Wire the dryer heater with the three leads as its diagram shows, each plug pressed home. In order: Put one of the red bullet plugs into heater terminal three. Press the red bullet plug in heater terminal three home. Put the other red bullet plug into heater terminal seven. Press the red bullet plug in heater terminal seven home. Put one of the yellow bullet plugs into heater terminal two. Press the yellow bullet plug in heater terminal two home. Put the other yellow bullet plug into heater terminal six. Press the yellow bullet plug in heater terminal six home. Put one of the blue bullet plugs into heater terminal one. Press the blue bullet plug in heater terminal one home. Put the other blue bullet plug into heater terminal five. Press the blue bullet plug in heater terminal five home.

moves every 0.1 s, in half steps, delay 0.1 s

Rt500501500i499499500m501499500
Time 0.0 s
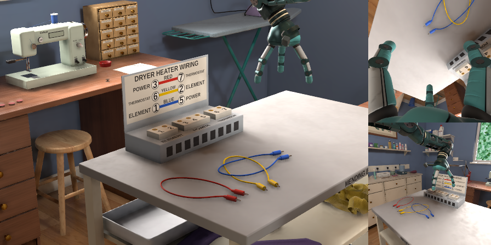C518 R570611692500600500419500558148t500416653i573542653m427542653e584533646

Rt500506500i492495501m508495501
Rt500525506i475486506m525486506
Rt500537507i475486505m525486505
Rt500537504i475486502m525486502
Rt500541496i475486499m525486499
Rt500542487i479488497m521488497
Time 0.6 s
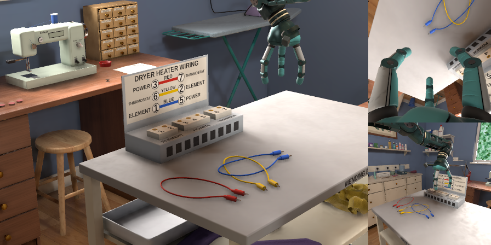C518 R570611693500600500419500558087t500452659i546527658m454527658e584533646

Rt500541480i483490496m517490496
Rt500536474i490494496m510494496
Rt500529472
Rt500523476
Rt500516482
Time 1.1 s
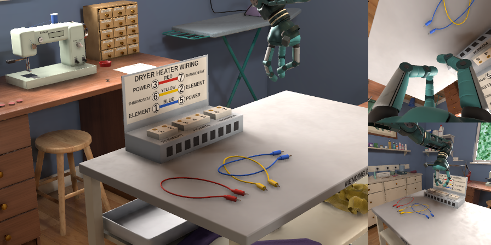C518 R570611693500600500419500558028t500514629i523513653m477513653e584533646

Rt500508485
hold
R498500499t500500494
R491502495497496503500t500499496
R476504491495488506500
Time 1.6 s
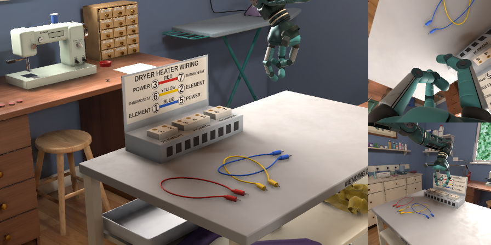C518 R570611692500600500419500558037t500530606i522513653m478513653e584533646

R461506484493480512500
R446506474490472515500
R434506464486464520500
R423508455484456523500t500500501
R414508444481448526500
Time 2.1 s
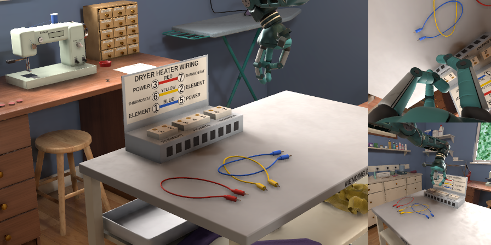C518 R559613687490599491409494540037t500529604i522513653m478513653e580536644

R412506434480442528500t500500502e466534472
R410502424478436531500e464540468
R413502414475430531500e466536462
R419500406475422531500e466534459
R428498401476418532500e466538457
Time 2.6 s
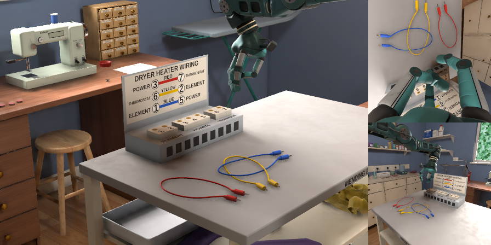C518 R536614668478590462404473491037t500529606i522513653m478513653e571544636

R441496395475416531500e468540454
R452496397476414530500
R463498400476412530500
R473498406477410528500
R484500412481412526500
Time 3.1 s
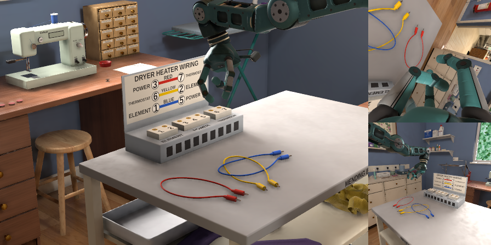C518 R521612640497574433446442439037t500529606i522513653m478513653e562553624

R490502423483416525500
R496504432484418523500
R500504443486422520500
R499508453488430518500
R500508462489436517500t500501501
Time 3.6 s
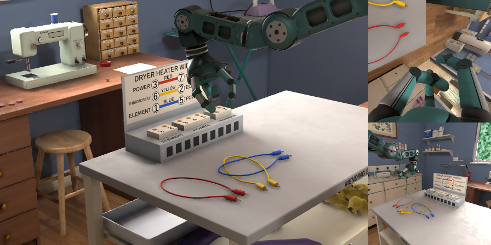C518 R520613621536567435513428432037t500529606i522513653m478513653e557563611

R500508469491444514500
R499508476494452511500
R499506482495462509500
R499504486497472507500
R499504492498482506500
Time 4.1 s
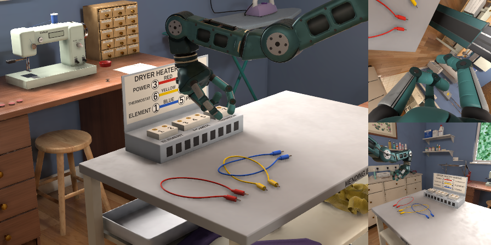C518 R520615613555568453550427453037t500530607i522513653m478513653e556568603

R500502497
R500500500500498500500
hold
R500500500
hold
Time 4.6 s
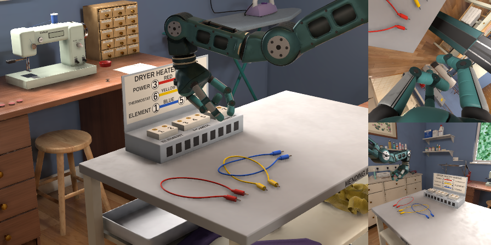C518 R520615612558569457556428458038t500530607i522513653m478513653e555569601

R500502500
R500510500e502512501
R500522500e502526501
R502536501e502538501
R500544500e500542500
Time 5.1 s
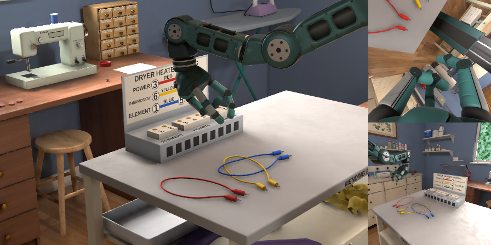C518 R520618612558569457556428458038t500530607i522513653m478513653e556571601

R500554500e500546500
R500554500e500546500
R500548500e500544500
R500542500e500544500
R500546500e500546500
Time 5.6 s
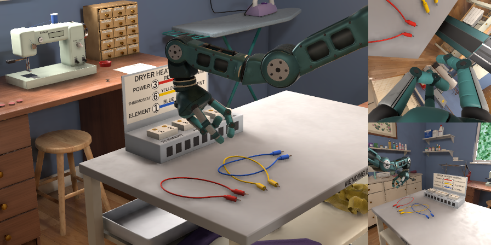C518 R520631612558569457555428458037t500530607i522513653m478513653e556583601

R500546500e500546500
R500544500e500546500
R500542500e500546500
R500546500e500546500
R500548500e500546500
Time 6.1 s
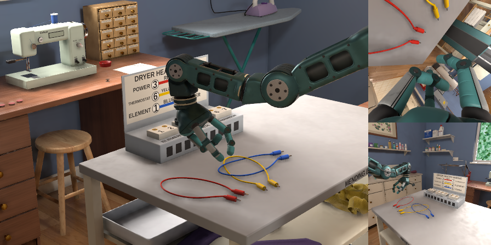C518 R520643612558569457555428458038t500530607i522513653m478513653e556595601

R500546500e500546500
R500544500e500546500
R500544500e500546500
R500542500e500546500
R500536500e500546500
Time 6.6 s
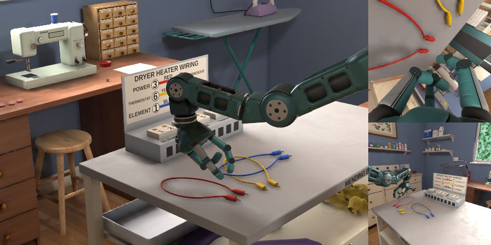C518 R520655612558569457555428458038t500530607i522513653m478513653e556607601

R500524500e500536500
R500512500
hold
hold
hold
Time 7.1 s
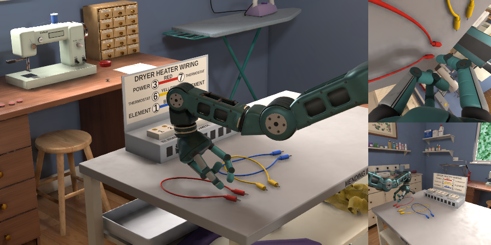C518 R520660612558569457555428458038t500530607i522513653m478513653e556614601

hold
R509510492500498500500
R517518485500496500500
R519526482500494500500
R515528484
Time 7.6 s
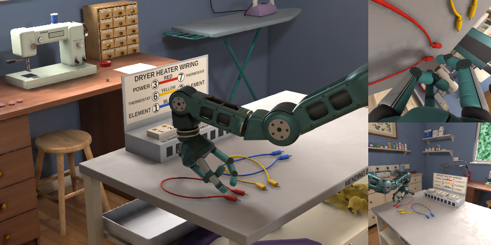C518 R522663610558569458556428459037t500530607i522513653m478513653e557617600

R512528489500498500500
R505524494500498500500
R503518497
R501510498
R500504500
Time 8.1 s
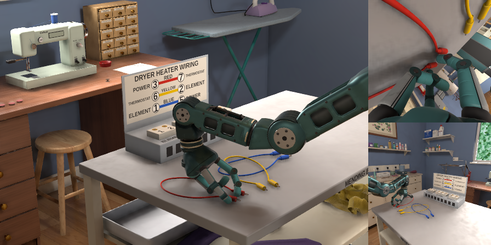C518 R524669608559569459557428461038t500530607i522513653m478513653e560622598

hold
hold
R499504502
R499508502
hold
hold
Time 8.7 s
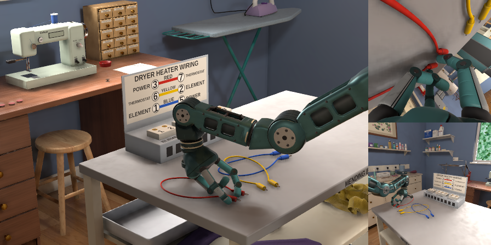C518 R524669608559569459557428461038t500530607i522513652m478513653e560621598

Rm501499500
hold
R500506500m502499500
R500504500
R501502498
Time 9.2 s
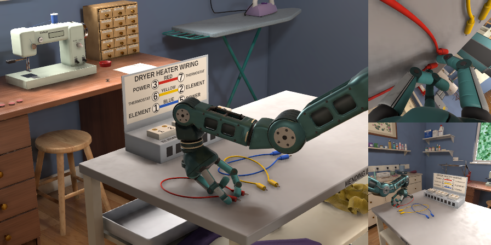C518 R524669608559569459557428461038t500530607i522513652m478513653e560621598

R501500498m501500500
hold
Rm500500499
hold
Ri494496501
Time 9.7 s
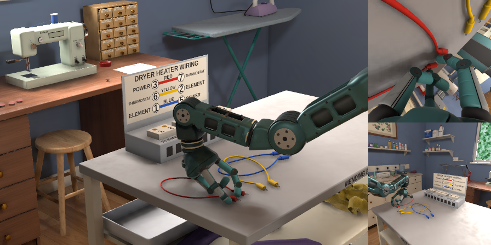C518 R524669608559569459557428461037t500530607i522513652m478513652e560622598

Ri500500501m506496501
Ri494496501
Ri494496501m506496501
Ri494496501m506496501
Ri493496500m506496501
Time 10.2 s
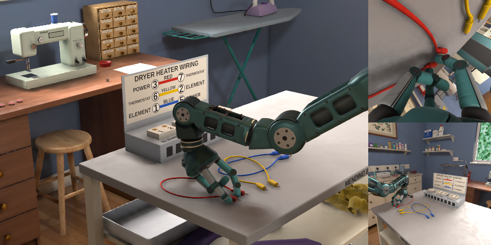C518 R524668608559570459557428460032t500530607i519511655m482510654e560622598

Ri492495498m507496500
Rm508495498
Ri495497499m506496499
Ri497498500m504496499
R500510500i498498501m503497499
hold
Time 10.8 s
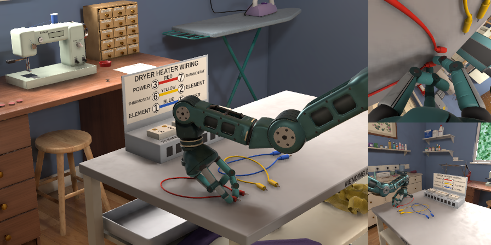C518 R524668608559569459557428461026t500530607i514508656m485508656e560621598

Rm504498499
Rm504497499
R503510500
R503506500m505497499
R503504500m504497499
Ri497497499
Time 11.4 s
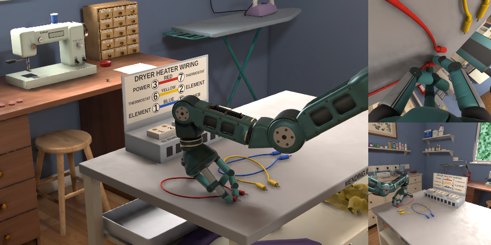C518 R524668608559569459557428461025t500530607i514508657m486508656e559621598

R503504500
hold
hold
hold
Ri493496496m507496496
Ri492495495m508495495
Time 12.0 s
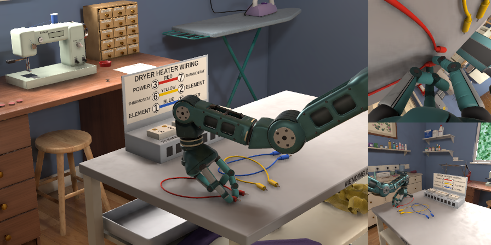C518 R524667608559570459557428460024t500530607i513508657m487507656e560621598

Ri493496496
Rm507496497
Rm506496497
hold
hold
hold
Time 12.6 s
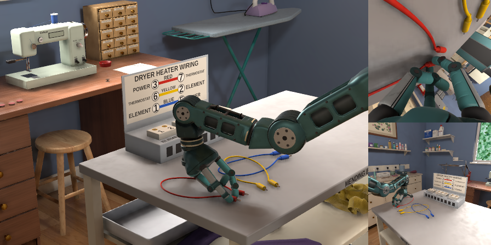C518 R524668608559569459557428461023t500530607i513507655m488507655e560621598

hold
R500498500
R500492500
R500484500
R499476502
R491466508502502501500
R481460520504504501500
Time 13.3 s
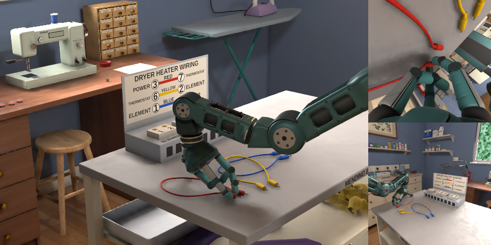C518 R524665608559570459557428460022t500530607i513507655m488507655e560621598

R473456540512506504500
R468456559521508512500
R466458580531512522500
R466462593539514529500
R469468599540514533500
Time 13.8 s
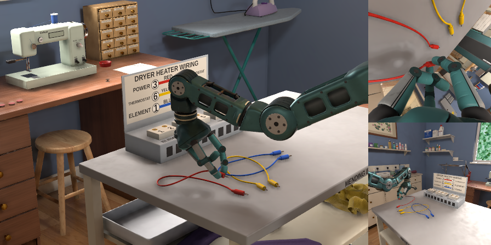C518 R517654621550580467560440447022t500530607i513507655m488507655e556614602

R472472598542514534500
R475476598542514534500
R475478598543512532500
R478478598542512531500
R477478595542512534500
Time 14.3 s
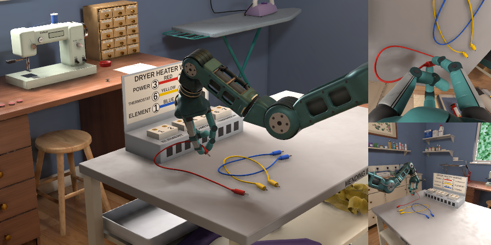C518 R508647648520598496563484424022t500530607i513507655m488507655e559616606

R480478595542512534500
R482478596542510534500
R483478594542508534500
R486478594541508536500
R487478590539506534500
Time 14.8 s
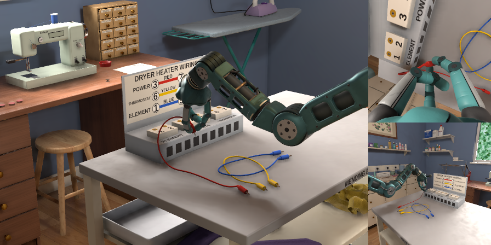C518 R502641674492594532553531421022t500530607i513507655m488507655e565621608

R489480584536504532500
R490484569531502528500
R493486556525498523500
R496490540519498518500
R499494527514498511500
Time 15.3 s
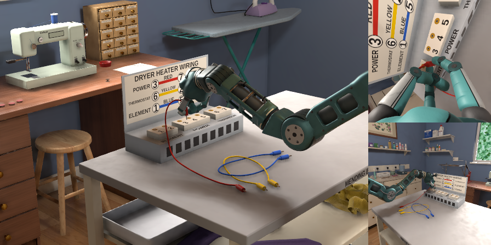C518 R499635695470576558538565434022t500530607i513507655m488507655e571625611

R499498514
hold
hold
hold
hold
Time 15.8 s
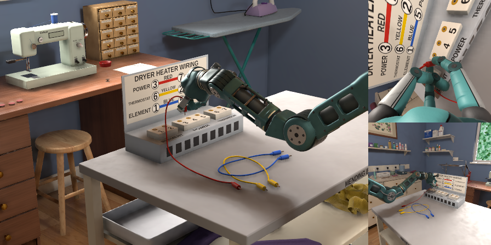C518 R498634699466571562535571439022t500530607i513507655m488507655e572625612

R493504512
R484510523
R482516529
R484518526
R486520520
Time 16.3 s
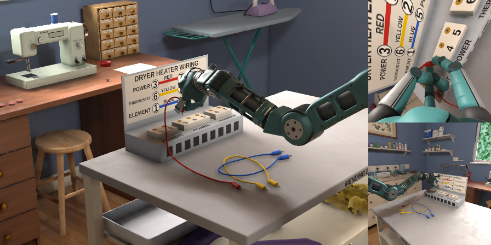C518 R496636703466571562535571439022t500530607i513507655m488507655e570622614

R491518511
R496516505
R499512502
R500510500
R500508500
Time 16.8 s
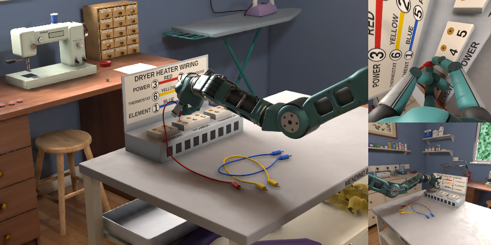C518 R494641706466571562535571439022t500530607i513507655m488507655e569619616

R500508500
R500506500
hold
hold
hold
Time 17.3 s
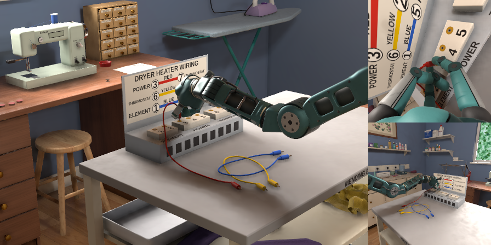C518 R494642706466570562535571439022t500530607i512507655m488507655e569619616

R500508500
R500514500
R500518500
R500520500
hold
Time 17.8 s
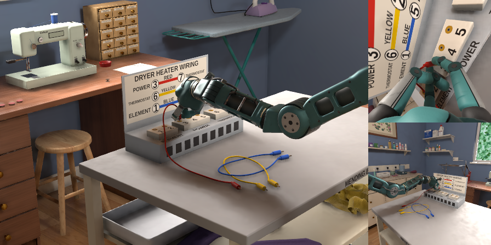C518 R494643706466570562535571439022t500530607i512507655m488507655e569619616

Rt500499499
hold
hold
R499510502
hold
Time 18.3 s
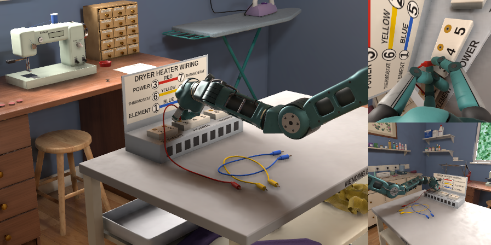C518 R494644706466570562535571439021t500529606i512507655m489507654e569619616

R500510500t500500498
hold
R499510502
hold
hold
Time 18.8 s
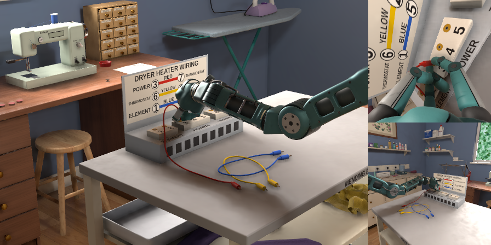C518 R494645706466570562535571439020t500529604i511507655m489506654e569619616

R498504506t500500499
R497504507t500499500
Rt500500501i496498498
Rt500500501m504498498
Rt500499499
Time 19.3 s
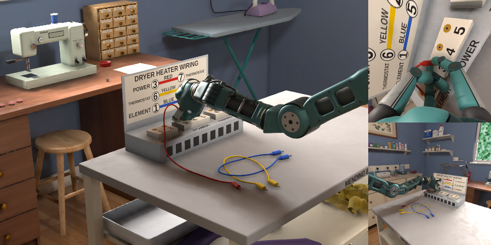C518 R494645706466571562535571439020t500529605i512507655m489506654e569619616

Rt500499499i495497498
Ri503502500m497502500
Rt500500498
Rm497502500
Rt500500499i503502500m497502500
Ri504502501
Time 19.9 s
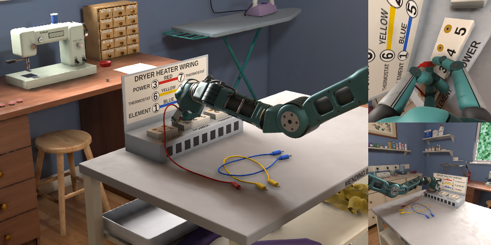C518 R494645707466571562535571439023t500528602i513508654m487508653e569618616

Rt500501501i505503501m497502500
Rt500501502i507504502m496502500
Ri507504503m495503501
Rt500501502m494504502
Rt500501503i506503502
hold
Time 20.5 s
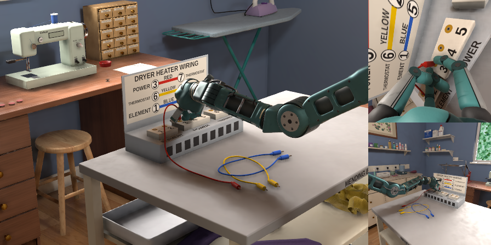C518 R493645707466570562535571439029t500529605i516509654m482510653e569618616

hold
R499490502i500500501m501499501
R499476502i500500502m502499502
R498466506
R499468504i500500499m500500499
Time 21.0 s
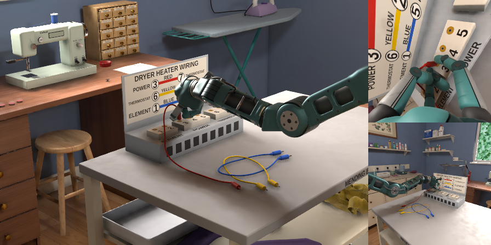C518 R493642707466571562535571439031t500530606i518510656m483510655e569618616

R499478504i501500497m499501498
Rm498501498
R500500500
hold
Ri491495499m509495499
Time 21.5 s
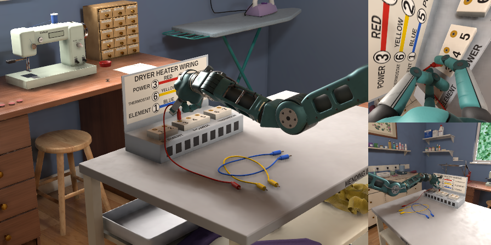C518 R493639708466571562535571439031t500530607i518510653m482510653e568617617

Ri485491496m515491496
Ri486492495m514492495
Ri490494496m509495496
Ri485491492m514492492
Rm515491492
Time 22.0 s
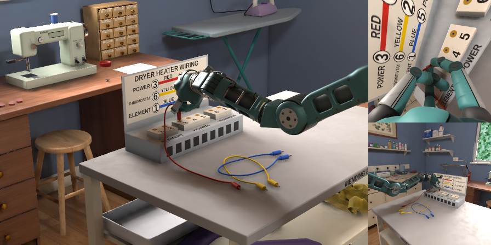C518 R493639707466571562535571439018t500530607i510505652m490506652e568617617

hold
Rt500499499
hold
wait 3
R500506500
R500512500
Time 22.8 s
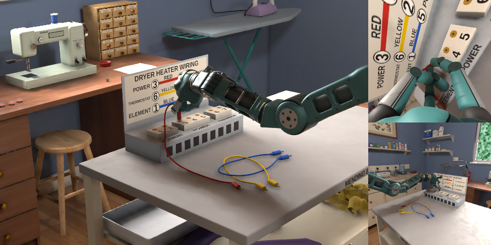C518 R493639707466571562535571439017t500529606i509505653m491505653e568617617

R500524500
R500534500
R500542500
R498550499t500500499
R498554499
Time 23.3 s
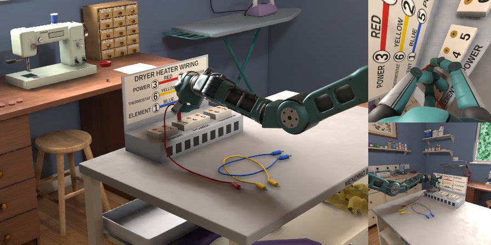C518 R493639708465569564534573440017t500529606i509505652m491505652e568616617

R500556500
R500550500t500501501
R497536503t500501502
R497528503
R499520502
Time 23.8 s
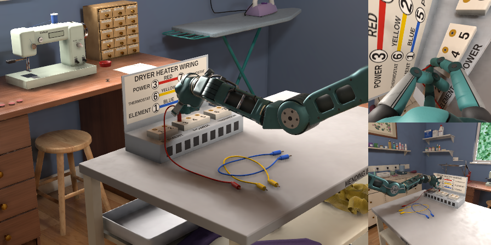C518 R493640707465569563534573440017t500530606i509505652m491505652e568617617

R499512502
R499506502
Rt500500499
R499506502
hold
hold
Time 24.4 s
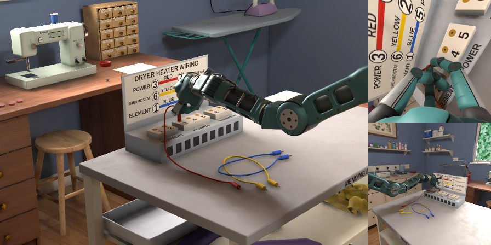C518 R493640707466570562535571439017t500530606i509505653m491505652e568617617

Rt500500501i510506499m490506499
hold
Ri510506499m490506499
R499500502500498500500i512507500m488507501
Ri506504501m494503501
Ri502501501m498501501
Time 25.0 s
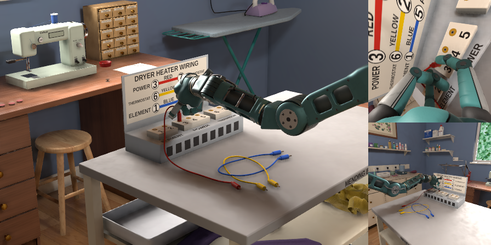C518 R493641707465571562535571439037t500530607i522513651m478513651e568617617

hold
hold
hold
R505496494
R509492486
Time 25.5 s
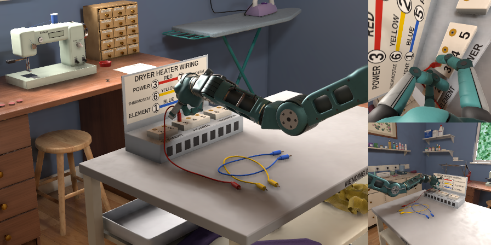C518 R493641707465571562535571439037t500530607i522513652m478513652e569617617

R513488474
R519484464
R524480455
R527478450
R527478455494502498500
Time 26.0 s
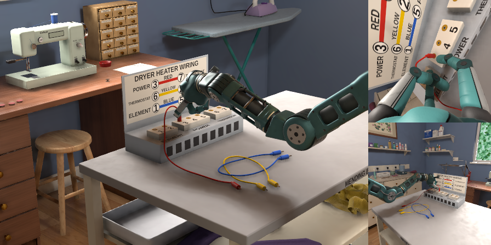C518 R498637699465570562535571439037t500530607i522513652m478513652e572625612

R521482461488506493500
R517488463480506489500
R517496457471506485500
R520504450464504481500
R523510444458504479500
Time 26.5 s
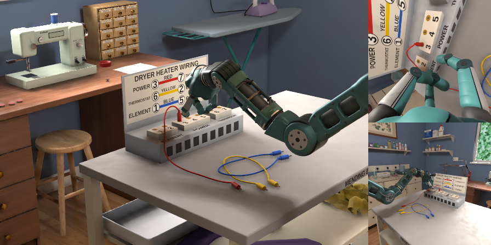C518 R504634687474583550538556427037t500530607i522513652m478513652e572627609

R524518439453502475500
R524520439453502475500
R525524438453500475500
R528526437453500475500
R528526437453500475500
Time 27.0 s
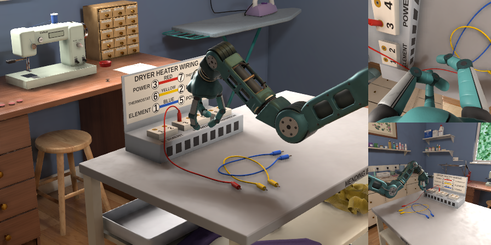C518 R511640670494599513545514412037t500530607i522513652m478513652e567620612

R529526436453500475500
R529528436455500476500
R529528436455500476500
R529530436455500476500
R529532436454500478500
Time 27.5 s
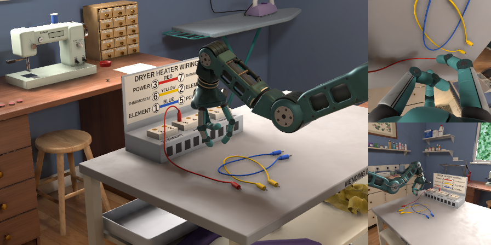C518 R519647651516595472543468416037t500530607i522513652m478513652e564614615

R529534439455500479500
R527534445460500480500
R525536453467500484500
R521538461473502486500
R515536471482502491500
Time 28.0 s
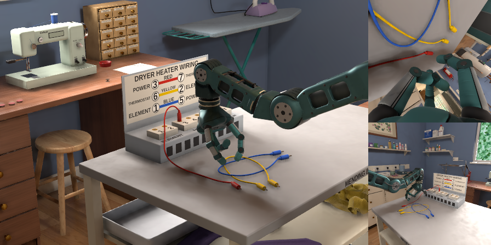C518 R526655636531575441534434434037t500530607i522513652m478513652e564613617

R507528482491500495500
R503516493
hold
R500500500
hold
R500502497
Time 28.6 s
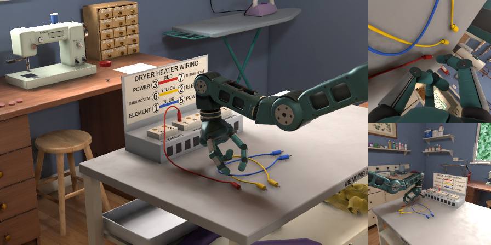C518 R528660632533570436531428438037t500530607i522513652m478513652e565614616

R503508490
R505516481499498502500
R505522478
R505526481499498502500
R504524488500498500500
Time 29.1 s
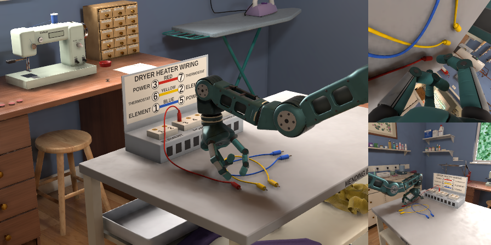C518 R529663629534570436533428439037t500530607i522513652m478513652e566618614

R502522494
R500516497
R500510500
R500504500
hold
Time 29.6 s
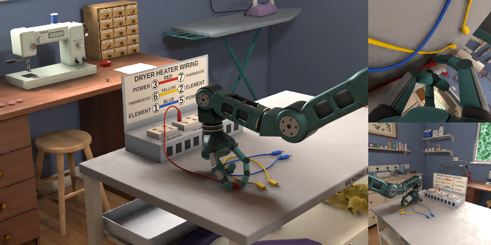C518 R529668627534569437533428439037t500530607i522513652m478513652e567620612

hold
hold
Ri494496501m506496501
hold
Ri494496501m506496501
Ri492496499m508495499
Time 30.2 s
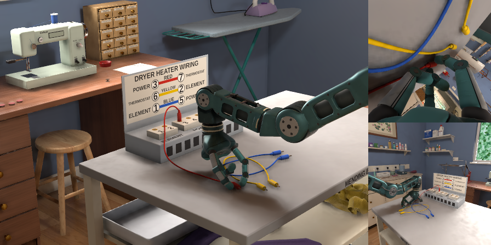C518 R529668627534570437533428439030t500530607i517510653m483510653e567620612

Ri491495498m509495498
Ri491495498m509495498
Ri492495498m509495497
Ri491495497m510494496
Ri491495496
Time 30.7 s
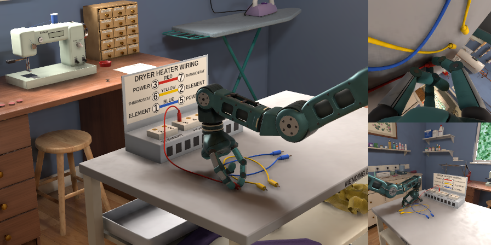C518 R529668627534570437533428439022t500530607i512507654m488507654e567620613

Rm509495496
hold
hold
R500500500
R500494500
R500484500
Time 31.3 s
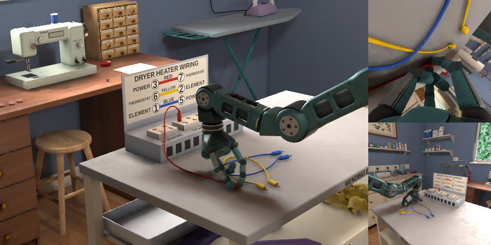C518 R529668627534570437533428439022t500530607i512507654m488507654e567620613

R500476500
R495466506498498499500
R487460516497496497500
R482450535503496500500
R481444552513496503500
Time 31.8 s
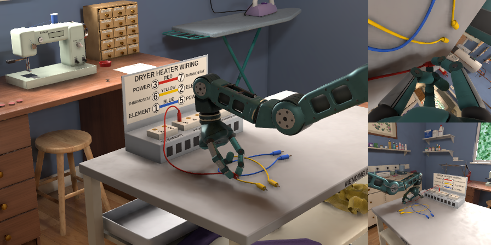C518 R528660630536569437533427440021t500530607i512507654m488507654e565616614

R482442576526500509500
R487444595537504512500
R492448605543508514500
R496456607546508517500
R500460608547508518500
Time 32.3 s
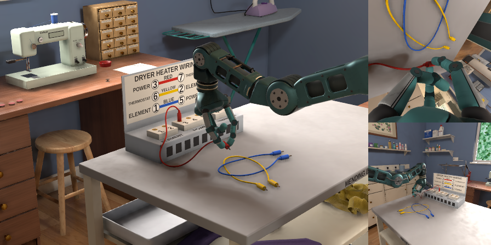C518 R524646653527587458537451421022t500530607i512507654m488507654e562605621

R502464605547508518500
R504464606547508518500
R504466603546508519500
R505466602546506519500
R505466602547506518500
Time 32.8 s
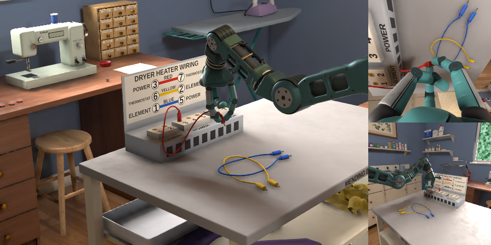C518 R524637682509600497535494407021t500530607i512507654m488507654e566606625

R506466600547506518500
R509468597546506519500
R510468596546506519500
R511466594546504519500
R512468587545502518500
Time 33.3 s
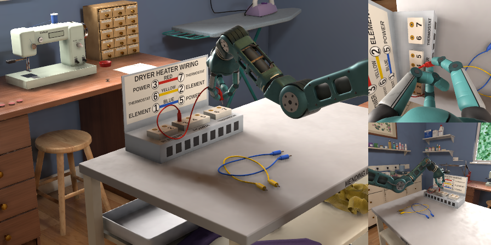C518 R526627710494592538528538412022t500530607i512507654m488507654e572610627

R511472578542502518500
R510476567536500516500
R508480553528498513500
R507484539521496509500
R505490525513498506500
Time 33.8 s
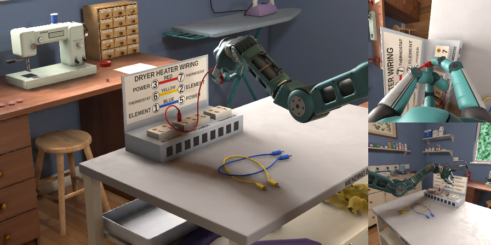C518 R528620728483575564520567428021t500530607i512507654m488507654e578613629

R503494513507498503500
R500498503504500501500
hold
hold
R500500500
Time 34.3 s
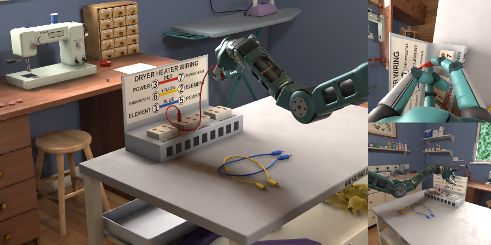C518 R529619731481571568519571432022t500530607i512507654m488507654e579614629

R500504500
R500516500e500514500
R500534500e500532500
R500548500e500544500
R500552500e501546498
R500544500e500542500
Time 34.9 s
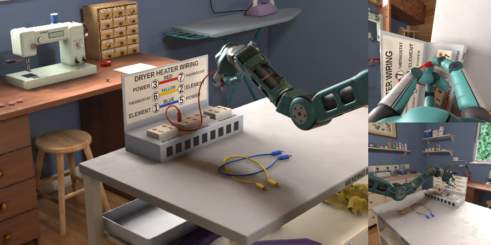C518 R529626731481571568519571432021t500530607i512507654m488507654e579620629

R500538500e499540502
R500526500e499536504
R500514500e499522504
hold
hold
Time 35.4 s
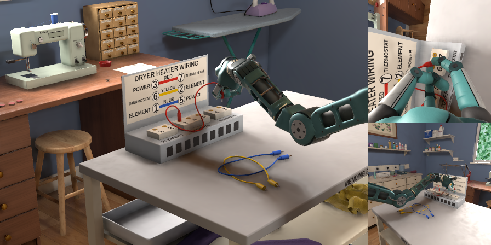C518 R529635731481571568520571432022t500530607i512507654m488507654e579629629

hold
hold
R497506513499500502500
R494512526
R492516532500500503500
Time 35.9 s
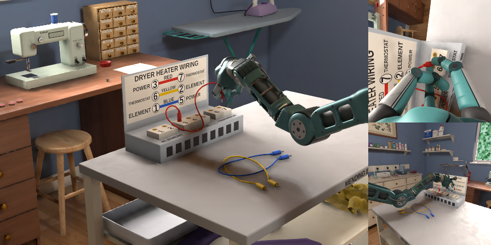C518 R528635732480571568519570432021t500530607i512507654m488507654e579628630

R493520528
R495518522
R497518513
R498516506
R499516502
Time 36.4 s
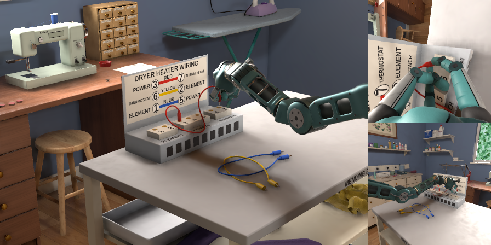C518 R527639738480571568518571432022t500530607i512507654m488507654e578623633

R500512500
R500508500
R500506500
R500506500
hold
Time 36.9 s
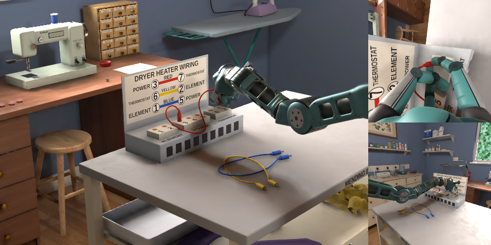C518 R527642739479571568518571432021t500530607i512507654m488507654e578623633

hold
R500504500
hold
R500504500
R500510500
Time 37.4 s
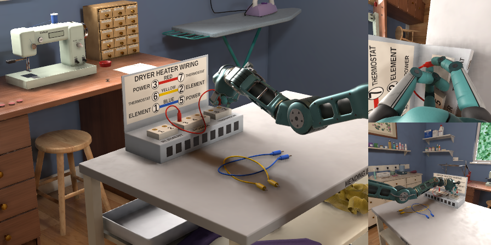C518 R527642739479570568518571432021t500530607i512507654m488507654e578623633

R500514500
R500518500
R500522500
hold
hold
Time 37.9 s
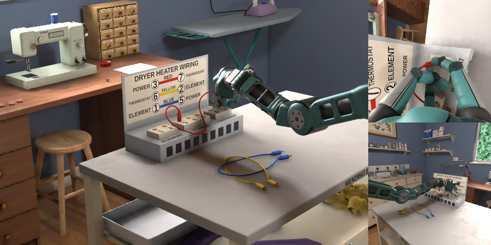C518 R527644738479570568518571432021t500530607i511506653m488507654e579623633

hold
Rt500499498
Rt500499499i506504500m494504500
hold
Rt500500501i506504499m494504499
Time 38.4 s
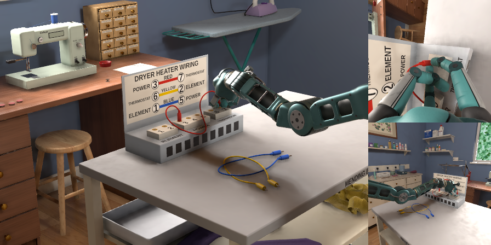C518 R527646738479571568518571432021t500529605i511507652m488507653e579624633

Ri506504499m494504499
Rt500500498i507504500m493504500
Rt500499497i510506502m490506502
Ri511506504m490506503
Ri507504504m493504504
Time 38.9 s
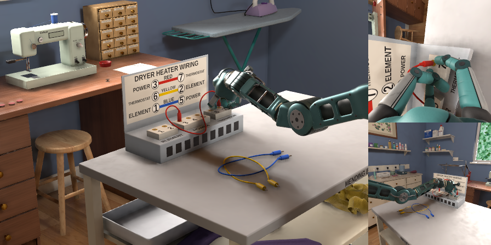C518 R527645738479570568518571432033t500529604i519511651m480511652e579624633

Ri501501503m500500503
Rt500501501i497498502m505497502
hold
hold
hold
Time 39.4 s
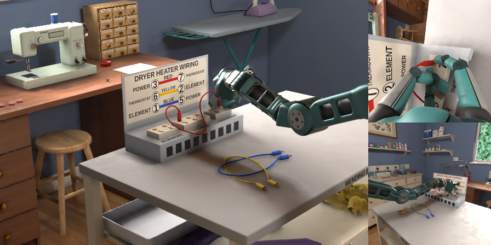C518 R527645738479570568518571432029t500529604i517510654m483510654e579624633

R500492503t500500502i501501498m498501498
R499476504i502501498m496502497
R498466509t500500502m497502498
R498468509i501501500m499501500
R499480504
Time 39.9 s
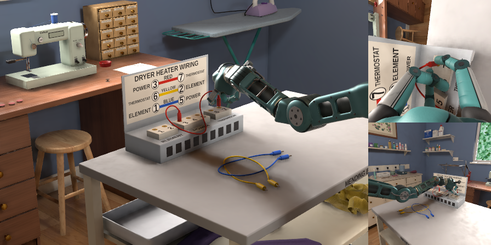C518 R526641740479571568518571432032t500529606i518511652m481511652e578622634

R500492503
hold
hold
Ri491495500m508495500
Ri487492498m514492497
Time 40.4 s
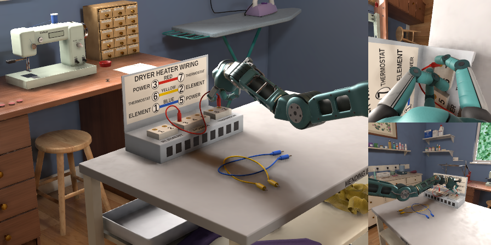C518 R526639740479571568518571432032t500529607i519511652m481511652e578620635

Ri486492496m515492496
Ri490494496m511493496
Ri487492494m516491492
R500500500i485491493m516491492
Ri485491492
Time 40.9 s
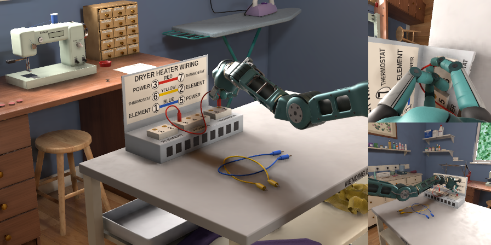C518 R526639740479571568518571432018t500529607i510506653m491505653e578620635

hold
Rt500500499
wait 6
R499508502
R499516502
R500526500
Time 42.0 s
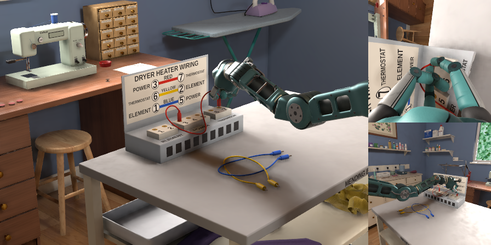C518 R526639740479570568518571432017t500529606i510506653m491505653e578620635

R500538500
R500546500t500500499
R500552500
R499556502
R500556503t500500501
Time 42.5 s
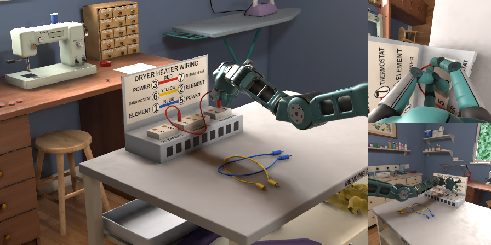C518 R526640740478568570518573434017t500529605i509505653m491505653e578620635

R499544504t500500502
R499538504
R499530504
R499522504
R499514504
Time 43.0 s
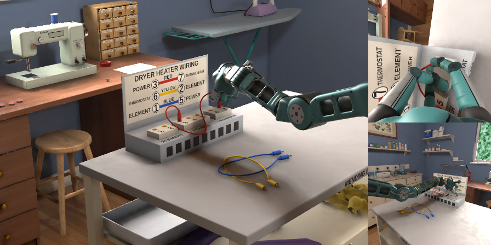C518 R526640740479569569518572433017t500529607i509505653m491505653e578620634

R499508504
hold
Rt500500498
R500508503t500500499
hold
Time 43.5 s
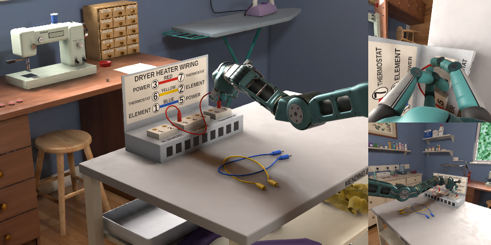C518 R526640740479570568518571432017t500529606i509505653m491505653e578620635

Rt500500501
Ri503502499m498501499
Ri510506499m490506499
Rm490506499
Ri510506498m490506498
Rt500500499i510506500m489506500
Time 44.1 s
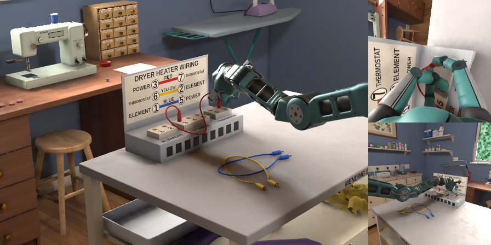C518 R526641740479571568518571432027t500529606i516509652m484509652e578620635

Ri505503501m495503501
Ri502501502m498501502
Ri499499501m501499501
Rt500500501
hold
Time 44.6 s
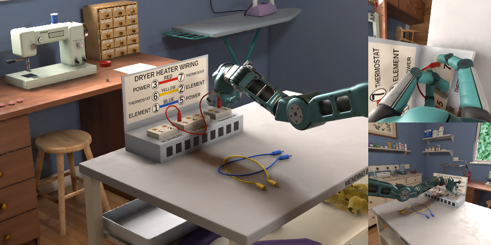C518 R526641740479571568518571432039t500529605i523513652m477513652e578620635

hold
hold
hold
hold
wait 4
R503494493
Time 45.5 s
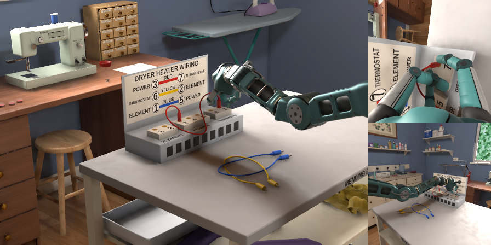C518 R526641740479571568518571432037t500529606i522513652m478513652e578620635

R505490484
R508488471
R513486462
R522482451
R527480445
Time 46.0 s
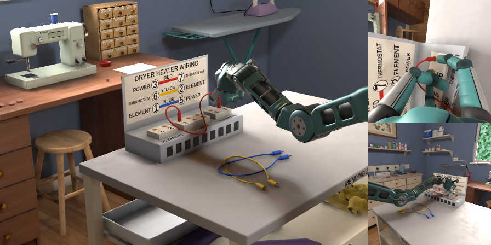C518 R529638734479571568518571432038t500529606i522513652m478513652e579628631

R528480446
R528482453
R519488474
R508496491
hold
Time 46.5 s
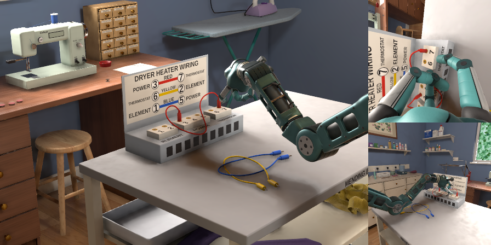C518 R535634723479570568518571432037t500529606i522513652m478513652e583638624

hold
hold
hold
R500496500
R500486500e500486500
R500472500e501472498
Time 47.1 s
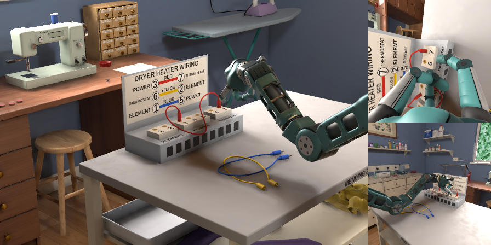C518 R535634723479571568518571432037t500529606i522513652m478513652e583638624

R500460500e500460500
R500450500e499456502
R500448500e499454502
R500452500e500456500
R500458500e500458500
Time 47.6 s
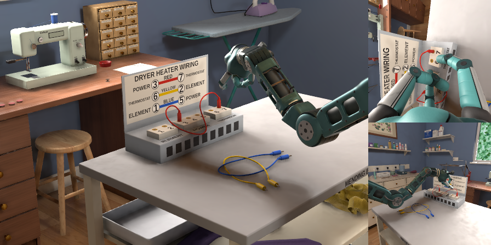C518 R535622723479571568518571432037t500529606i522513652m478513652e583628625

R500462500e501460498
R500458500e501458498
R500456500e500456500
R500456500e500458500
R500460500e500460500
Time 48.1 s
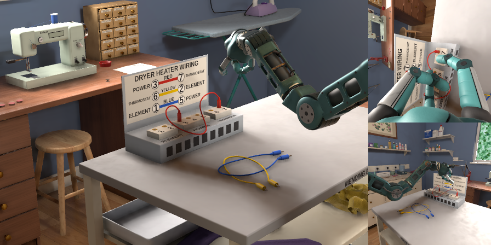C518 R535611723479571568518571432038t500529606i522513652m478513652e583617625

R500462500e501462498
R500464500e501462498
R500472500e504466495
R500486500e503478497
R500496500
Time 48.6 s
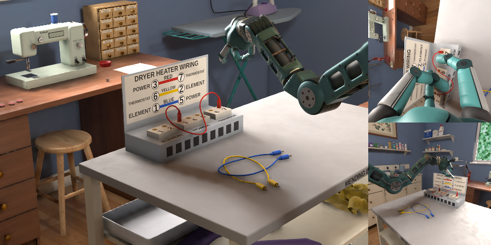C518 R535602723479571568518571432037t500529606i522513652m478513652e583607625

hold
hold
hold
R499506489496500499500
R499514476490500497500
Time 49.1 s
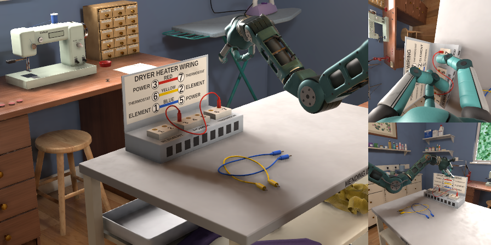C518 R535602723480571568518571432037t500529606i522513652m478513652e583606624

R499524460481500492500
R500532449475500490500
R499542432467498486500
R500552418460496483500
R500558408454496481500
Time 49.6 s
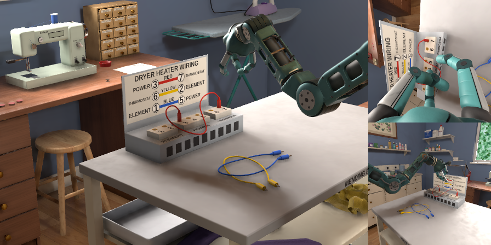C518 R535611709486585550524552418037t500529606i522513652m478513652e582607622

R501562400451494481500
R503562397450492480500
R505562396448492478500
R506562394448492478500
R506562394450492480500
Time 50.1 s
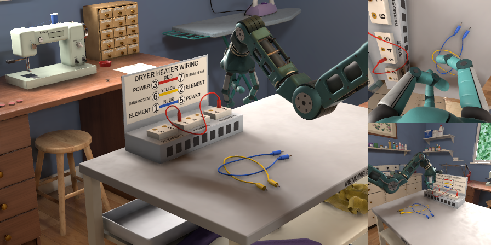C518 R536628681501600509535508407037t500529606i522513652m478513652e579608619

R506564394450492480500
R507562393450492480500
R507562393450492480500
R510564395450490480500
R514562400451492481500
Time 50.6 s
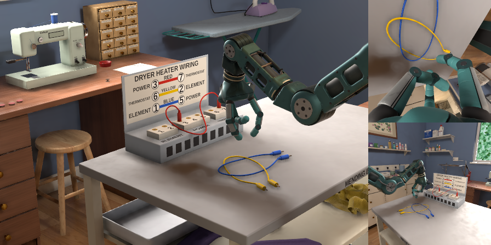C518 R539644651520592465539460417037t500529606i522513652m478513652e577610615

R515556412455494482500
R515550427466496485500
R517546441473498489500
R514538460482500493500
R510528478491500495500
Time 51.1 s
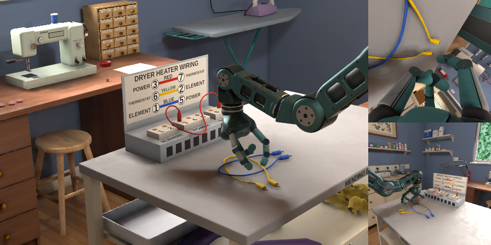C518 R543657630534572439535430438037t500529606i522513652m478513652e577613611

R505516491
hold
hold
hold
R503506493
R507516488500498500500
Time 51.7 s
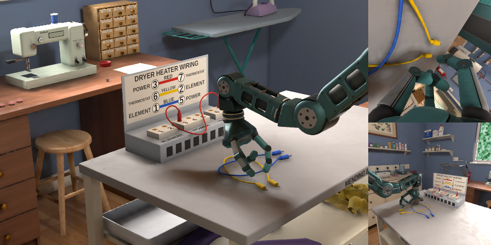C518 R544660628535570437534428439037t500529606i522513652m478513652e578614610

R508524483
R507526485500498500500
R505524491
R503522497500498500500
R501518498
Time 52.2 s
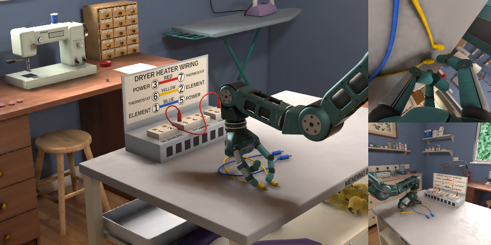C518 R546666625536570438535428440037t500529606i522513652m478513652e580617607

R500510500
R500504500
hold
R500500500
hold
Ri493496501m507496501
Ri494496501m506496501
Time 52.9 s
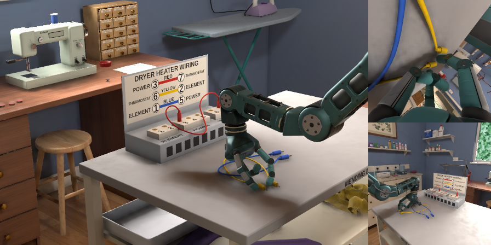C518 R546668625536570438535428440037t500529606i522513652m478513652e580617606

Ri494496501m506496501
Ri492495499m508495499
Ri491495498m509495498
Ri490494497m510494497
Ri490494496m510494496
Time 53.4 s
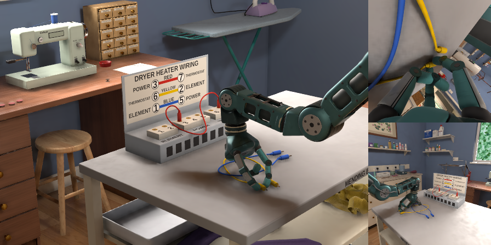C518 R546668625536570438535428440023t500529606i513508653m486508653e580617606

Ri489494495m511494495
hold
hold
Rt500500499
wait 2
R500498500
R500492500
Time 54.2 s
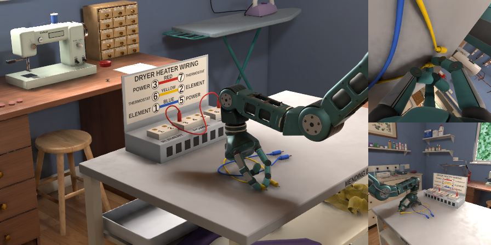C518 R546668625536570438535428440021t500529605i512507653m488507654e580617607

R497484495
R492478491
R481476482502500501500
R470476473505500504500
R457474468511502506500
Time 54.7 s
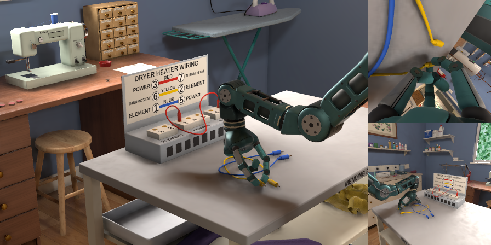C518 R544664623536570438535429439021t500529605i511507653m488507654e579617606

R447470467517502508500
R443466472521504512500
R444462477526506513500
R445460482527506514500
R446456484527506514500
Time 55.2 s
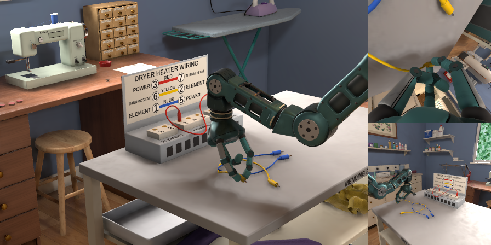C518 R531656616528582450539443428021t500529605i511507653m488507654e575618599

R448458488524506515500
R448458494521506512500
R454464499514504509500
R462472503507504503500
R479486501
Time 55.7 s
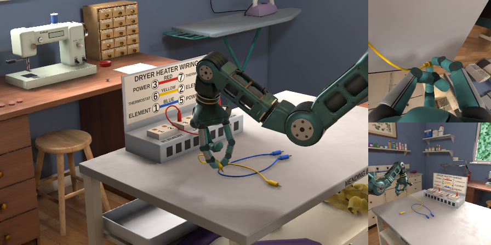C518 R517645614516593467540463416021t500529605i511507653m488507654e568614594

R493494502502500501500
hold
hold
hold
R494496513506500502500
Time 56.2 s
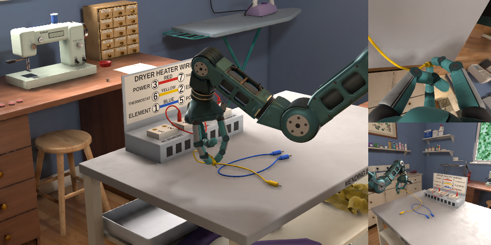C518 R514643614515594468540465415021t500529605i511507653m488507654e566613594

R486492530512500507500
R478488549521502512500
R475484562528502513500
R470480579536502516500
R464478589540502520500
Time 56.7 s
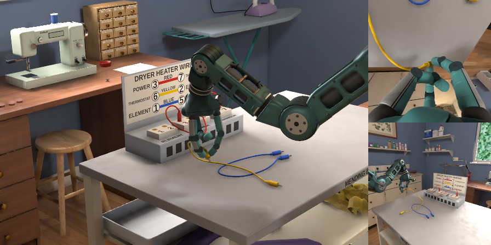C518 R510641624508598482541480411021t500529605i511507653m488507654e566612595

R462476595543500520500
R462474598545500521500
R461472599546500522500
R463472599546500522500
R463472599546498522500
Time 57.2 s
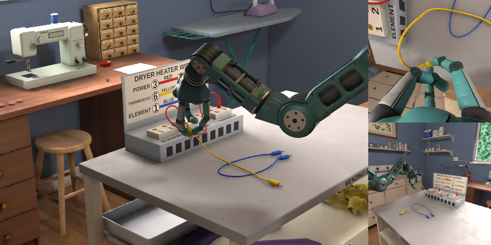C518 R499635650491598519540521411021t500529605i511507653m488507654e566611597

R465472598546498522500
R468472593544496522500
R472474588539494521500
R477478576532492518500
R482480563527490514500
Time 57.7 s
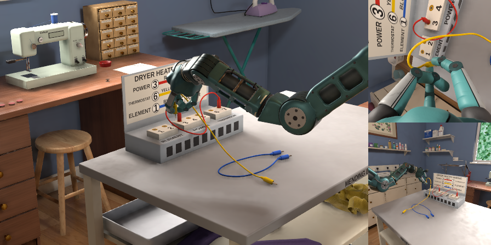C518 R490627676473580554535560428021t500529606i511507653m488507654e567610601

R486486546520492511500
R490492531512494507500
R496494515507496503500
hold
hold
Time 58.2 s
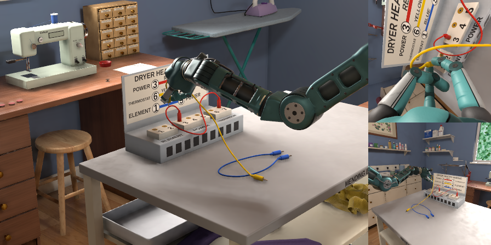C518 R487623687463568563534573441021t500529605i511507653m488507654e568609605

R500500500
hold
hold
hold
hold
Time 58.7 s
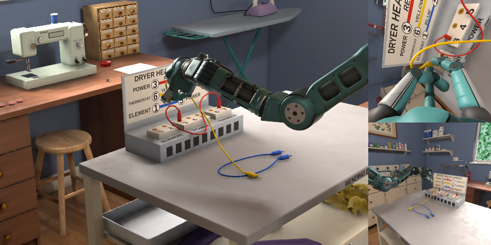C518 R487623688463568563534573441021t500529605i511507653m488507654e568609605

R500502500
R500512500e500512500
R500528500e500528500
R500542500e500540500
R500546500e500544500
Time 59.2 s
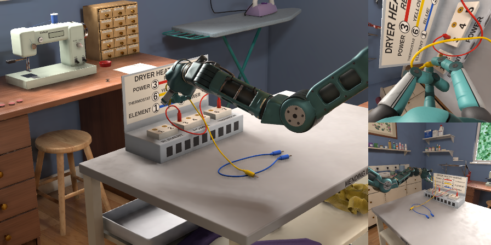C518 R487626687463568563534573441021t500529605i511507653m488507654e568612605

R500540500e500544500
R500526500e500532500
hold
R500500500
hold
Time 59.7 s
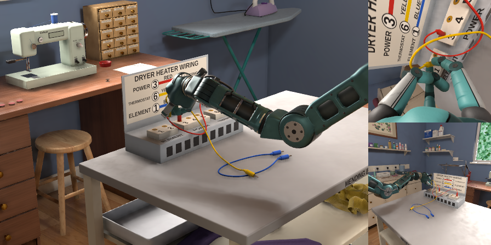C518 R487635688463568563534573441021t500529605i511507653m488507654e568620605

hold
hold
R487508507498500499500
R475514515497500497500
R472518521
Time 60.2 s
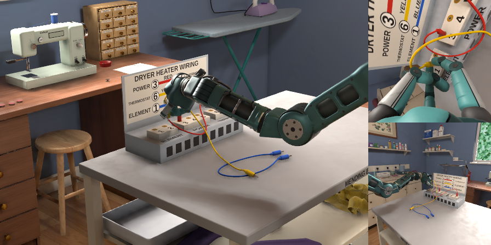C518 R485636689464569563534573440021t500529605i511507653m488507654e568619605

R480522525496500499500
R493518525
R504510521
R507508513
R505506507
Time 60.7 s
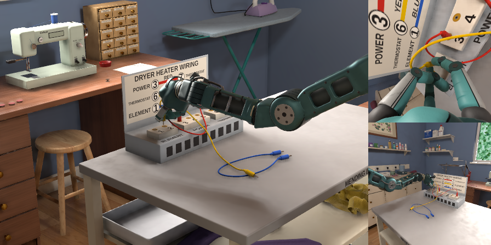C518 R482640694464570561534571439021t500529605i511507653m488507654e563611610

R502506501
R500508500
R500506500
R500506500
hold
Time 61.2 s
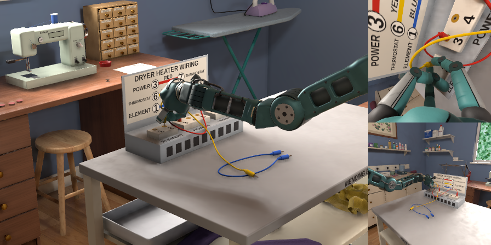C518 R483642695464570562534571439021t500529605i511507653m488507654e564611611

R500504500
R500504500
hold
hold
R500508500
R500514500
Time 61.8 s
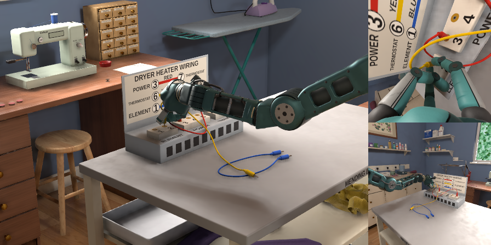C518 R483642695464570562534571439021t500529605i511507653m488507654e563611611

R500518500
R500520500498500499500
R500520500
hold
hold
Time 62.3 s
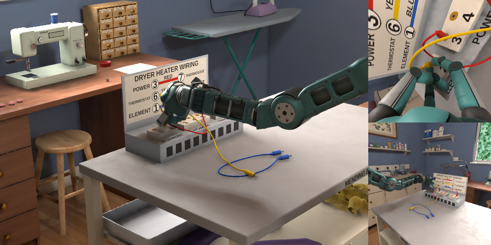C518 R483644695464570562534572439021t500529605i511506653m488507653e563611611

R502514501
R502516501
hold
hold
Rt500499498i507504500m494504500
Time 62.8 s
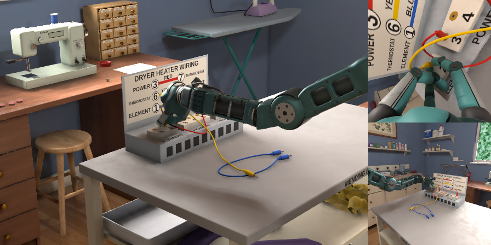C518 R483644695464570562534572439020t500529605i511506653m488507653e563611611

Ri506504500
R499514502t500500499i506504499m494504499
Rt500500501i508505501m495503500
Ri506503502m497502501
Rt500501502i504502503m498501503
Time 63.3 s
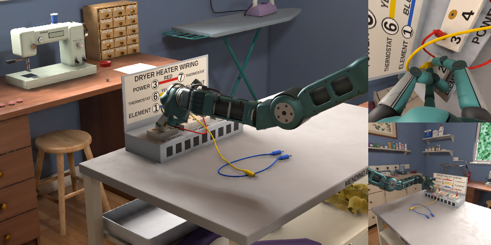C518 R483645695464570561535571439027t500529604i514508650m483510652e563611611

Rt500501502m502499502
R502506501m504498501
Rm504498501
hold
Rm499500500
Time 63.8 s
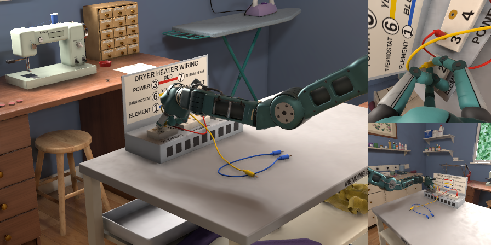C518 R483645695464570561535571439025t500530606i514508652m486508655e563611611

Rm497502499
R502504501m495503498
R499492502m497502499
R497478503
R497468503i503502501
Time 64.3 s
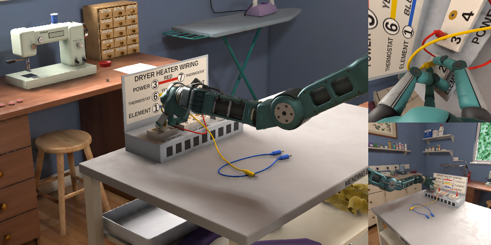C518 R483644695464571561535571439029t500530606i516509653m482510653e563611611

R499468504i502501500
R499480502m499501499
hold
hold
hold
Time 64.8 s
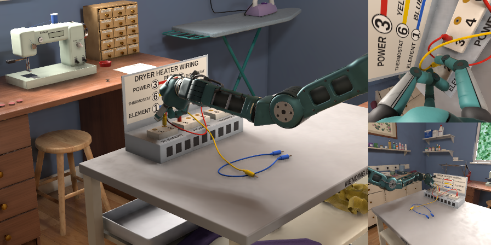C518 R482639695464570561535571439031t500530606i518510653m482511652e563610611

Ri491495499m509495500
Ri485491496m514492498
Rm514492496
Ri487493495m511494496
Ri483490490m516491491
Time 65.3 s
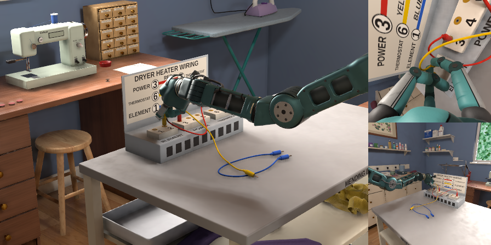C518 R482639695464570561535571439019t500530607i510506652m490506652e563610611

hold
Ri484491491
hold
hold
Rt500499499m516491491
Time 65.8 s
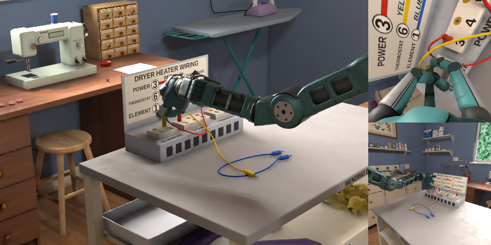C518 R482639695464570561535571439017t500530607i508505652m490506653e563610611

hold
hold
R500508500
R500514500
R500524500
R500534500
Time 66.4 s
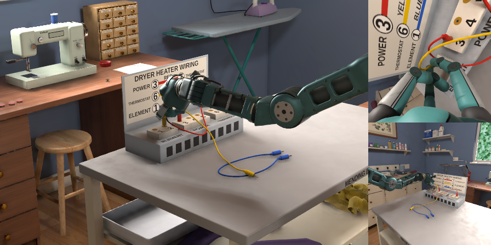C518 R482639695464570562534572439017t500529605i508505653m490506653e563610611

R499542502t500501501
R499548502
R499546502t500500499
R500548497
R500544497
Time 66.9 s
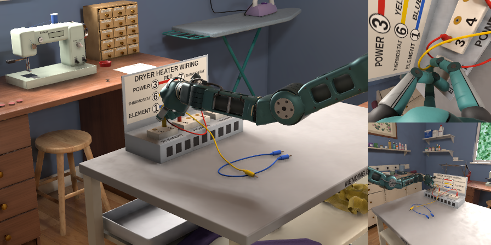C518 R482640696463568563533573440017t500529606i508505652m490506653e562609612

R498536499
R498528499
R500520497
R500512497
R500506497
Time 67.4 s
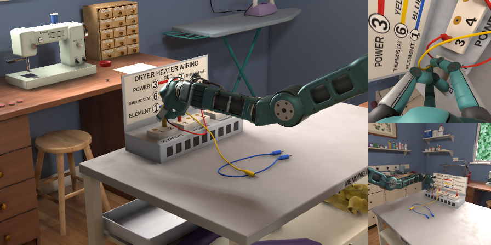C518 R482640696464570562534572439017t500529605i508505652m490506653e563609611

hold
Rt500501502
R500506497t500501500
hold
Rt500500499i501501498m499501498
Ri510506499m490506499
Rt500500501i510506499m490506499
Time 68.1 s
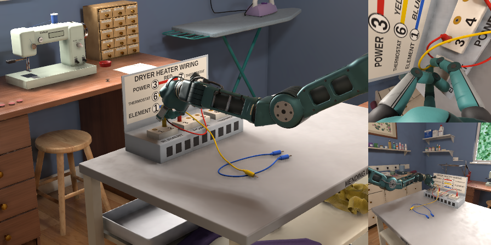C518 R482640696464570562534571439018t500530605i509505653m490506653e563610611

Ri510506498m490506498
Rt500500501i512507500m492505501
Ri506504501m496502501
Ri502501502m499501502
hold
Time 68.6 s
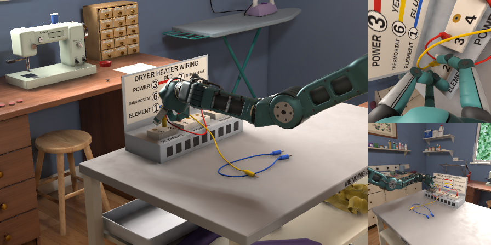C518 R482641695464570561535571439039t500530606i524514651m477513652e563610611

hold
hold
R504496495
R509492486
R515488476
R521484465
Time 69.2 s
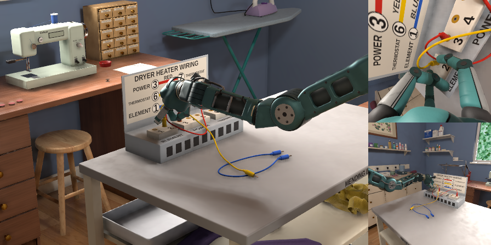C518 R483640694464570561535571439038t500530606i522513652m478513653e564612610

R525480456
R526478452500502500500
R521482461501506506500
R516488474500514510500
R512490482495520519500
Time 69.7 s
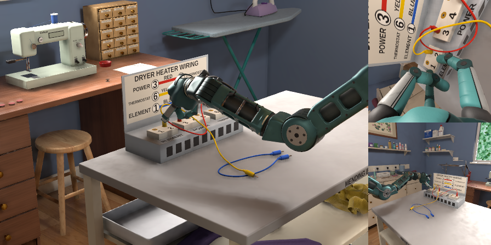C518 R489635684464570562532572438038t500530606i522513652m478513653e570623603

R512490482492526529500
R517494483487530538500
R518494484483534546500
R519494487483538553500
R517496488483540559500
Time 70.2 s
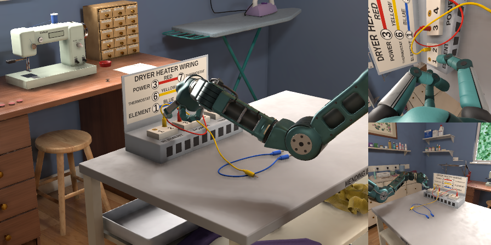C518 R493633679460565565496569428038t500530606i522513652m478513653e571626598

R517500488486542561500
R519502489488542562500
R519504489489542561500
R520506488491542562500
R521508486495542563500
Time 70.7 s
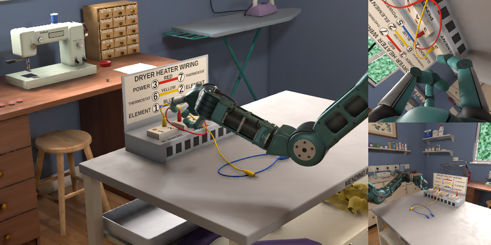C518 R498633676454549574438541434038t500530606i522513652m478513653e571628594

R521510486498542563500
R523508488501544560500
R524508486502544561500
R523508485502542561500
R523508485504542562500
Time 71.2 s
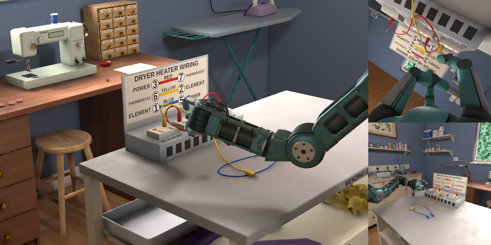C518 R504634673465526590407495465038t500530606i522513652m478513653e569627591

R523508485504542562500
R525510485504544562500
R525510485504544562500
R525510485503546559500
R527510483503548557500
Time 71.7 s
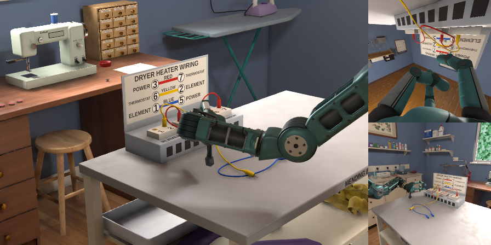C518 R511636669492509599417444499038t500530606i522513652m478513653e563623590

R528510481503550557500
R528512481503550557500
R528510481504552555500
R528510481504554552500
R525512482502556551500
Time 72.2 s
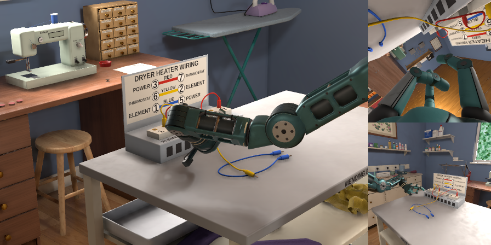C518 R520640664532512594461411524038t500530606i522513652m478513653e557614592

R525514482502558548500
R525512482503560547500
R525512482502562545500
R522514482500562544500
R522516482500564538500
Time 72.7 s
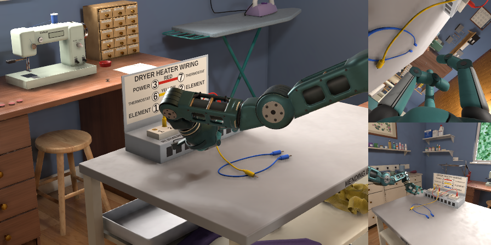C518 R527644658567531567517405527038t500530606i522513652m478513653e552605599

R521516484499566536500
R520514485501568534500
R519514487499568533500
R516514487497570529500
R516514487495570525500
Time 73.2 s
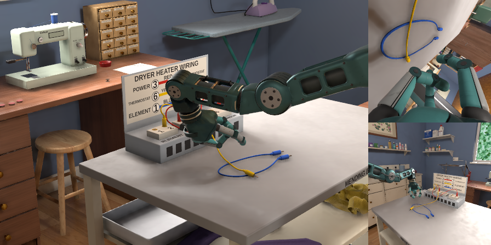C518 R533648652580556522556417504038t500530606i522513652m478513653e554600608

R514514489495564519500
R512514492493558515500
R511512493494548511500
R507508495495536509500
R505506497496520505500
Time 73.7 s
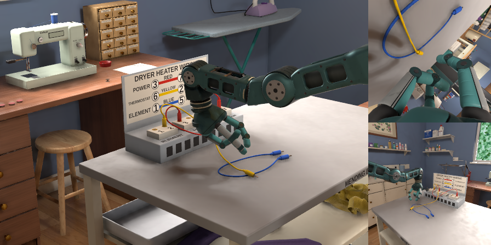C518 R536652648569568476563427474038t500530606i522513652m478513653e560599617

R501500498499508502500
R500500500
hold
R500500500500500500500
R501500498500504500500
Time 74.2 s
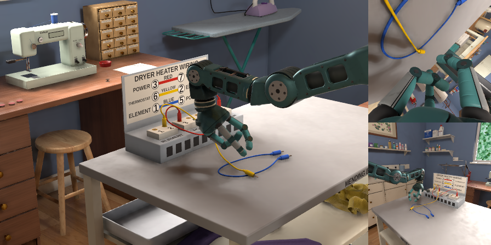C518 R536653648565569469562428469038t500530606i522513652m478513653e561599619

R501502498499508502500
R503502500499508502500
hold
hold
hold
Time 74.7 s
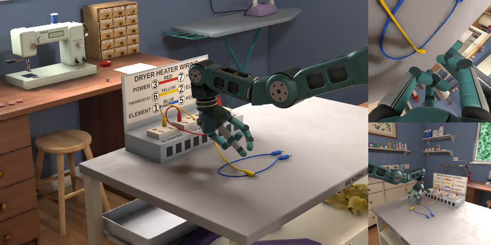C518 R537653648563570466561428466038t500530606i522513652m478513653e562600619

R498502499
R500510500e500510500
R500524500e500526500
R500534500e500536500
R500532500e500534500
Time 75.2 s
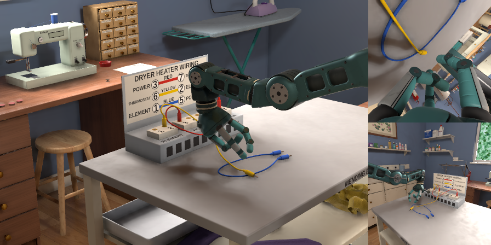C518 R537656647563570466561428466038t500530606i522513652m478513653e562602619

R500518500e500520500
hold
hold
hold
hold
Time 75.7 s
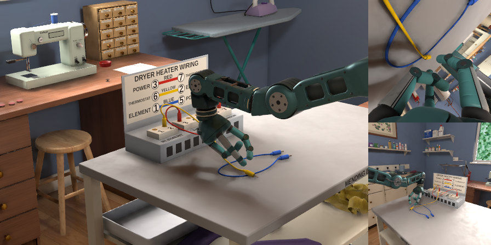C518 R537660647563570466561428466038t500530606i522513652m478513653e562607619

R504508495503502505500
R510514490505502509500
R516520487506502512500
R513522490505502509500
R511524493503502505500
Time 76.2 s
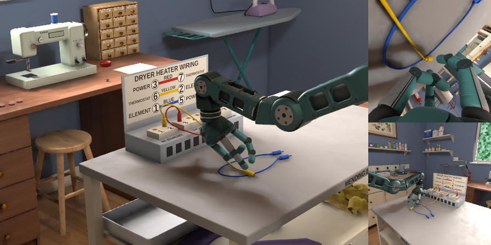C518 R538663646558574467565433464038t500530606i522513652m478513653e566616616

R504520498502502504500
R500514500
R500510500500500500500
hold
hold
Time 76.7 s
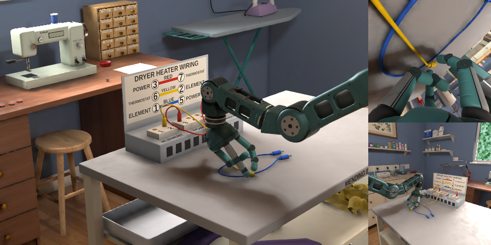C518 R539667645556577468566436462038t500530606i522513652m478513653e569621615

hold
hold
Ri494496501m507496500
Rm506497501
Ri494497501m506496501
Ri492496499m508496499
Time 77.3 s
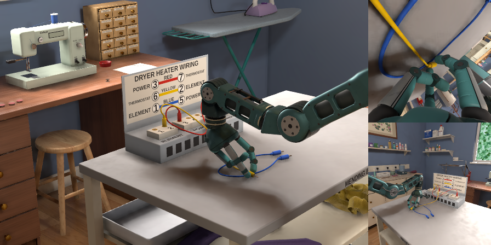C518 R539667645556577468566436462031t500530606i518510653m482510653e569621614

Ri492495498m509495498
Ri491495497m509495497
Ri490494497m510494497
Rm510494496
Ri490494496
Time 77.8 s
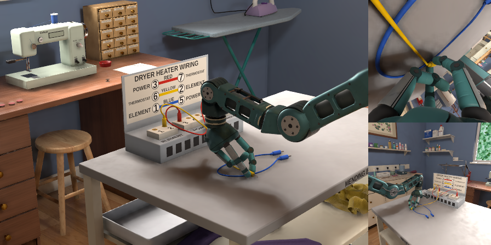C518 R539667645556577468566436462022t500530606i514508654m489506653e569620615

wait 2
Rt500499498
hold
R500498500
R500492500
R500484500
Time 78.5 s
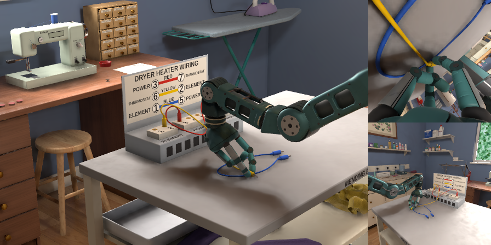C518 R539667645556577468566436462021t500529604i514508654m489506654e569620615

R500474500
R496464505502500501500
R490456515503502505500
R485448534508504512500
R480442553514504521500
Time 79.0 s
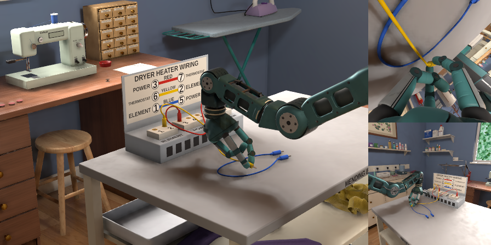C518 R538660647554578469567437461021t500529604i514508654m489506654e568618616

R478442578520506532500
R479448596528506538500
R483454607531506541500
R484460608533504542500
R487464608533504542500
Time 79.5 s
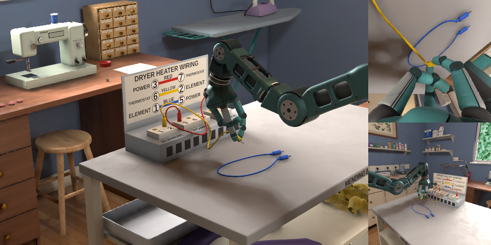C518 R532646668528595484579468447021t500529604i513508654m489506654e571613624

R488468606533504542500
R488472606534504543500
R488478604534506543500
R489482602534506541500
R490486598535506539500
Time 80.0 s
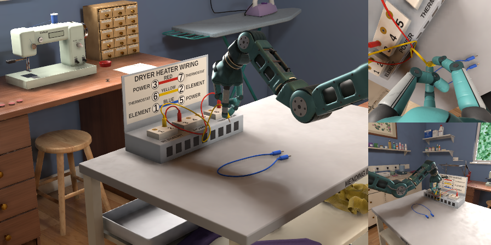C518 R528638697490599513580516441021t500529604i513508654m489506654e580614630

R491490591535508536500
R493494579532510534500
R494496565529510528500
R497498552522508523500
R497498536517506517500
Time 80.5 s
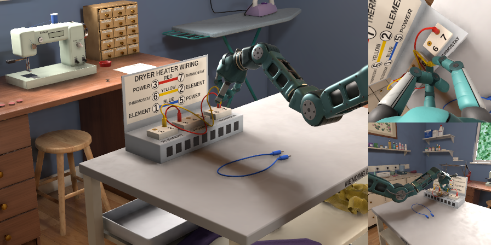C518 R525634720464583542564555446021t500529604i513508654m489506654e587618632

R498498524512506510500
R498500512506504505500
hold
hold
hold
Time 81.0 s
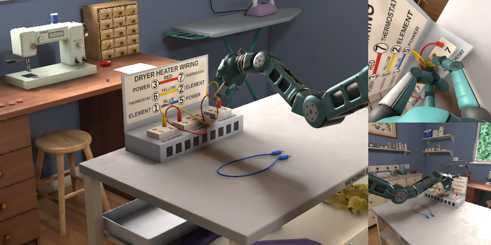C518 R524634727459576551557565449021t500529604i513508654m489506654e588618632

hold
R491504508503500497500
R482510519503498493500
R477514522503498490500
R479518519503498490500
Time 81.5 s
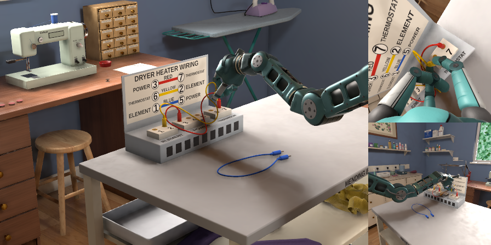C518 R523635728460576551559564451021t500529604i513508654m489506654e587616633

R483520515
R490518510501500496500
R496514505501500498500
R499512502
R502512501
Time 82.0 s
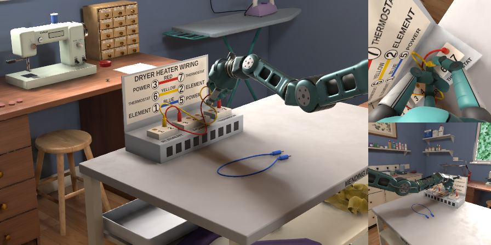C518 R519639732464577552563561452021t500529604i513508654m489506654e583609636

R500510500
R500508500
R501506498
hold
R500502500
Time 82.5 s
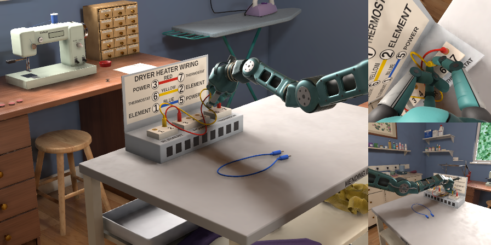C518 R519641732464577552562562452021t500529604i513508654m489506654e584609636

hold
hold
hold
hold
R500508500
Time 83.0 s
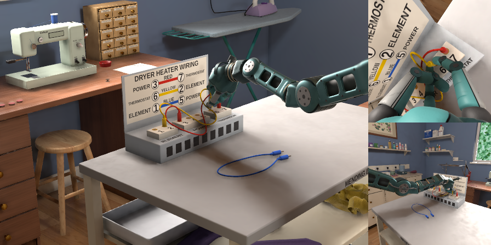C518 R519642732464577552563562452021t500529604i513508654m489506654e584609636

R500514500
R500516500
R500518500
R500518500
Rt500500501
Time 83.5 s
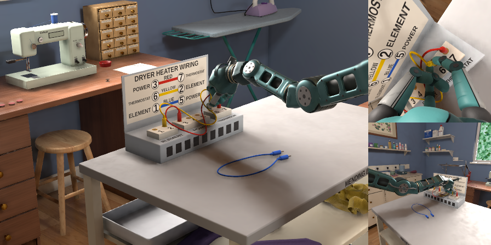C518 R519642732464577553562562453021t500529604i514508654m490506653e584609636

Rt500501502
Rt500500501
Rt500500497
R502518501t500499497
hold
R499518502
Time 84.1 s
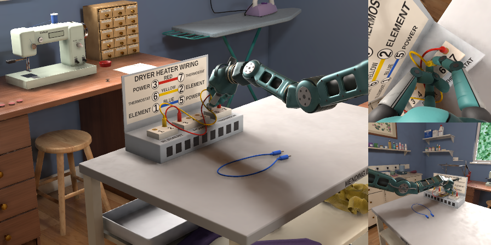C518 R519643732463577553562562453021t500529603i514508654m491505653e584609636

hold
hold
R502512501
hold
hold
Rt500501502i504503500m494503500
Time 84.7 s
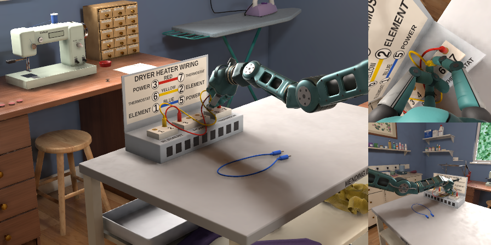C518 R519644732463577553562562453020t500528603i514508654m491505653e584609636

Rt500500499i507504500
Rm494503500
Rm494504500
Ri499500500m493504500
Rt500500501m492504500
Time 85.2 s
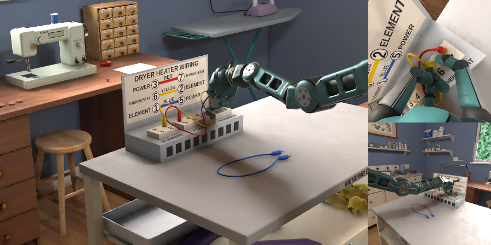C518 R519645732464577552563562452028t500528602i520511654m486508652e584609636

Ri498499500m491505502
Rt500501502m491505503
Rt500501502m494503503
Rt500501503m498501503
Rm502499502
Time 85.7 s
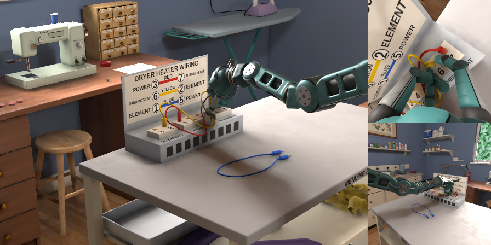C518 R519644732464577553562562452032t500529605i518510654m480511652e584609636

Rm504498501
R497502500i499500500m503498502
R500490503497500503500m501499501
R502478504494500511500m498501501
R502470507492502519500i500500499m497502499
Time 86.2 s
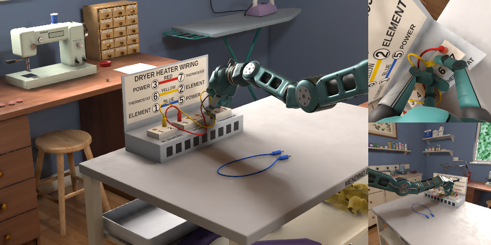C518 R519644732463577551562562451029t500530606i518510654m485509654e584609636

R501472506490502525500
R502482504493500518500i501501499m498501499
hold
hold
hold
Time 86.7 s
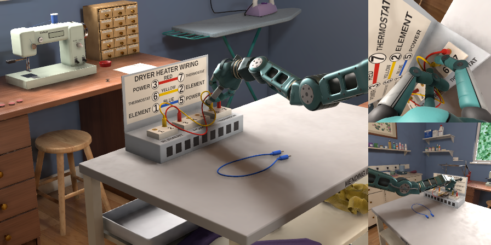C518 R519639733453574547553567448032t500530606i518511653m482511653e586609638

hold
Ri500500499
Ri485491496m515491496
hold
Ri487492496m513492496
Ri487493495m512493495
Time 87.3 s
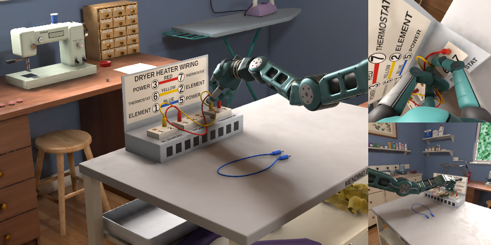C518 R519639733453574547553567448019t500530606i510506652m490506652e586609638

Ri483490491m517490491
hold
hold
Rt500500499
hold
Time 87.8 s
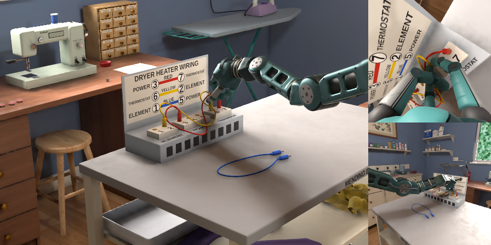C518 R519639733453574547553567448018t500530606i510506653m490506653e586609638

hold
R500508500
R500516500
R500524500
R500536500
R500544500t500500501
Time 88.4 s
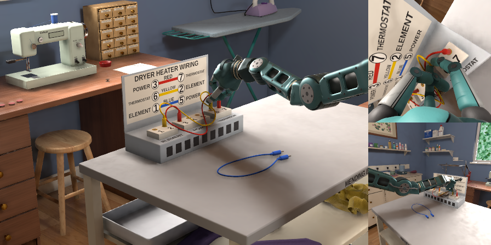C518 R519639733452573548552568448018t500530605i510506653m491505653e586608638

R500550500497500497500
R500556500
R500558500t500500499
R500552500
R500546500
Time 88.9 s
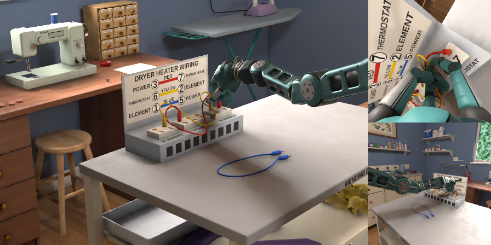C518 R519639733451571550550570449018t500530606i510506653m491505653e586606639

R500536500
R500528500
R500522500
R501516498
R501514498
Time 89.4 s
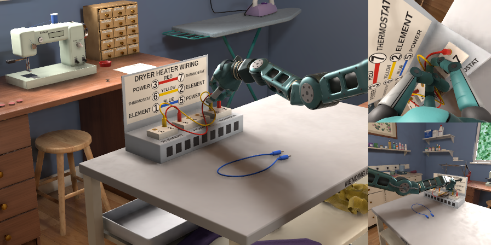C518 R519639733452573548552568448018t500530605i510506653m491505653e586608638

hold
hold
hold
R500524500
R500534500
R501544498
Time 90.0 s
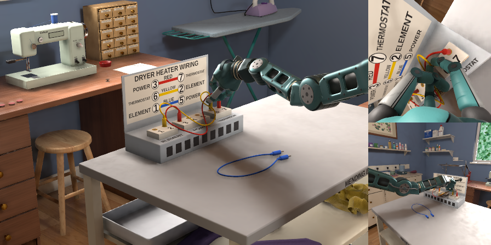C518 R519639733452573548552568448018t500530605i510506653m491505653e586608638

R500554500
R500562500
R501566498
R500562500
R500554500
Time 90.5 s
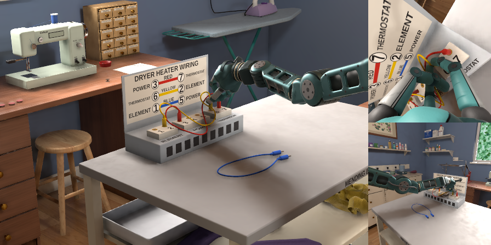C518 R519639733451571550550570450018t500530605i510506653m491505653e586606639

R500542500
R500530500
R500522500
R501514498
R503512500
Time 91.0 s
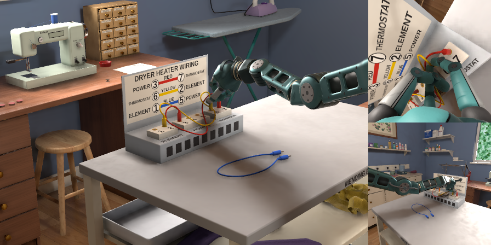C518 R519639733452573548551568448018t500530605i510506653m491505653e586608638

hold
Rt500500501
hold
R500514500
R500522500
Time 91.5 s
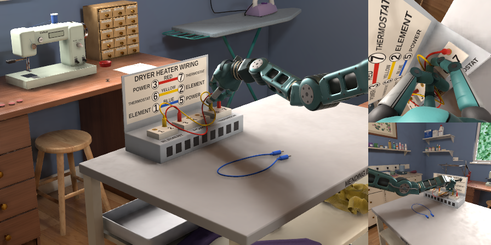C518 R519639733452573548552568448018t500530606i510506653m491505653e586609638

R500532500
R500544500t500500499
R500556500
R500566500
R500574500t500500501
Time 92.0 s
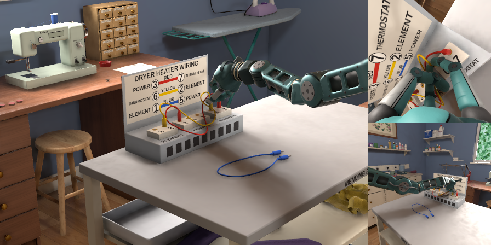C518 R519640733451572550550570449018t500530605i510506653m491505652e586607639

R500566500
R500554500
R499538502
R500522503
R502514501
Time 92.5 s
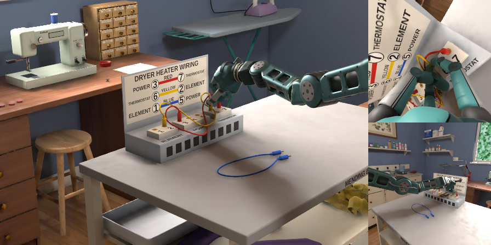C518 R519640733451573549551569449018t500530606i510505653m491505652e586607639

R502506501
hold
R502506501
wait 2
Ri501501498m499501498
Ri510506499m490506499
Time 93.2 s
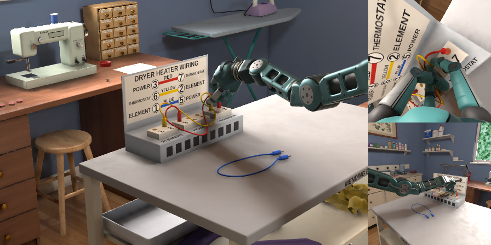C518 R519640733452574548552568448018t500530606i509505653m491505653e586609638

hold
R499504502i510506498m490506498
Ri508505501m489506500
Rt500500499i504502501m494503501
Rm498501502
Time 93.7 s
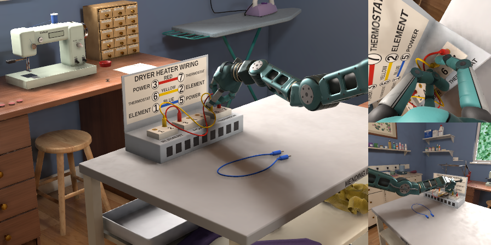C518 R519641733453574548552567448035t500530606i521512651m480512650e586609638

hold
hold
Rt500500501
R501500498
R505496494
R510492488
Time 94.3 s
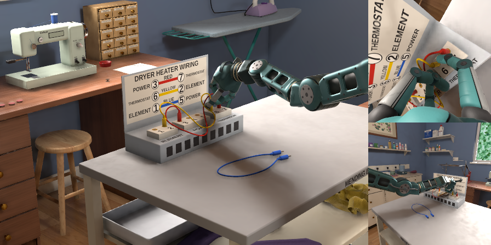C518 R519641733453574548552567448038t500530606i522513652m478513652e586609638

R519488480
R528486471
R536482462
R538478459
R536478462499496494500
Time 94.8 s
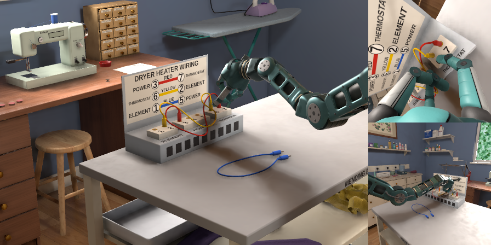C518 R526637726453574548552567448038t500530606i522513652m478513652e590620632

R531482468497492487500
R524488470498488477500
R521496471497484469500
R522502466496480461500
R525510463495478455500
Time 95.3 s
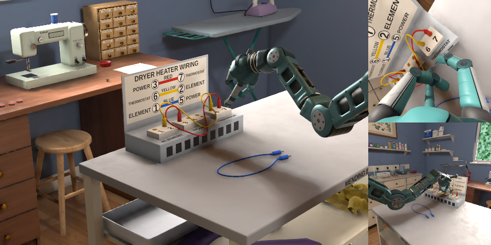C518 R534634717463583542569555453038t500530606i522513652m478513652e593624630

R524516460493476451500
R523520459491476451500
R523524459491476451500
R524528458491476451500
R522526456491474451500
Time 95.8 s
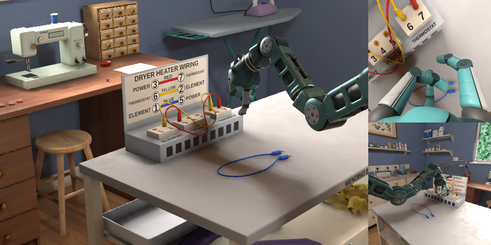C518 R541640706494595532593517468038t500530607i522513652m478513652e589620631

R524528458489474453500
R525528456489474453500
R525530456489474453500
R524530455489474453500
R522530456489476453500
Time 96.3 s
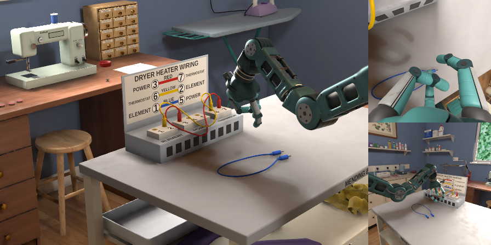C518 R549647695528592527596473492038t500530606i522513652m478513652e583618629

R524530458488476454500
R526532459488474454500
R523532462488474457500
R521532465490476461500
R517530473491478470500
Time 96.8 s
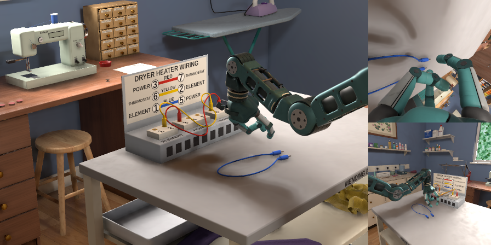C518 R556655684557578528577438517038t500530606i522513652m478513652e577620624

R516528477492482475500
R514528483494488482500
R510524488496492489500
R506514492
hold
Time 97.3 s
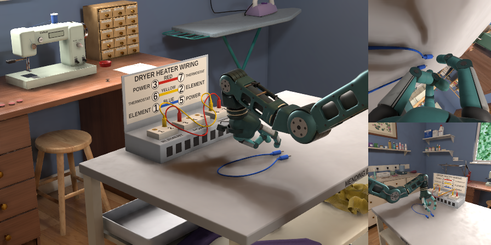C518 R560661679566568532562427530038t500530606i522513652m478513652e576624619

R500500500500500500500
R500500500
R502502501
R507506503
R514512509500502500500
R517518511499504502500
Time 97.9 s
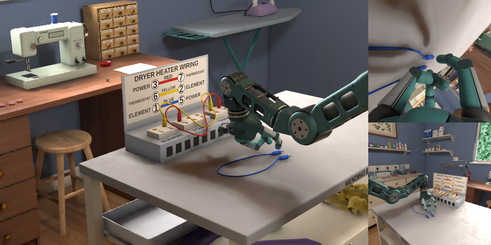C518 R561663679566568532561427530038t500530607i522513652m478513652e577624619

R517522511
R511520506
R505518504
R502512501
R500508500
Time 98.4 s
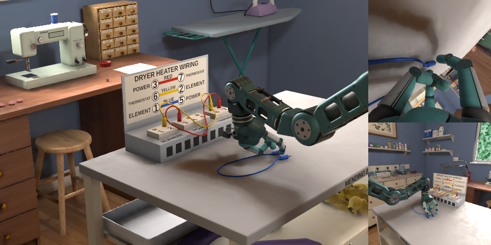C518 R563668681566569530562427529038t500530606i522513652m478513652e579625619

R500504500
hold
hold
Ri494496501m506496501
hold
Ri494496501m506496501
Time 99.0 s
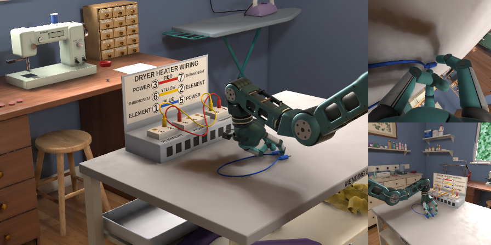C518 R563668681566569531562427529034t500530606i520511653m480511653e579625619

Ri492495499m508495499
Ri491495498m509495498
Ri491495497m509495497
Ri490494497m510494497
Ri490494496m510494496
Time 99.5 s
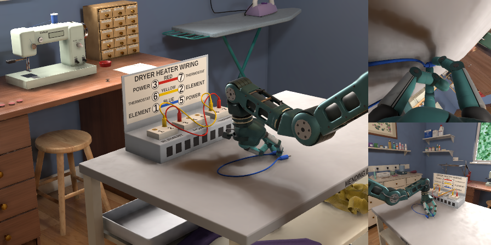C518 R564668681566569531562427529023t500530606i512507653m487507653e579625619

hold
hold
Rt500500499
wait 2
R500498500
R500494500
R500484500
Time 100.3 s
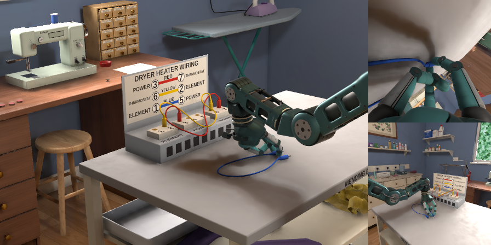C518 R563668681566569531562427529021t500530605i512507654m488507654e579625619

R499474502502502501500
R492466507502504504500
R481462513504506508500
R467460515506512518500
R459460513507516526500
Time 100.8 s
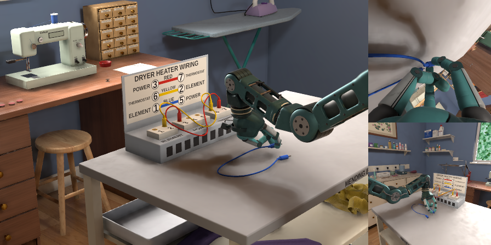C518 R562661683564570530565429526021t500530605i512507654m488507654e578623621

R447460508509520536500
R437462505510524542500
R429464502510524544500
R424468498509522546500
R421472495508520548500
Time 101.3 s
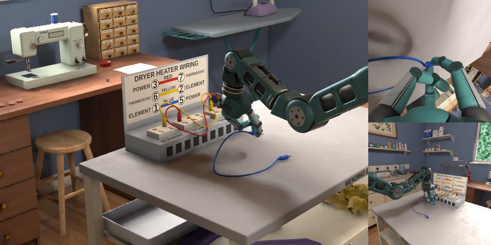C518 R546651685544586526588452507021t500530606i512507654m488507654e576618624

R421474493506520546500
R421474493506520546500
R421474493505522548500
R421474493505522548500
R421476490505520548500
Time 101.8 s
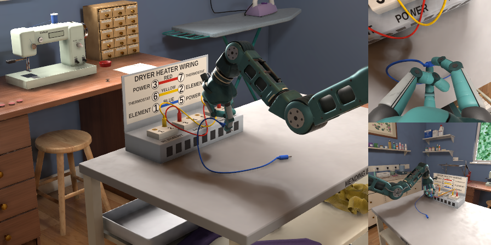C518 R524644683510596526599493487021t500530605i512507654m488507654e575619622

R422478491504518549500
R424478492504518549500
R425480494504518549500
R426482496502518548500
R430484500501516547500
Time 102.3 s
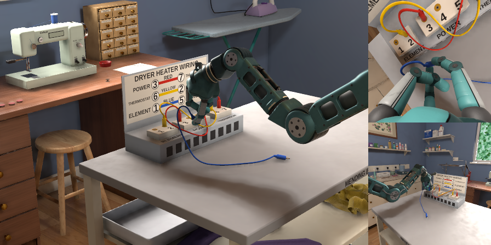C518 R503638681473591530588536470021t500530606i512507654m488507654e575624617

R438486504502514542500
R448490507501512537500
R453494511502510530500
R460498511502506520500
R470498512503504513500
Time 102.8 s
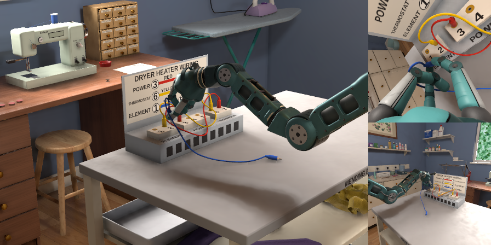C518 R486635682447577536566564461021t500530605i512507654m488507654e574626614

R484500507
R495500503
hold
R502498501
hold
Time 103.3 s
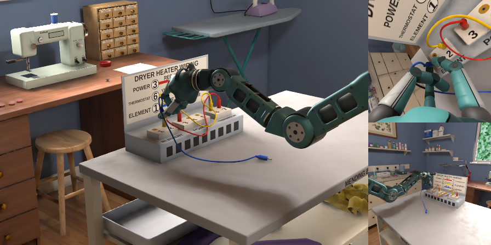C518 R482634684444574537562568460021t500530606i512507654m488507654e572624614

hold
hold
hold
hold
hold
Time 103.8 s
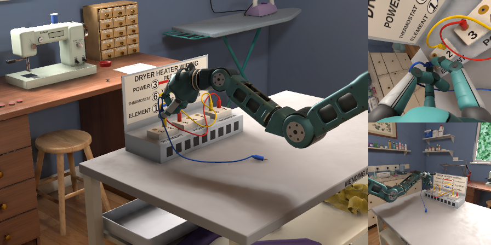C518 R482634684444574537562568460021t500530605i512507654m488507654e572624614

hold
R497500500
R488504506
R478510511498500499500
R475516515
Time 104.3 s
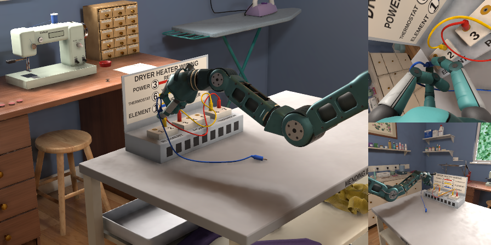C518 R480635685444574537562568460021t500530606i512507654m488507654e572624614

R476518514500500497500
R482520509
R488518506
R495516503
R499512502
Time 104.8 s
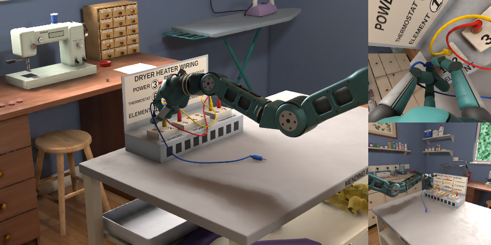C518 R476640688445575537563566460021t500530605i512507654m488507654e568618616

R500510500
R500510500
R500508500
hold
hold
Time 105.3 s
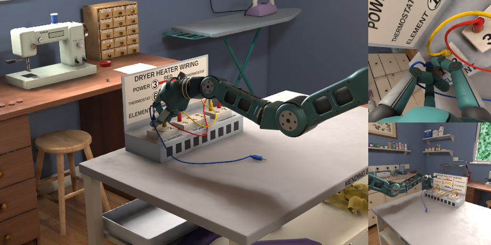C518 R475642688445575537563567460021t500530606i511507654m488507654e568618616

R500504500
hold
hold
R500510500
R500514500
R500520500
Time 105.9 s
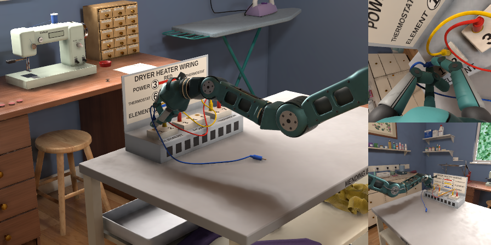C518 R476642688445574537563567460021t500530605i511507654m488507654e568618616

R500522500
hold
R499514502
hold
hold
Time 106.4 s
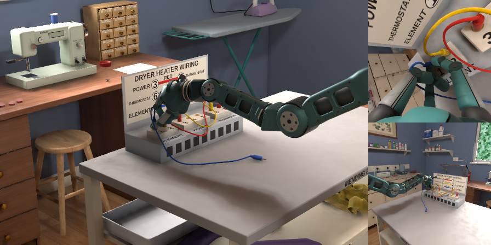C518 R476644688444574537562567460021t500530606i511506653m488507654e568618616

Rt500499497i507504500m494504500
Rt500499498i506504500
Ri506504499m494504499
Ri507504500m493504500
Rt500500501i508505501m492505502
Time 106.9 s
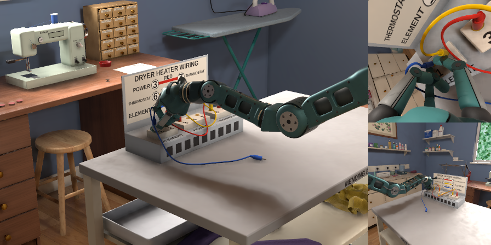C518 R476645688445575537563567460026t500529603i515509653m485509652e568618616

Ri509505502m492504503
Rt500500502i507504503m497502503
Rt500501502i502501503m501499502
Ri497498502m505497501
Ri494496501m507496500
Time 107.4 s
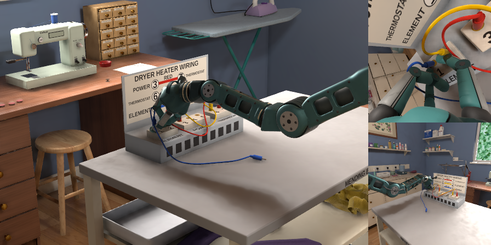C518 R476645688445574537563567460034t500529606i521512654m481511654e568618616

Ri492496500
Ri494496499m500500499
Ri498499498m497502498
Ri504503499m494504499
Ri506504499m494504499
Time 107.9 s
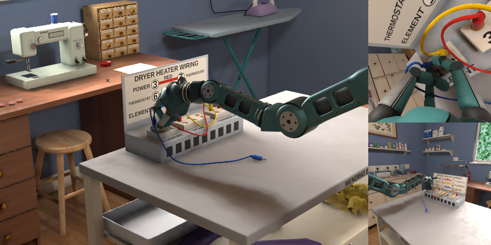C518 R476645688445575537563566460024t500530606i513507654m486508653e568618616

R500496500i506504500m491505501
R497484500i505503501m492505503
R496470502i502501501m495503504
R496464505i500500501m501499502
R498472506i498499500m505497499
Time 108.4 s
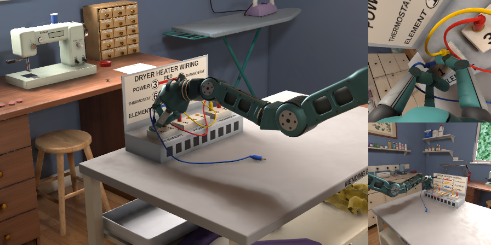C518 R475642688445575537563566460037t500530606i520511653m476514655e568618617

R499486504m505497498
Ri499500499m503498498
hold
hold
Ri487493498m511493499
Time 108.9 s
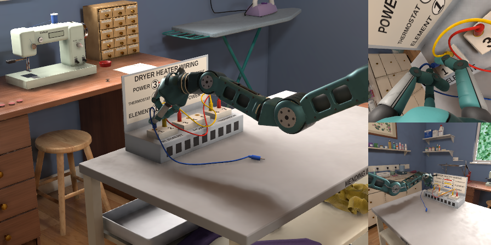C518 R475639689445575537563566460032t500530606i518511653m481511653e567616617

Ri486492496m515491496
Ri486492496m514492495
Ri490494496m517490491
Ri485491492m518489489
hold
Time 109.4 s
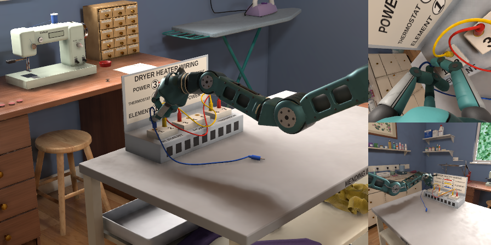C518 R475639689445575537563566460018t500530606i509505652m490506652e567616617

hold
hold
Rt500499499
hold
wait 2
R502506501
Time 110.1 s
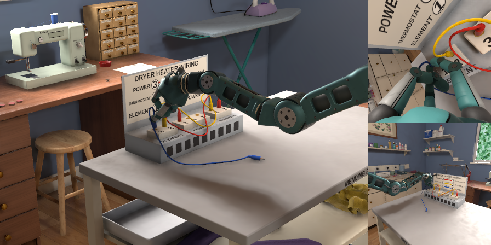C518 R475639689445575537563567460017t500529605i509505652m490506653e567616617

R502512501
R503524500
R501536498
R500542500
R502548501
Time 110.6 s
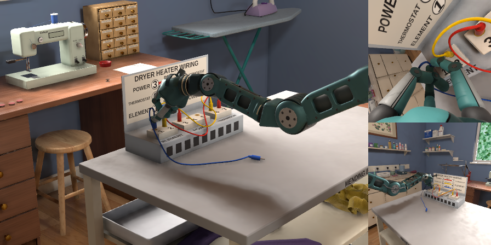C518 R475639689443573538561568461017t500529605i509505652m491505652e567616617

R502552501
R500552500
R500542500
R500536500t500501501
R499528502
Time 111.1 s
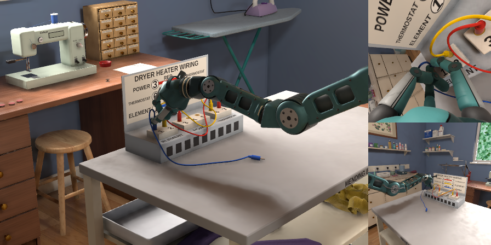C518 R475640689443573538561569461017t500529605i509505652m491505652e567617617

R499518502
R499512502
R502506501
R502504501
hold
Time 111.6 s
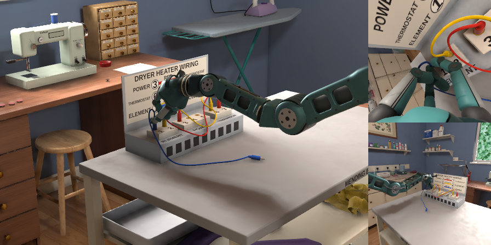C518 R475640689444574537563567460017t500530606i509505652m491505652e567617617

Rt500499499
hold
Ri502501499m500500498
Rt500500501i510506499m490506499
hold
Ri510506498m490506498
Ri507504500m491505500
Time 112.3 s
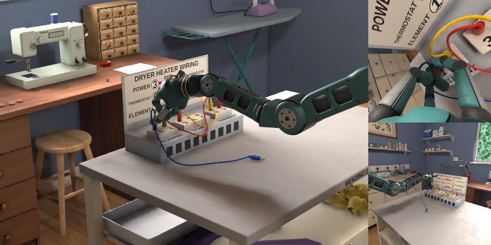C518 R475641689445575537563566460027t500529606i516509651m485509651e567617617

R498500499i507504502m497502501
Ri508505505m500500502
Ri506503505m502499502
Ri504502504m502499501
Ri503502504
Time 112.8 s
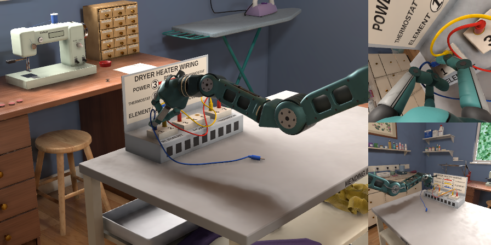C518 R475640688445575537563567460036t500529606i521512652m479512652e567617617

Ri502501502
Ri502501501
Ri502501498
R500504503i502501496
R506498499i504502496
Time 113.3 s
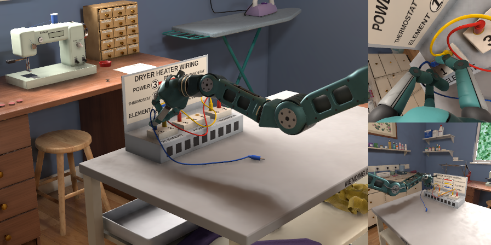C518 R475641688445575537563566460034t500529606i520512654m480511653e567617617

R513494493i504502497
R524488483i504502500
R533482478i499500502
R543478473i498499503
R548478469i497498502
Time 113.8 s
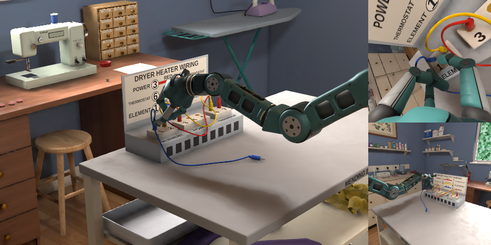C518 R480639686445575537563567460036t500529606i524514650m480511653e571622615

R545480472497498495500
R540482479494496488500
R538488485491494480500
R542498490488494470500
R551504495485494462500
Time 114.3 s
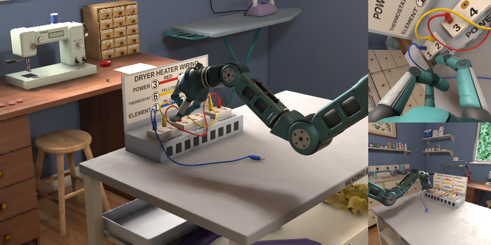C518 R491634679450580533569560459034t500529606i521512652m480511653e576628613

R559514497481494456500
R565520499478492454500
R567524497477492453500
R568528499478492454500
R570530500478492454500
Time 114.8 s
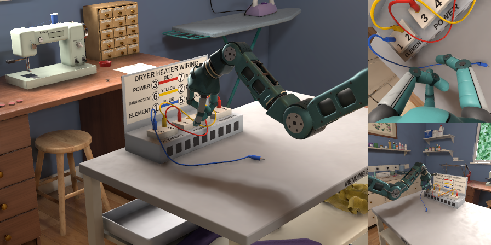C518 R508638678482597516588523457034t500529606i521512652m480511653e573620620

R571530498478492454500
R571530498478492454500
R572534497478492454500
R571534495477490455500
R566536494480490458500
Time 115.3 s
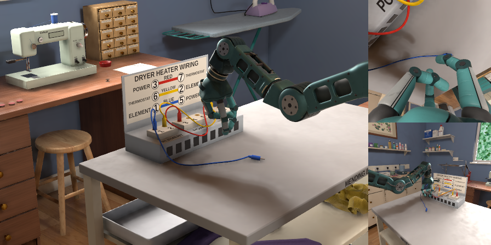C518 R528647677523597496590477464034t500529606i521512652m480511653e571610626

R558538495482490462500
R546542494485490467500
R535542495490492474500
R522538495494494482500
R510530498496496492500
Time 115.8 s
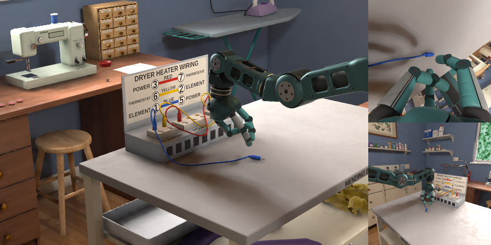C518 R543657675554583486580444478034t500529606i521512652m480511653e569603630

R503518500
hold
hold
hold
R505506497500496500500
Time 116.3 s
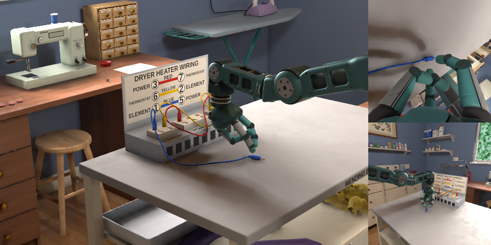C518 R544661675557581485578441480034t500529606i521512652m480511653e569601630

R511514493501492498500
R512520492500492497500
R509522492500492497500
R508522493
R504520495500496500500
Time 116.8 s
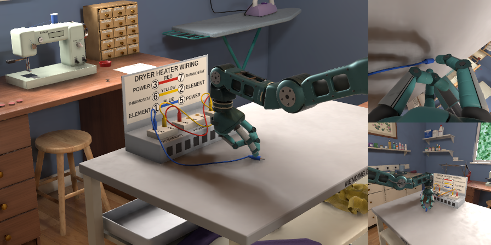C518 R546664673559580489579440484034t500529606i521512652m480511653e570607628

R501514498
R500508500
hold
hold
hold
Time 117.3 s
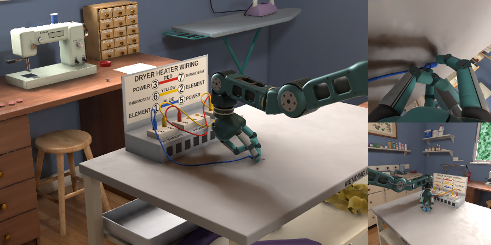C518 R547668673559580490579440486034t500529606i521512652m480511653e571609627

Ri495497501m505497501
hold
Ri495497501m506497500
Ri493496499m508496498
Ri492496498m508496498
Ri492495497m507496498
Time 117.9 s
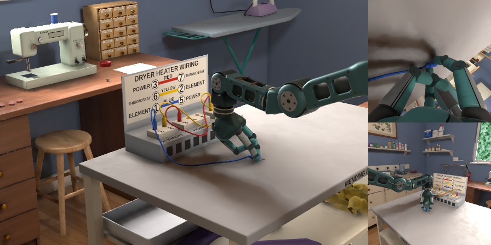C518 R547668673559580490579440486025t500529606i515508653m486508653e571609627

Ri491495497m508496498
Rm508495497
hold
hold
R500498500
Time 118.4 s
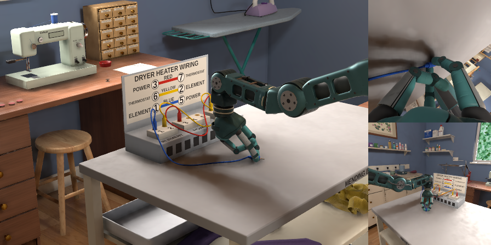C518 R547667673559580490579440486022t500529606i512507654m487507654e571609627

R500494500t500500498
R500484500
R500474500
R497464503502502501500
R495458506502504507500
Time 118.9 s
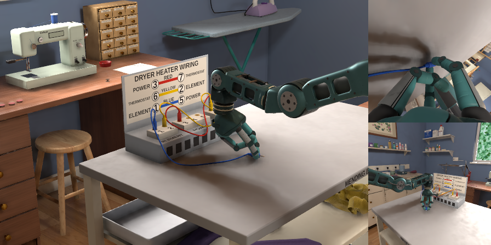C518 R547664673559580490579440486022t500529604i512507654m488507654e571609627

R490450515507508516500
R485448524511512524500
R479448532515516533500
R474452538518516538500
R470458543520516539500
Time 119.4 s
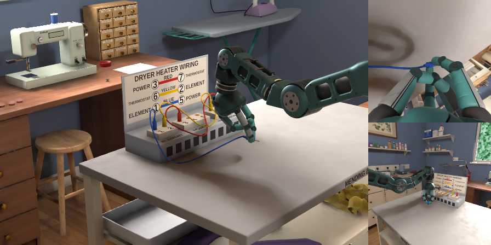C518 R543652678543590492586456475022t500529604i512507654m488507654e573610629

R471462546520516542500
R468464546520514542500
R468466546523514542500
R469470544523514542500
R472470544522514543500
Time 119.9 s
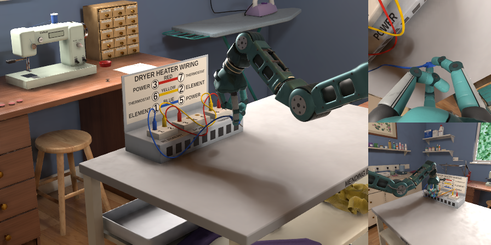C518 R534642690507600507591496458022t500529604i512507654m487507654e579614630

R470472543520514542500
R470474543520514542500
R470476543522514543500
R470478543523514542500
R470486540520514539500
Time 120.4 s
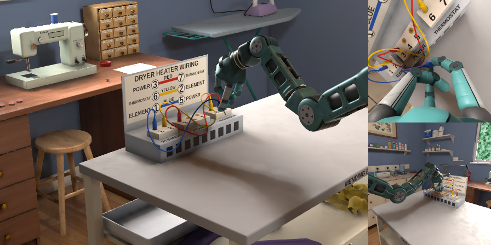C518 R525634702471592527578538450022t500529604i512507654m487507654e585620629

R468490536518512538500
R471498533515510533500
R473504530513510526500
R477508525509508515500
R479510519505506509500
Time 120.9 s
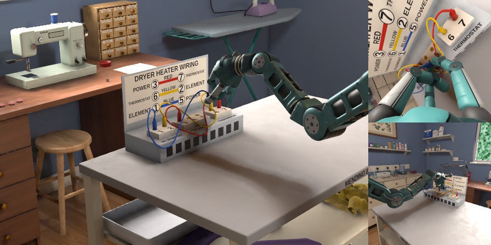C518 R516632712450575543556566450022t500529604i511507654m487507654e587625626

R487504513
hold
hold
hold
R492506507500500503500
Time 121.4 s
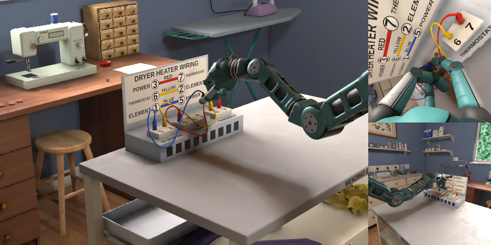C518 R513633715448572546552570450022t500529604i511507654m487507654e586624626

R482510516499500504500
R477516522499500504500
R480518522499500504500
R486522517499500504500
R493520512
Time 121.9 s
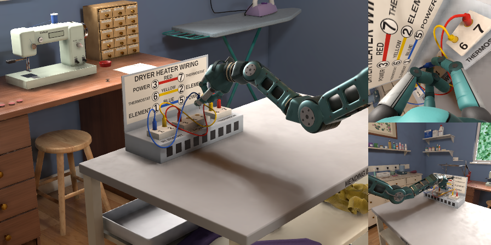C518 R509636719445570546550571450022t500529604i511507654m487507654e584620629

R499518507
R502516504
R500512503
R500510500499500502500
R500506500
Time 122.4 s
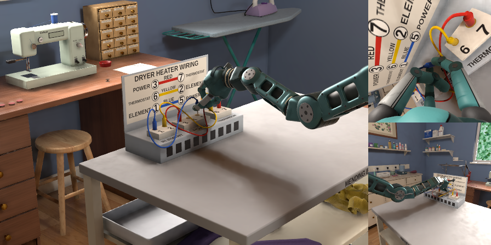C518 R509641721445570546549571450022t500529604i511507654m487507654e584618630

R502508501
R500506500
R500506500
hold
hold
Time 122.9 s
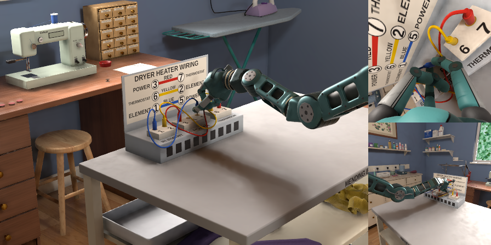C518 R508642721444569545548572450022t500529604i511507654m487507654e584618630

hold
R500510500
R500516500
R500520500
R500522500
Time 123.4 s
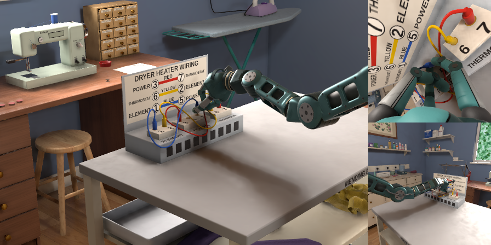C518 R508643721444569546548572450021t500529604i511507654m487507654e584618630

Rt500500499
hold
Rt500500501
hold
Rt500500502i505503500m494504500
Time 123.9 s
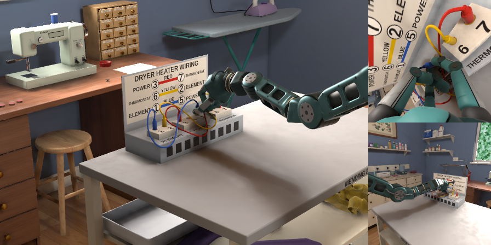C518 R509644721444569546548572450021t500529604i511506653m488507654e584618630

Rm495503500
Rt500499497i505503499m495503499
Rt500499498i506504500m495503500
Rt500499498i505503501m494504501
Rm494504502
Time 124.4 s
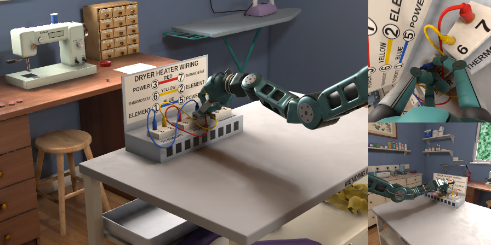C518 R509645721444569545548572450028t500528603i515509652m482510653e584618630

Ri504502503m496502503
Rt500501501i502501502m500500502
Ri502501502m503498501
Rt500501501i503502501m505497500
Rt500501502i504502501m506497499
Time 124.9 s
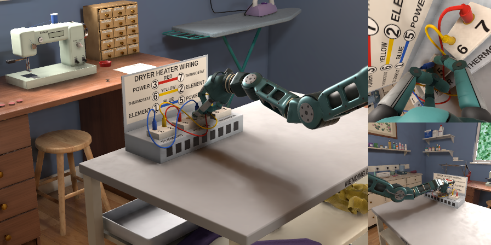C518 R509645721444569545548572450030t500529604i517510654m482511655e584618630

Rt500500502i505503501m502499499
Rt500500502i506504502m499501499
R500502500i507504502m497502499
R500490500i508504502
R500476500i508505503m499501500
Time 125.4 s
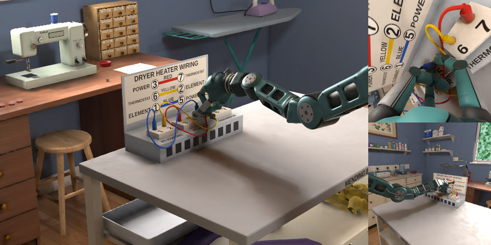C518 R508645721444569545548572450030t500529606i518511653m483510654e584618630

R499468502i503502501
R497470500i497498499
R497480500i495497498m500500499
Ri496498498
hold
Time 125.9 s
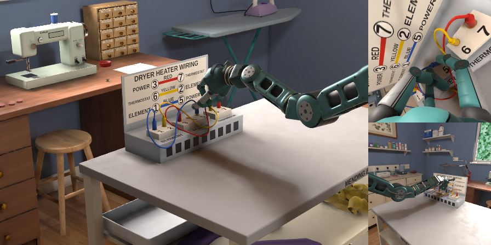C518 R508638721444570545548572450032t500530606i520512654m482510653e584617630

hold
Ri491495499m509495500
Ri485491496m515492496
Ri485491496m514492496
Ri490494496m515491493
R500500500i486492493m518490490
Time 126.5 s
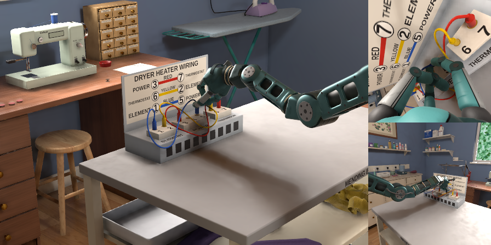C518 R508639721444570545548572450019t500529607i510506652m490506652e584617630

Ri485491492m518490489
hold
Rt500500499
hold
hold
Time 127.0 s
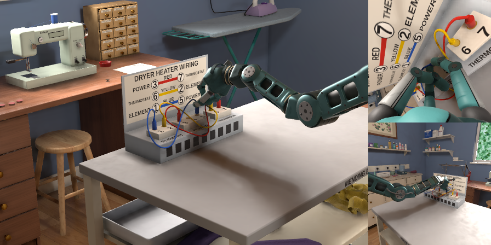C518 R508638721444569545548572450018t500529606i510506653m491505653e584617630

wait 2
R498506499
R498514499
R498524499
R498536499
R500544497
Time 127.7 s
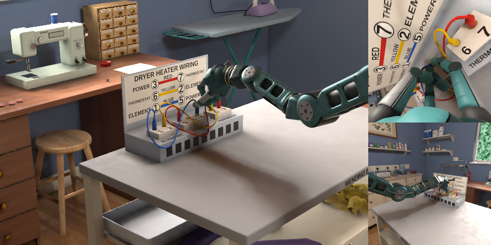C518 R508639721444569546548573450018t500529606i510506653m491505653e584617630

R500548497
R498550499
R500548500
R500544500
R497536500t500500501
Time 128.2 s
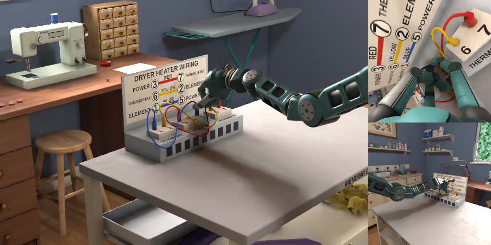C518 R508640721443567547546574451018t500529606i509505653m490506653e584617630

R498528499
R498520499
R500512500
R500506500
hold
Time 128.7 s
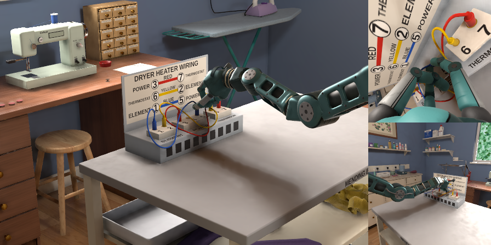C518 R508640721444569546548573450018t500529607i509505653m490506653e584618630

R500506500
hold
hold
Ri510506499m490506499
hold
Ri510506499m490506499
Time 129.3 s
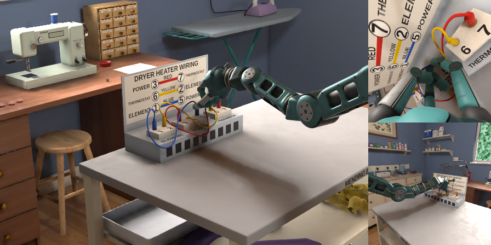C518 R508641721444569545548572450021t500530606i511507651m488507652e584618630

Ri513507500m487507500
Ri506504501m494503501
Ri503501501m498501501
hold
Rm502499500
hold
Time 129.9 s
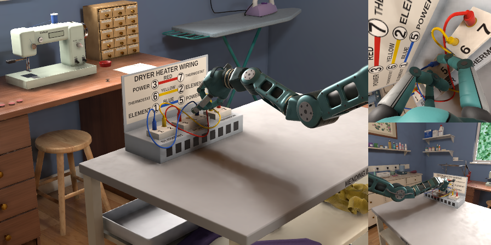C518 R508641721444570545548572450038t500530606i523513652m477513652e584618630

Ri499500500
hold
hold
R505496494
R512492489
R521488481
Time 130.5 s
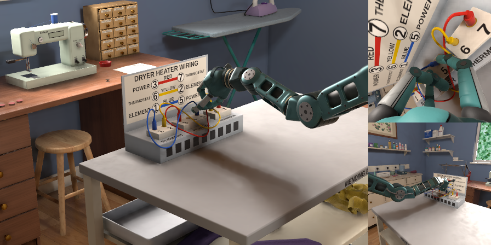C518 R508641721444569545548572450037t500530607i522513652m478513652e584618630

R530484473
R538480466
R543478463
R545474464498498499500
R545472470497498497500
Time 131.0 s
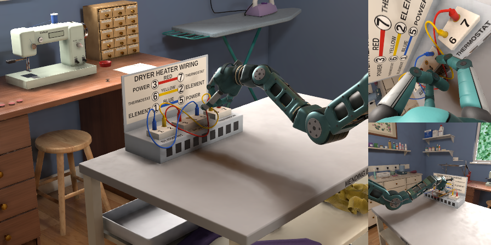C518 R517636714444569545548572450037t500529607i522513652m478513652e590628624

R557470484495498493500
R572470497492498491500
R587470514489498488500
R589474523487498487500
R581478524487500487500
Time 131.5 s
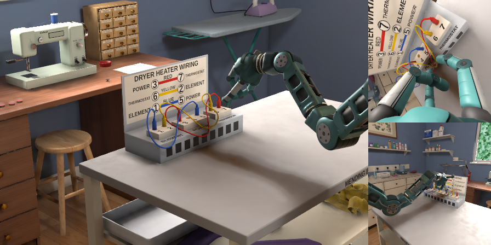C518 R534629710448575541553566447037t500529607i522513652m478513652e597630625

R568484521489500488500
R551486516492500491500
R537490512495500493500
R519494505
hold
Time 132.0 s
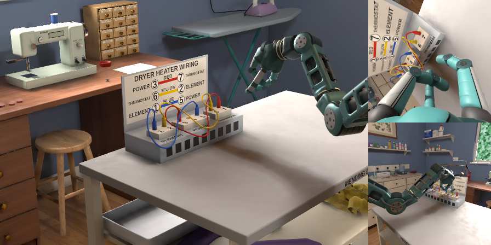C518 R550625715455583534559556442037t500530606i522513652m478513652e602625633

R500500500
hold
Rt500496511i510506500m490506500
Rt500483529i519511502m481511502
Rt500474534i524514503m476514503
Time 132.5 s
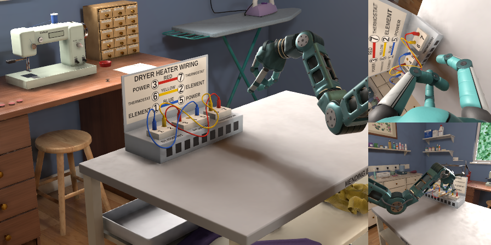C518 R551625715455583534559556442039t500529609i524514652m476514652e603624633

Rt500477521i524514501m476514501
Rt500475515i521512499m479512499
Rt500464517i517510499m483510499
Rt500461515i512507499m488507499
Rt500454510i509505500m490506500
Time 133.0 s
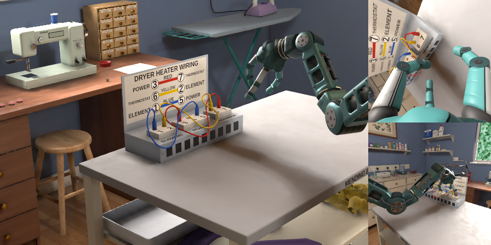C518 R551625715455583534559556442080t500488650i557533654m442533654e603624633

Rt500455501i508505499m491505499
Rt500463495i508505499m492505498
Rt500469492i507504499
Rm497502499
Rt500491497
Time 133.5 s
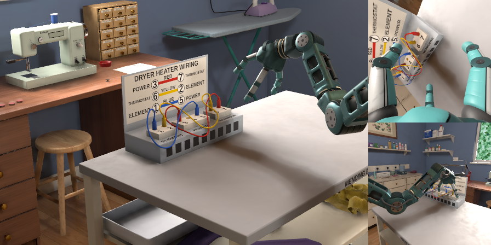C518 R551625715455583534559556442145t500423655i572541653m429541653e603624633

Rt500499499
Rt500501500
Rt500501500
hold
hold
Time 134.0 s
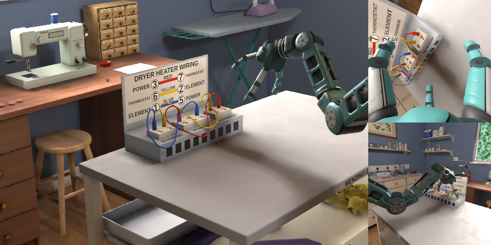C518 R551625715455583534559556442148t500415652i573542653m427542652e603624633

hold
hold
hold
hold
hold
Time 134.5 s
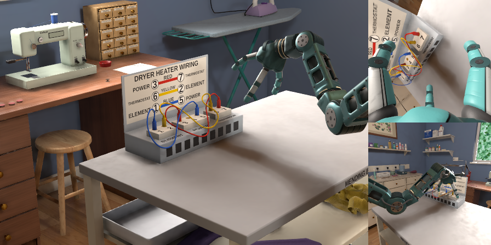C518 R551625715455583534559556442148t500416652i573542653m427542652e603624633

done
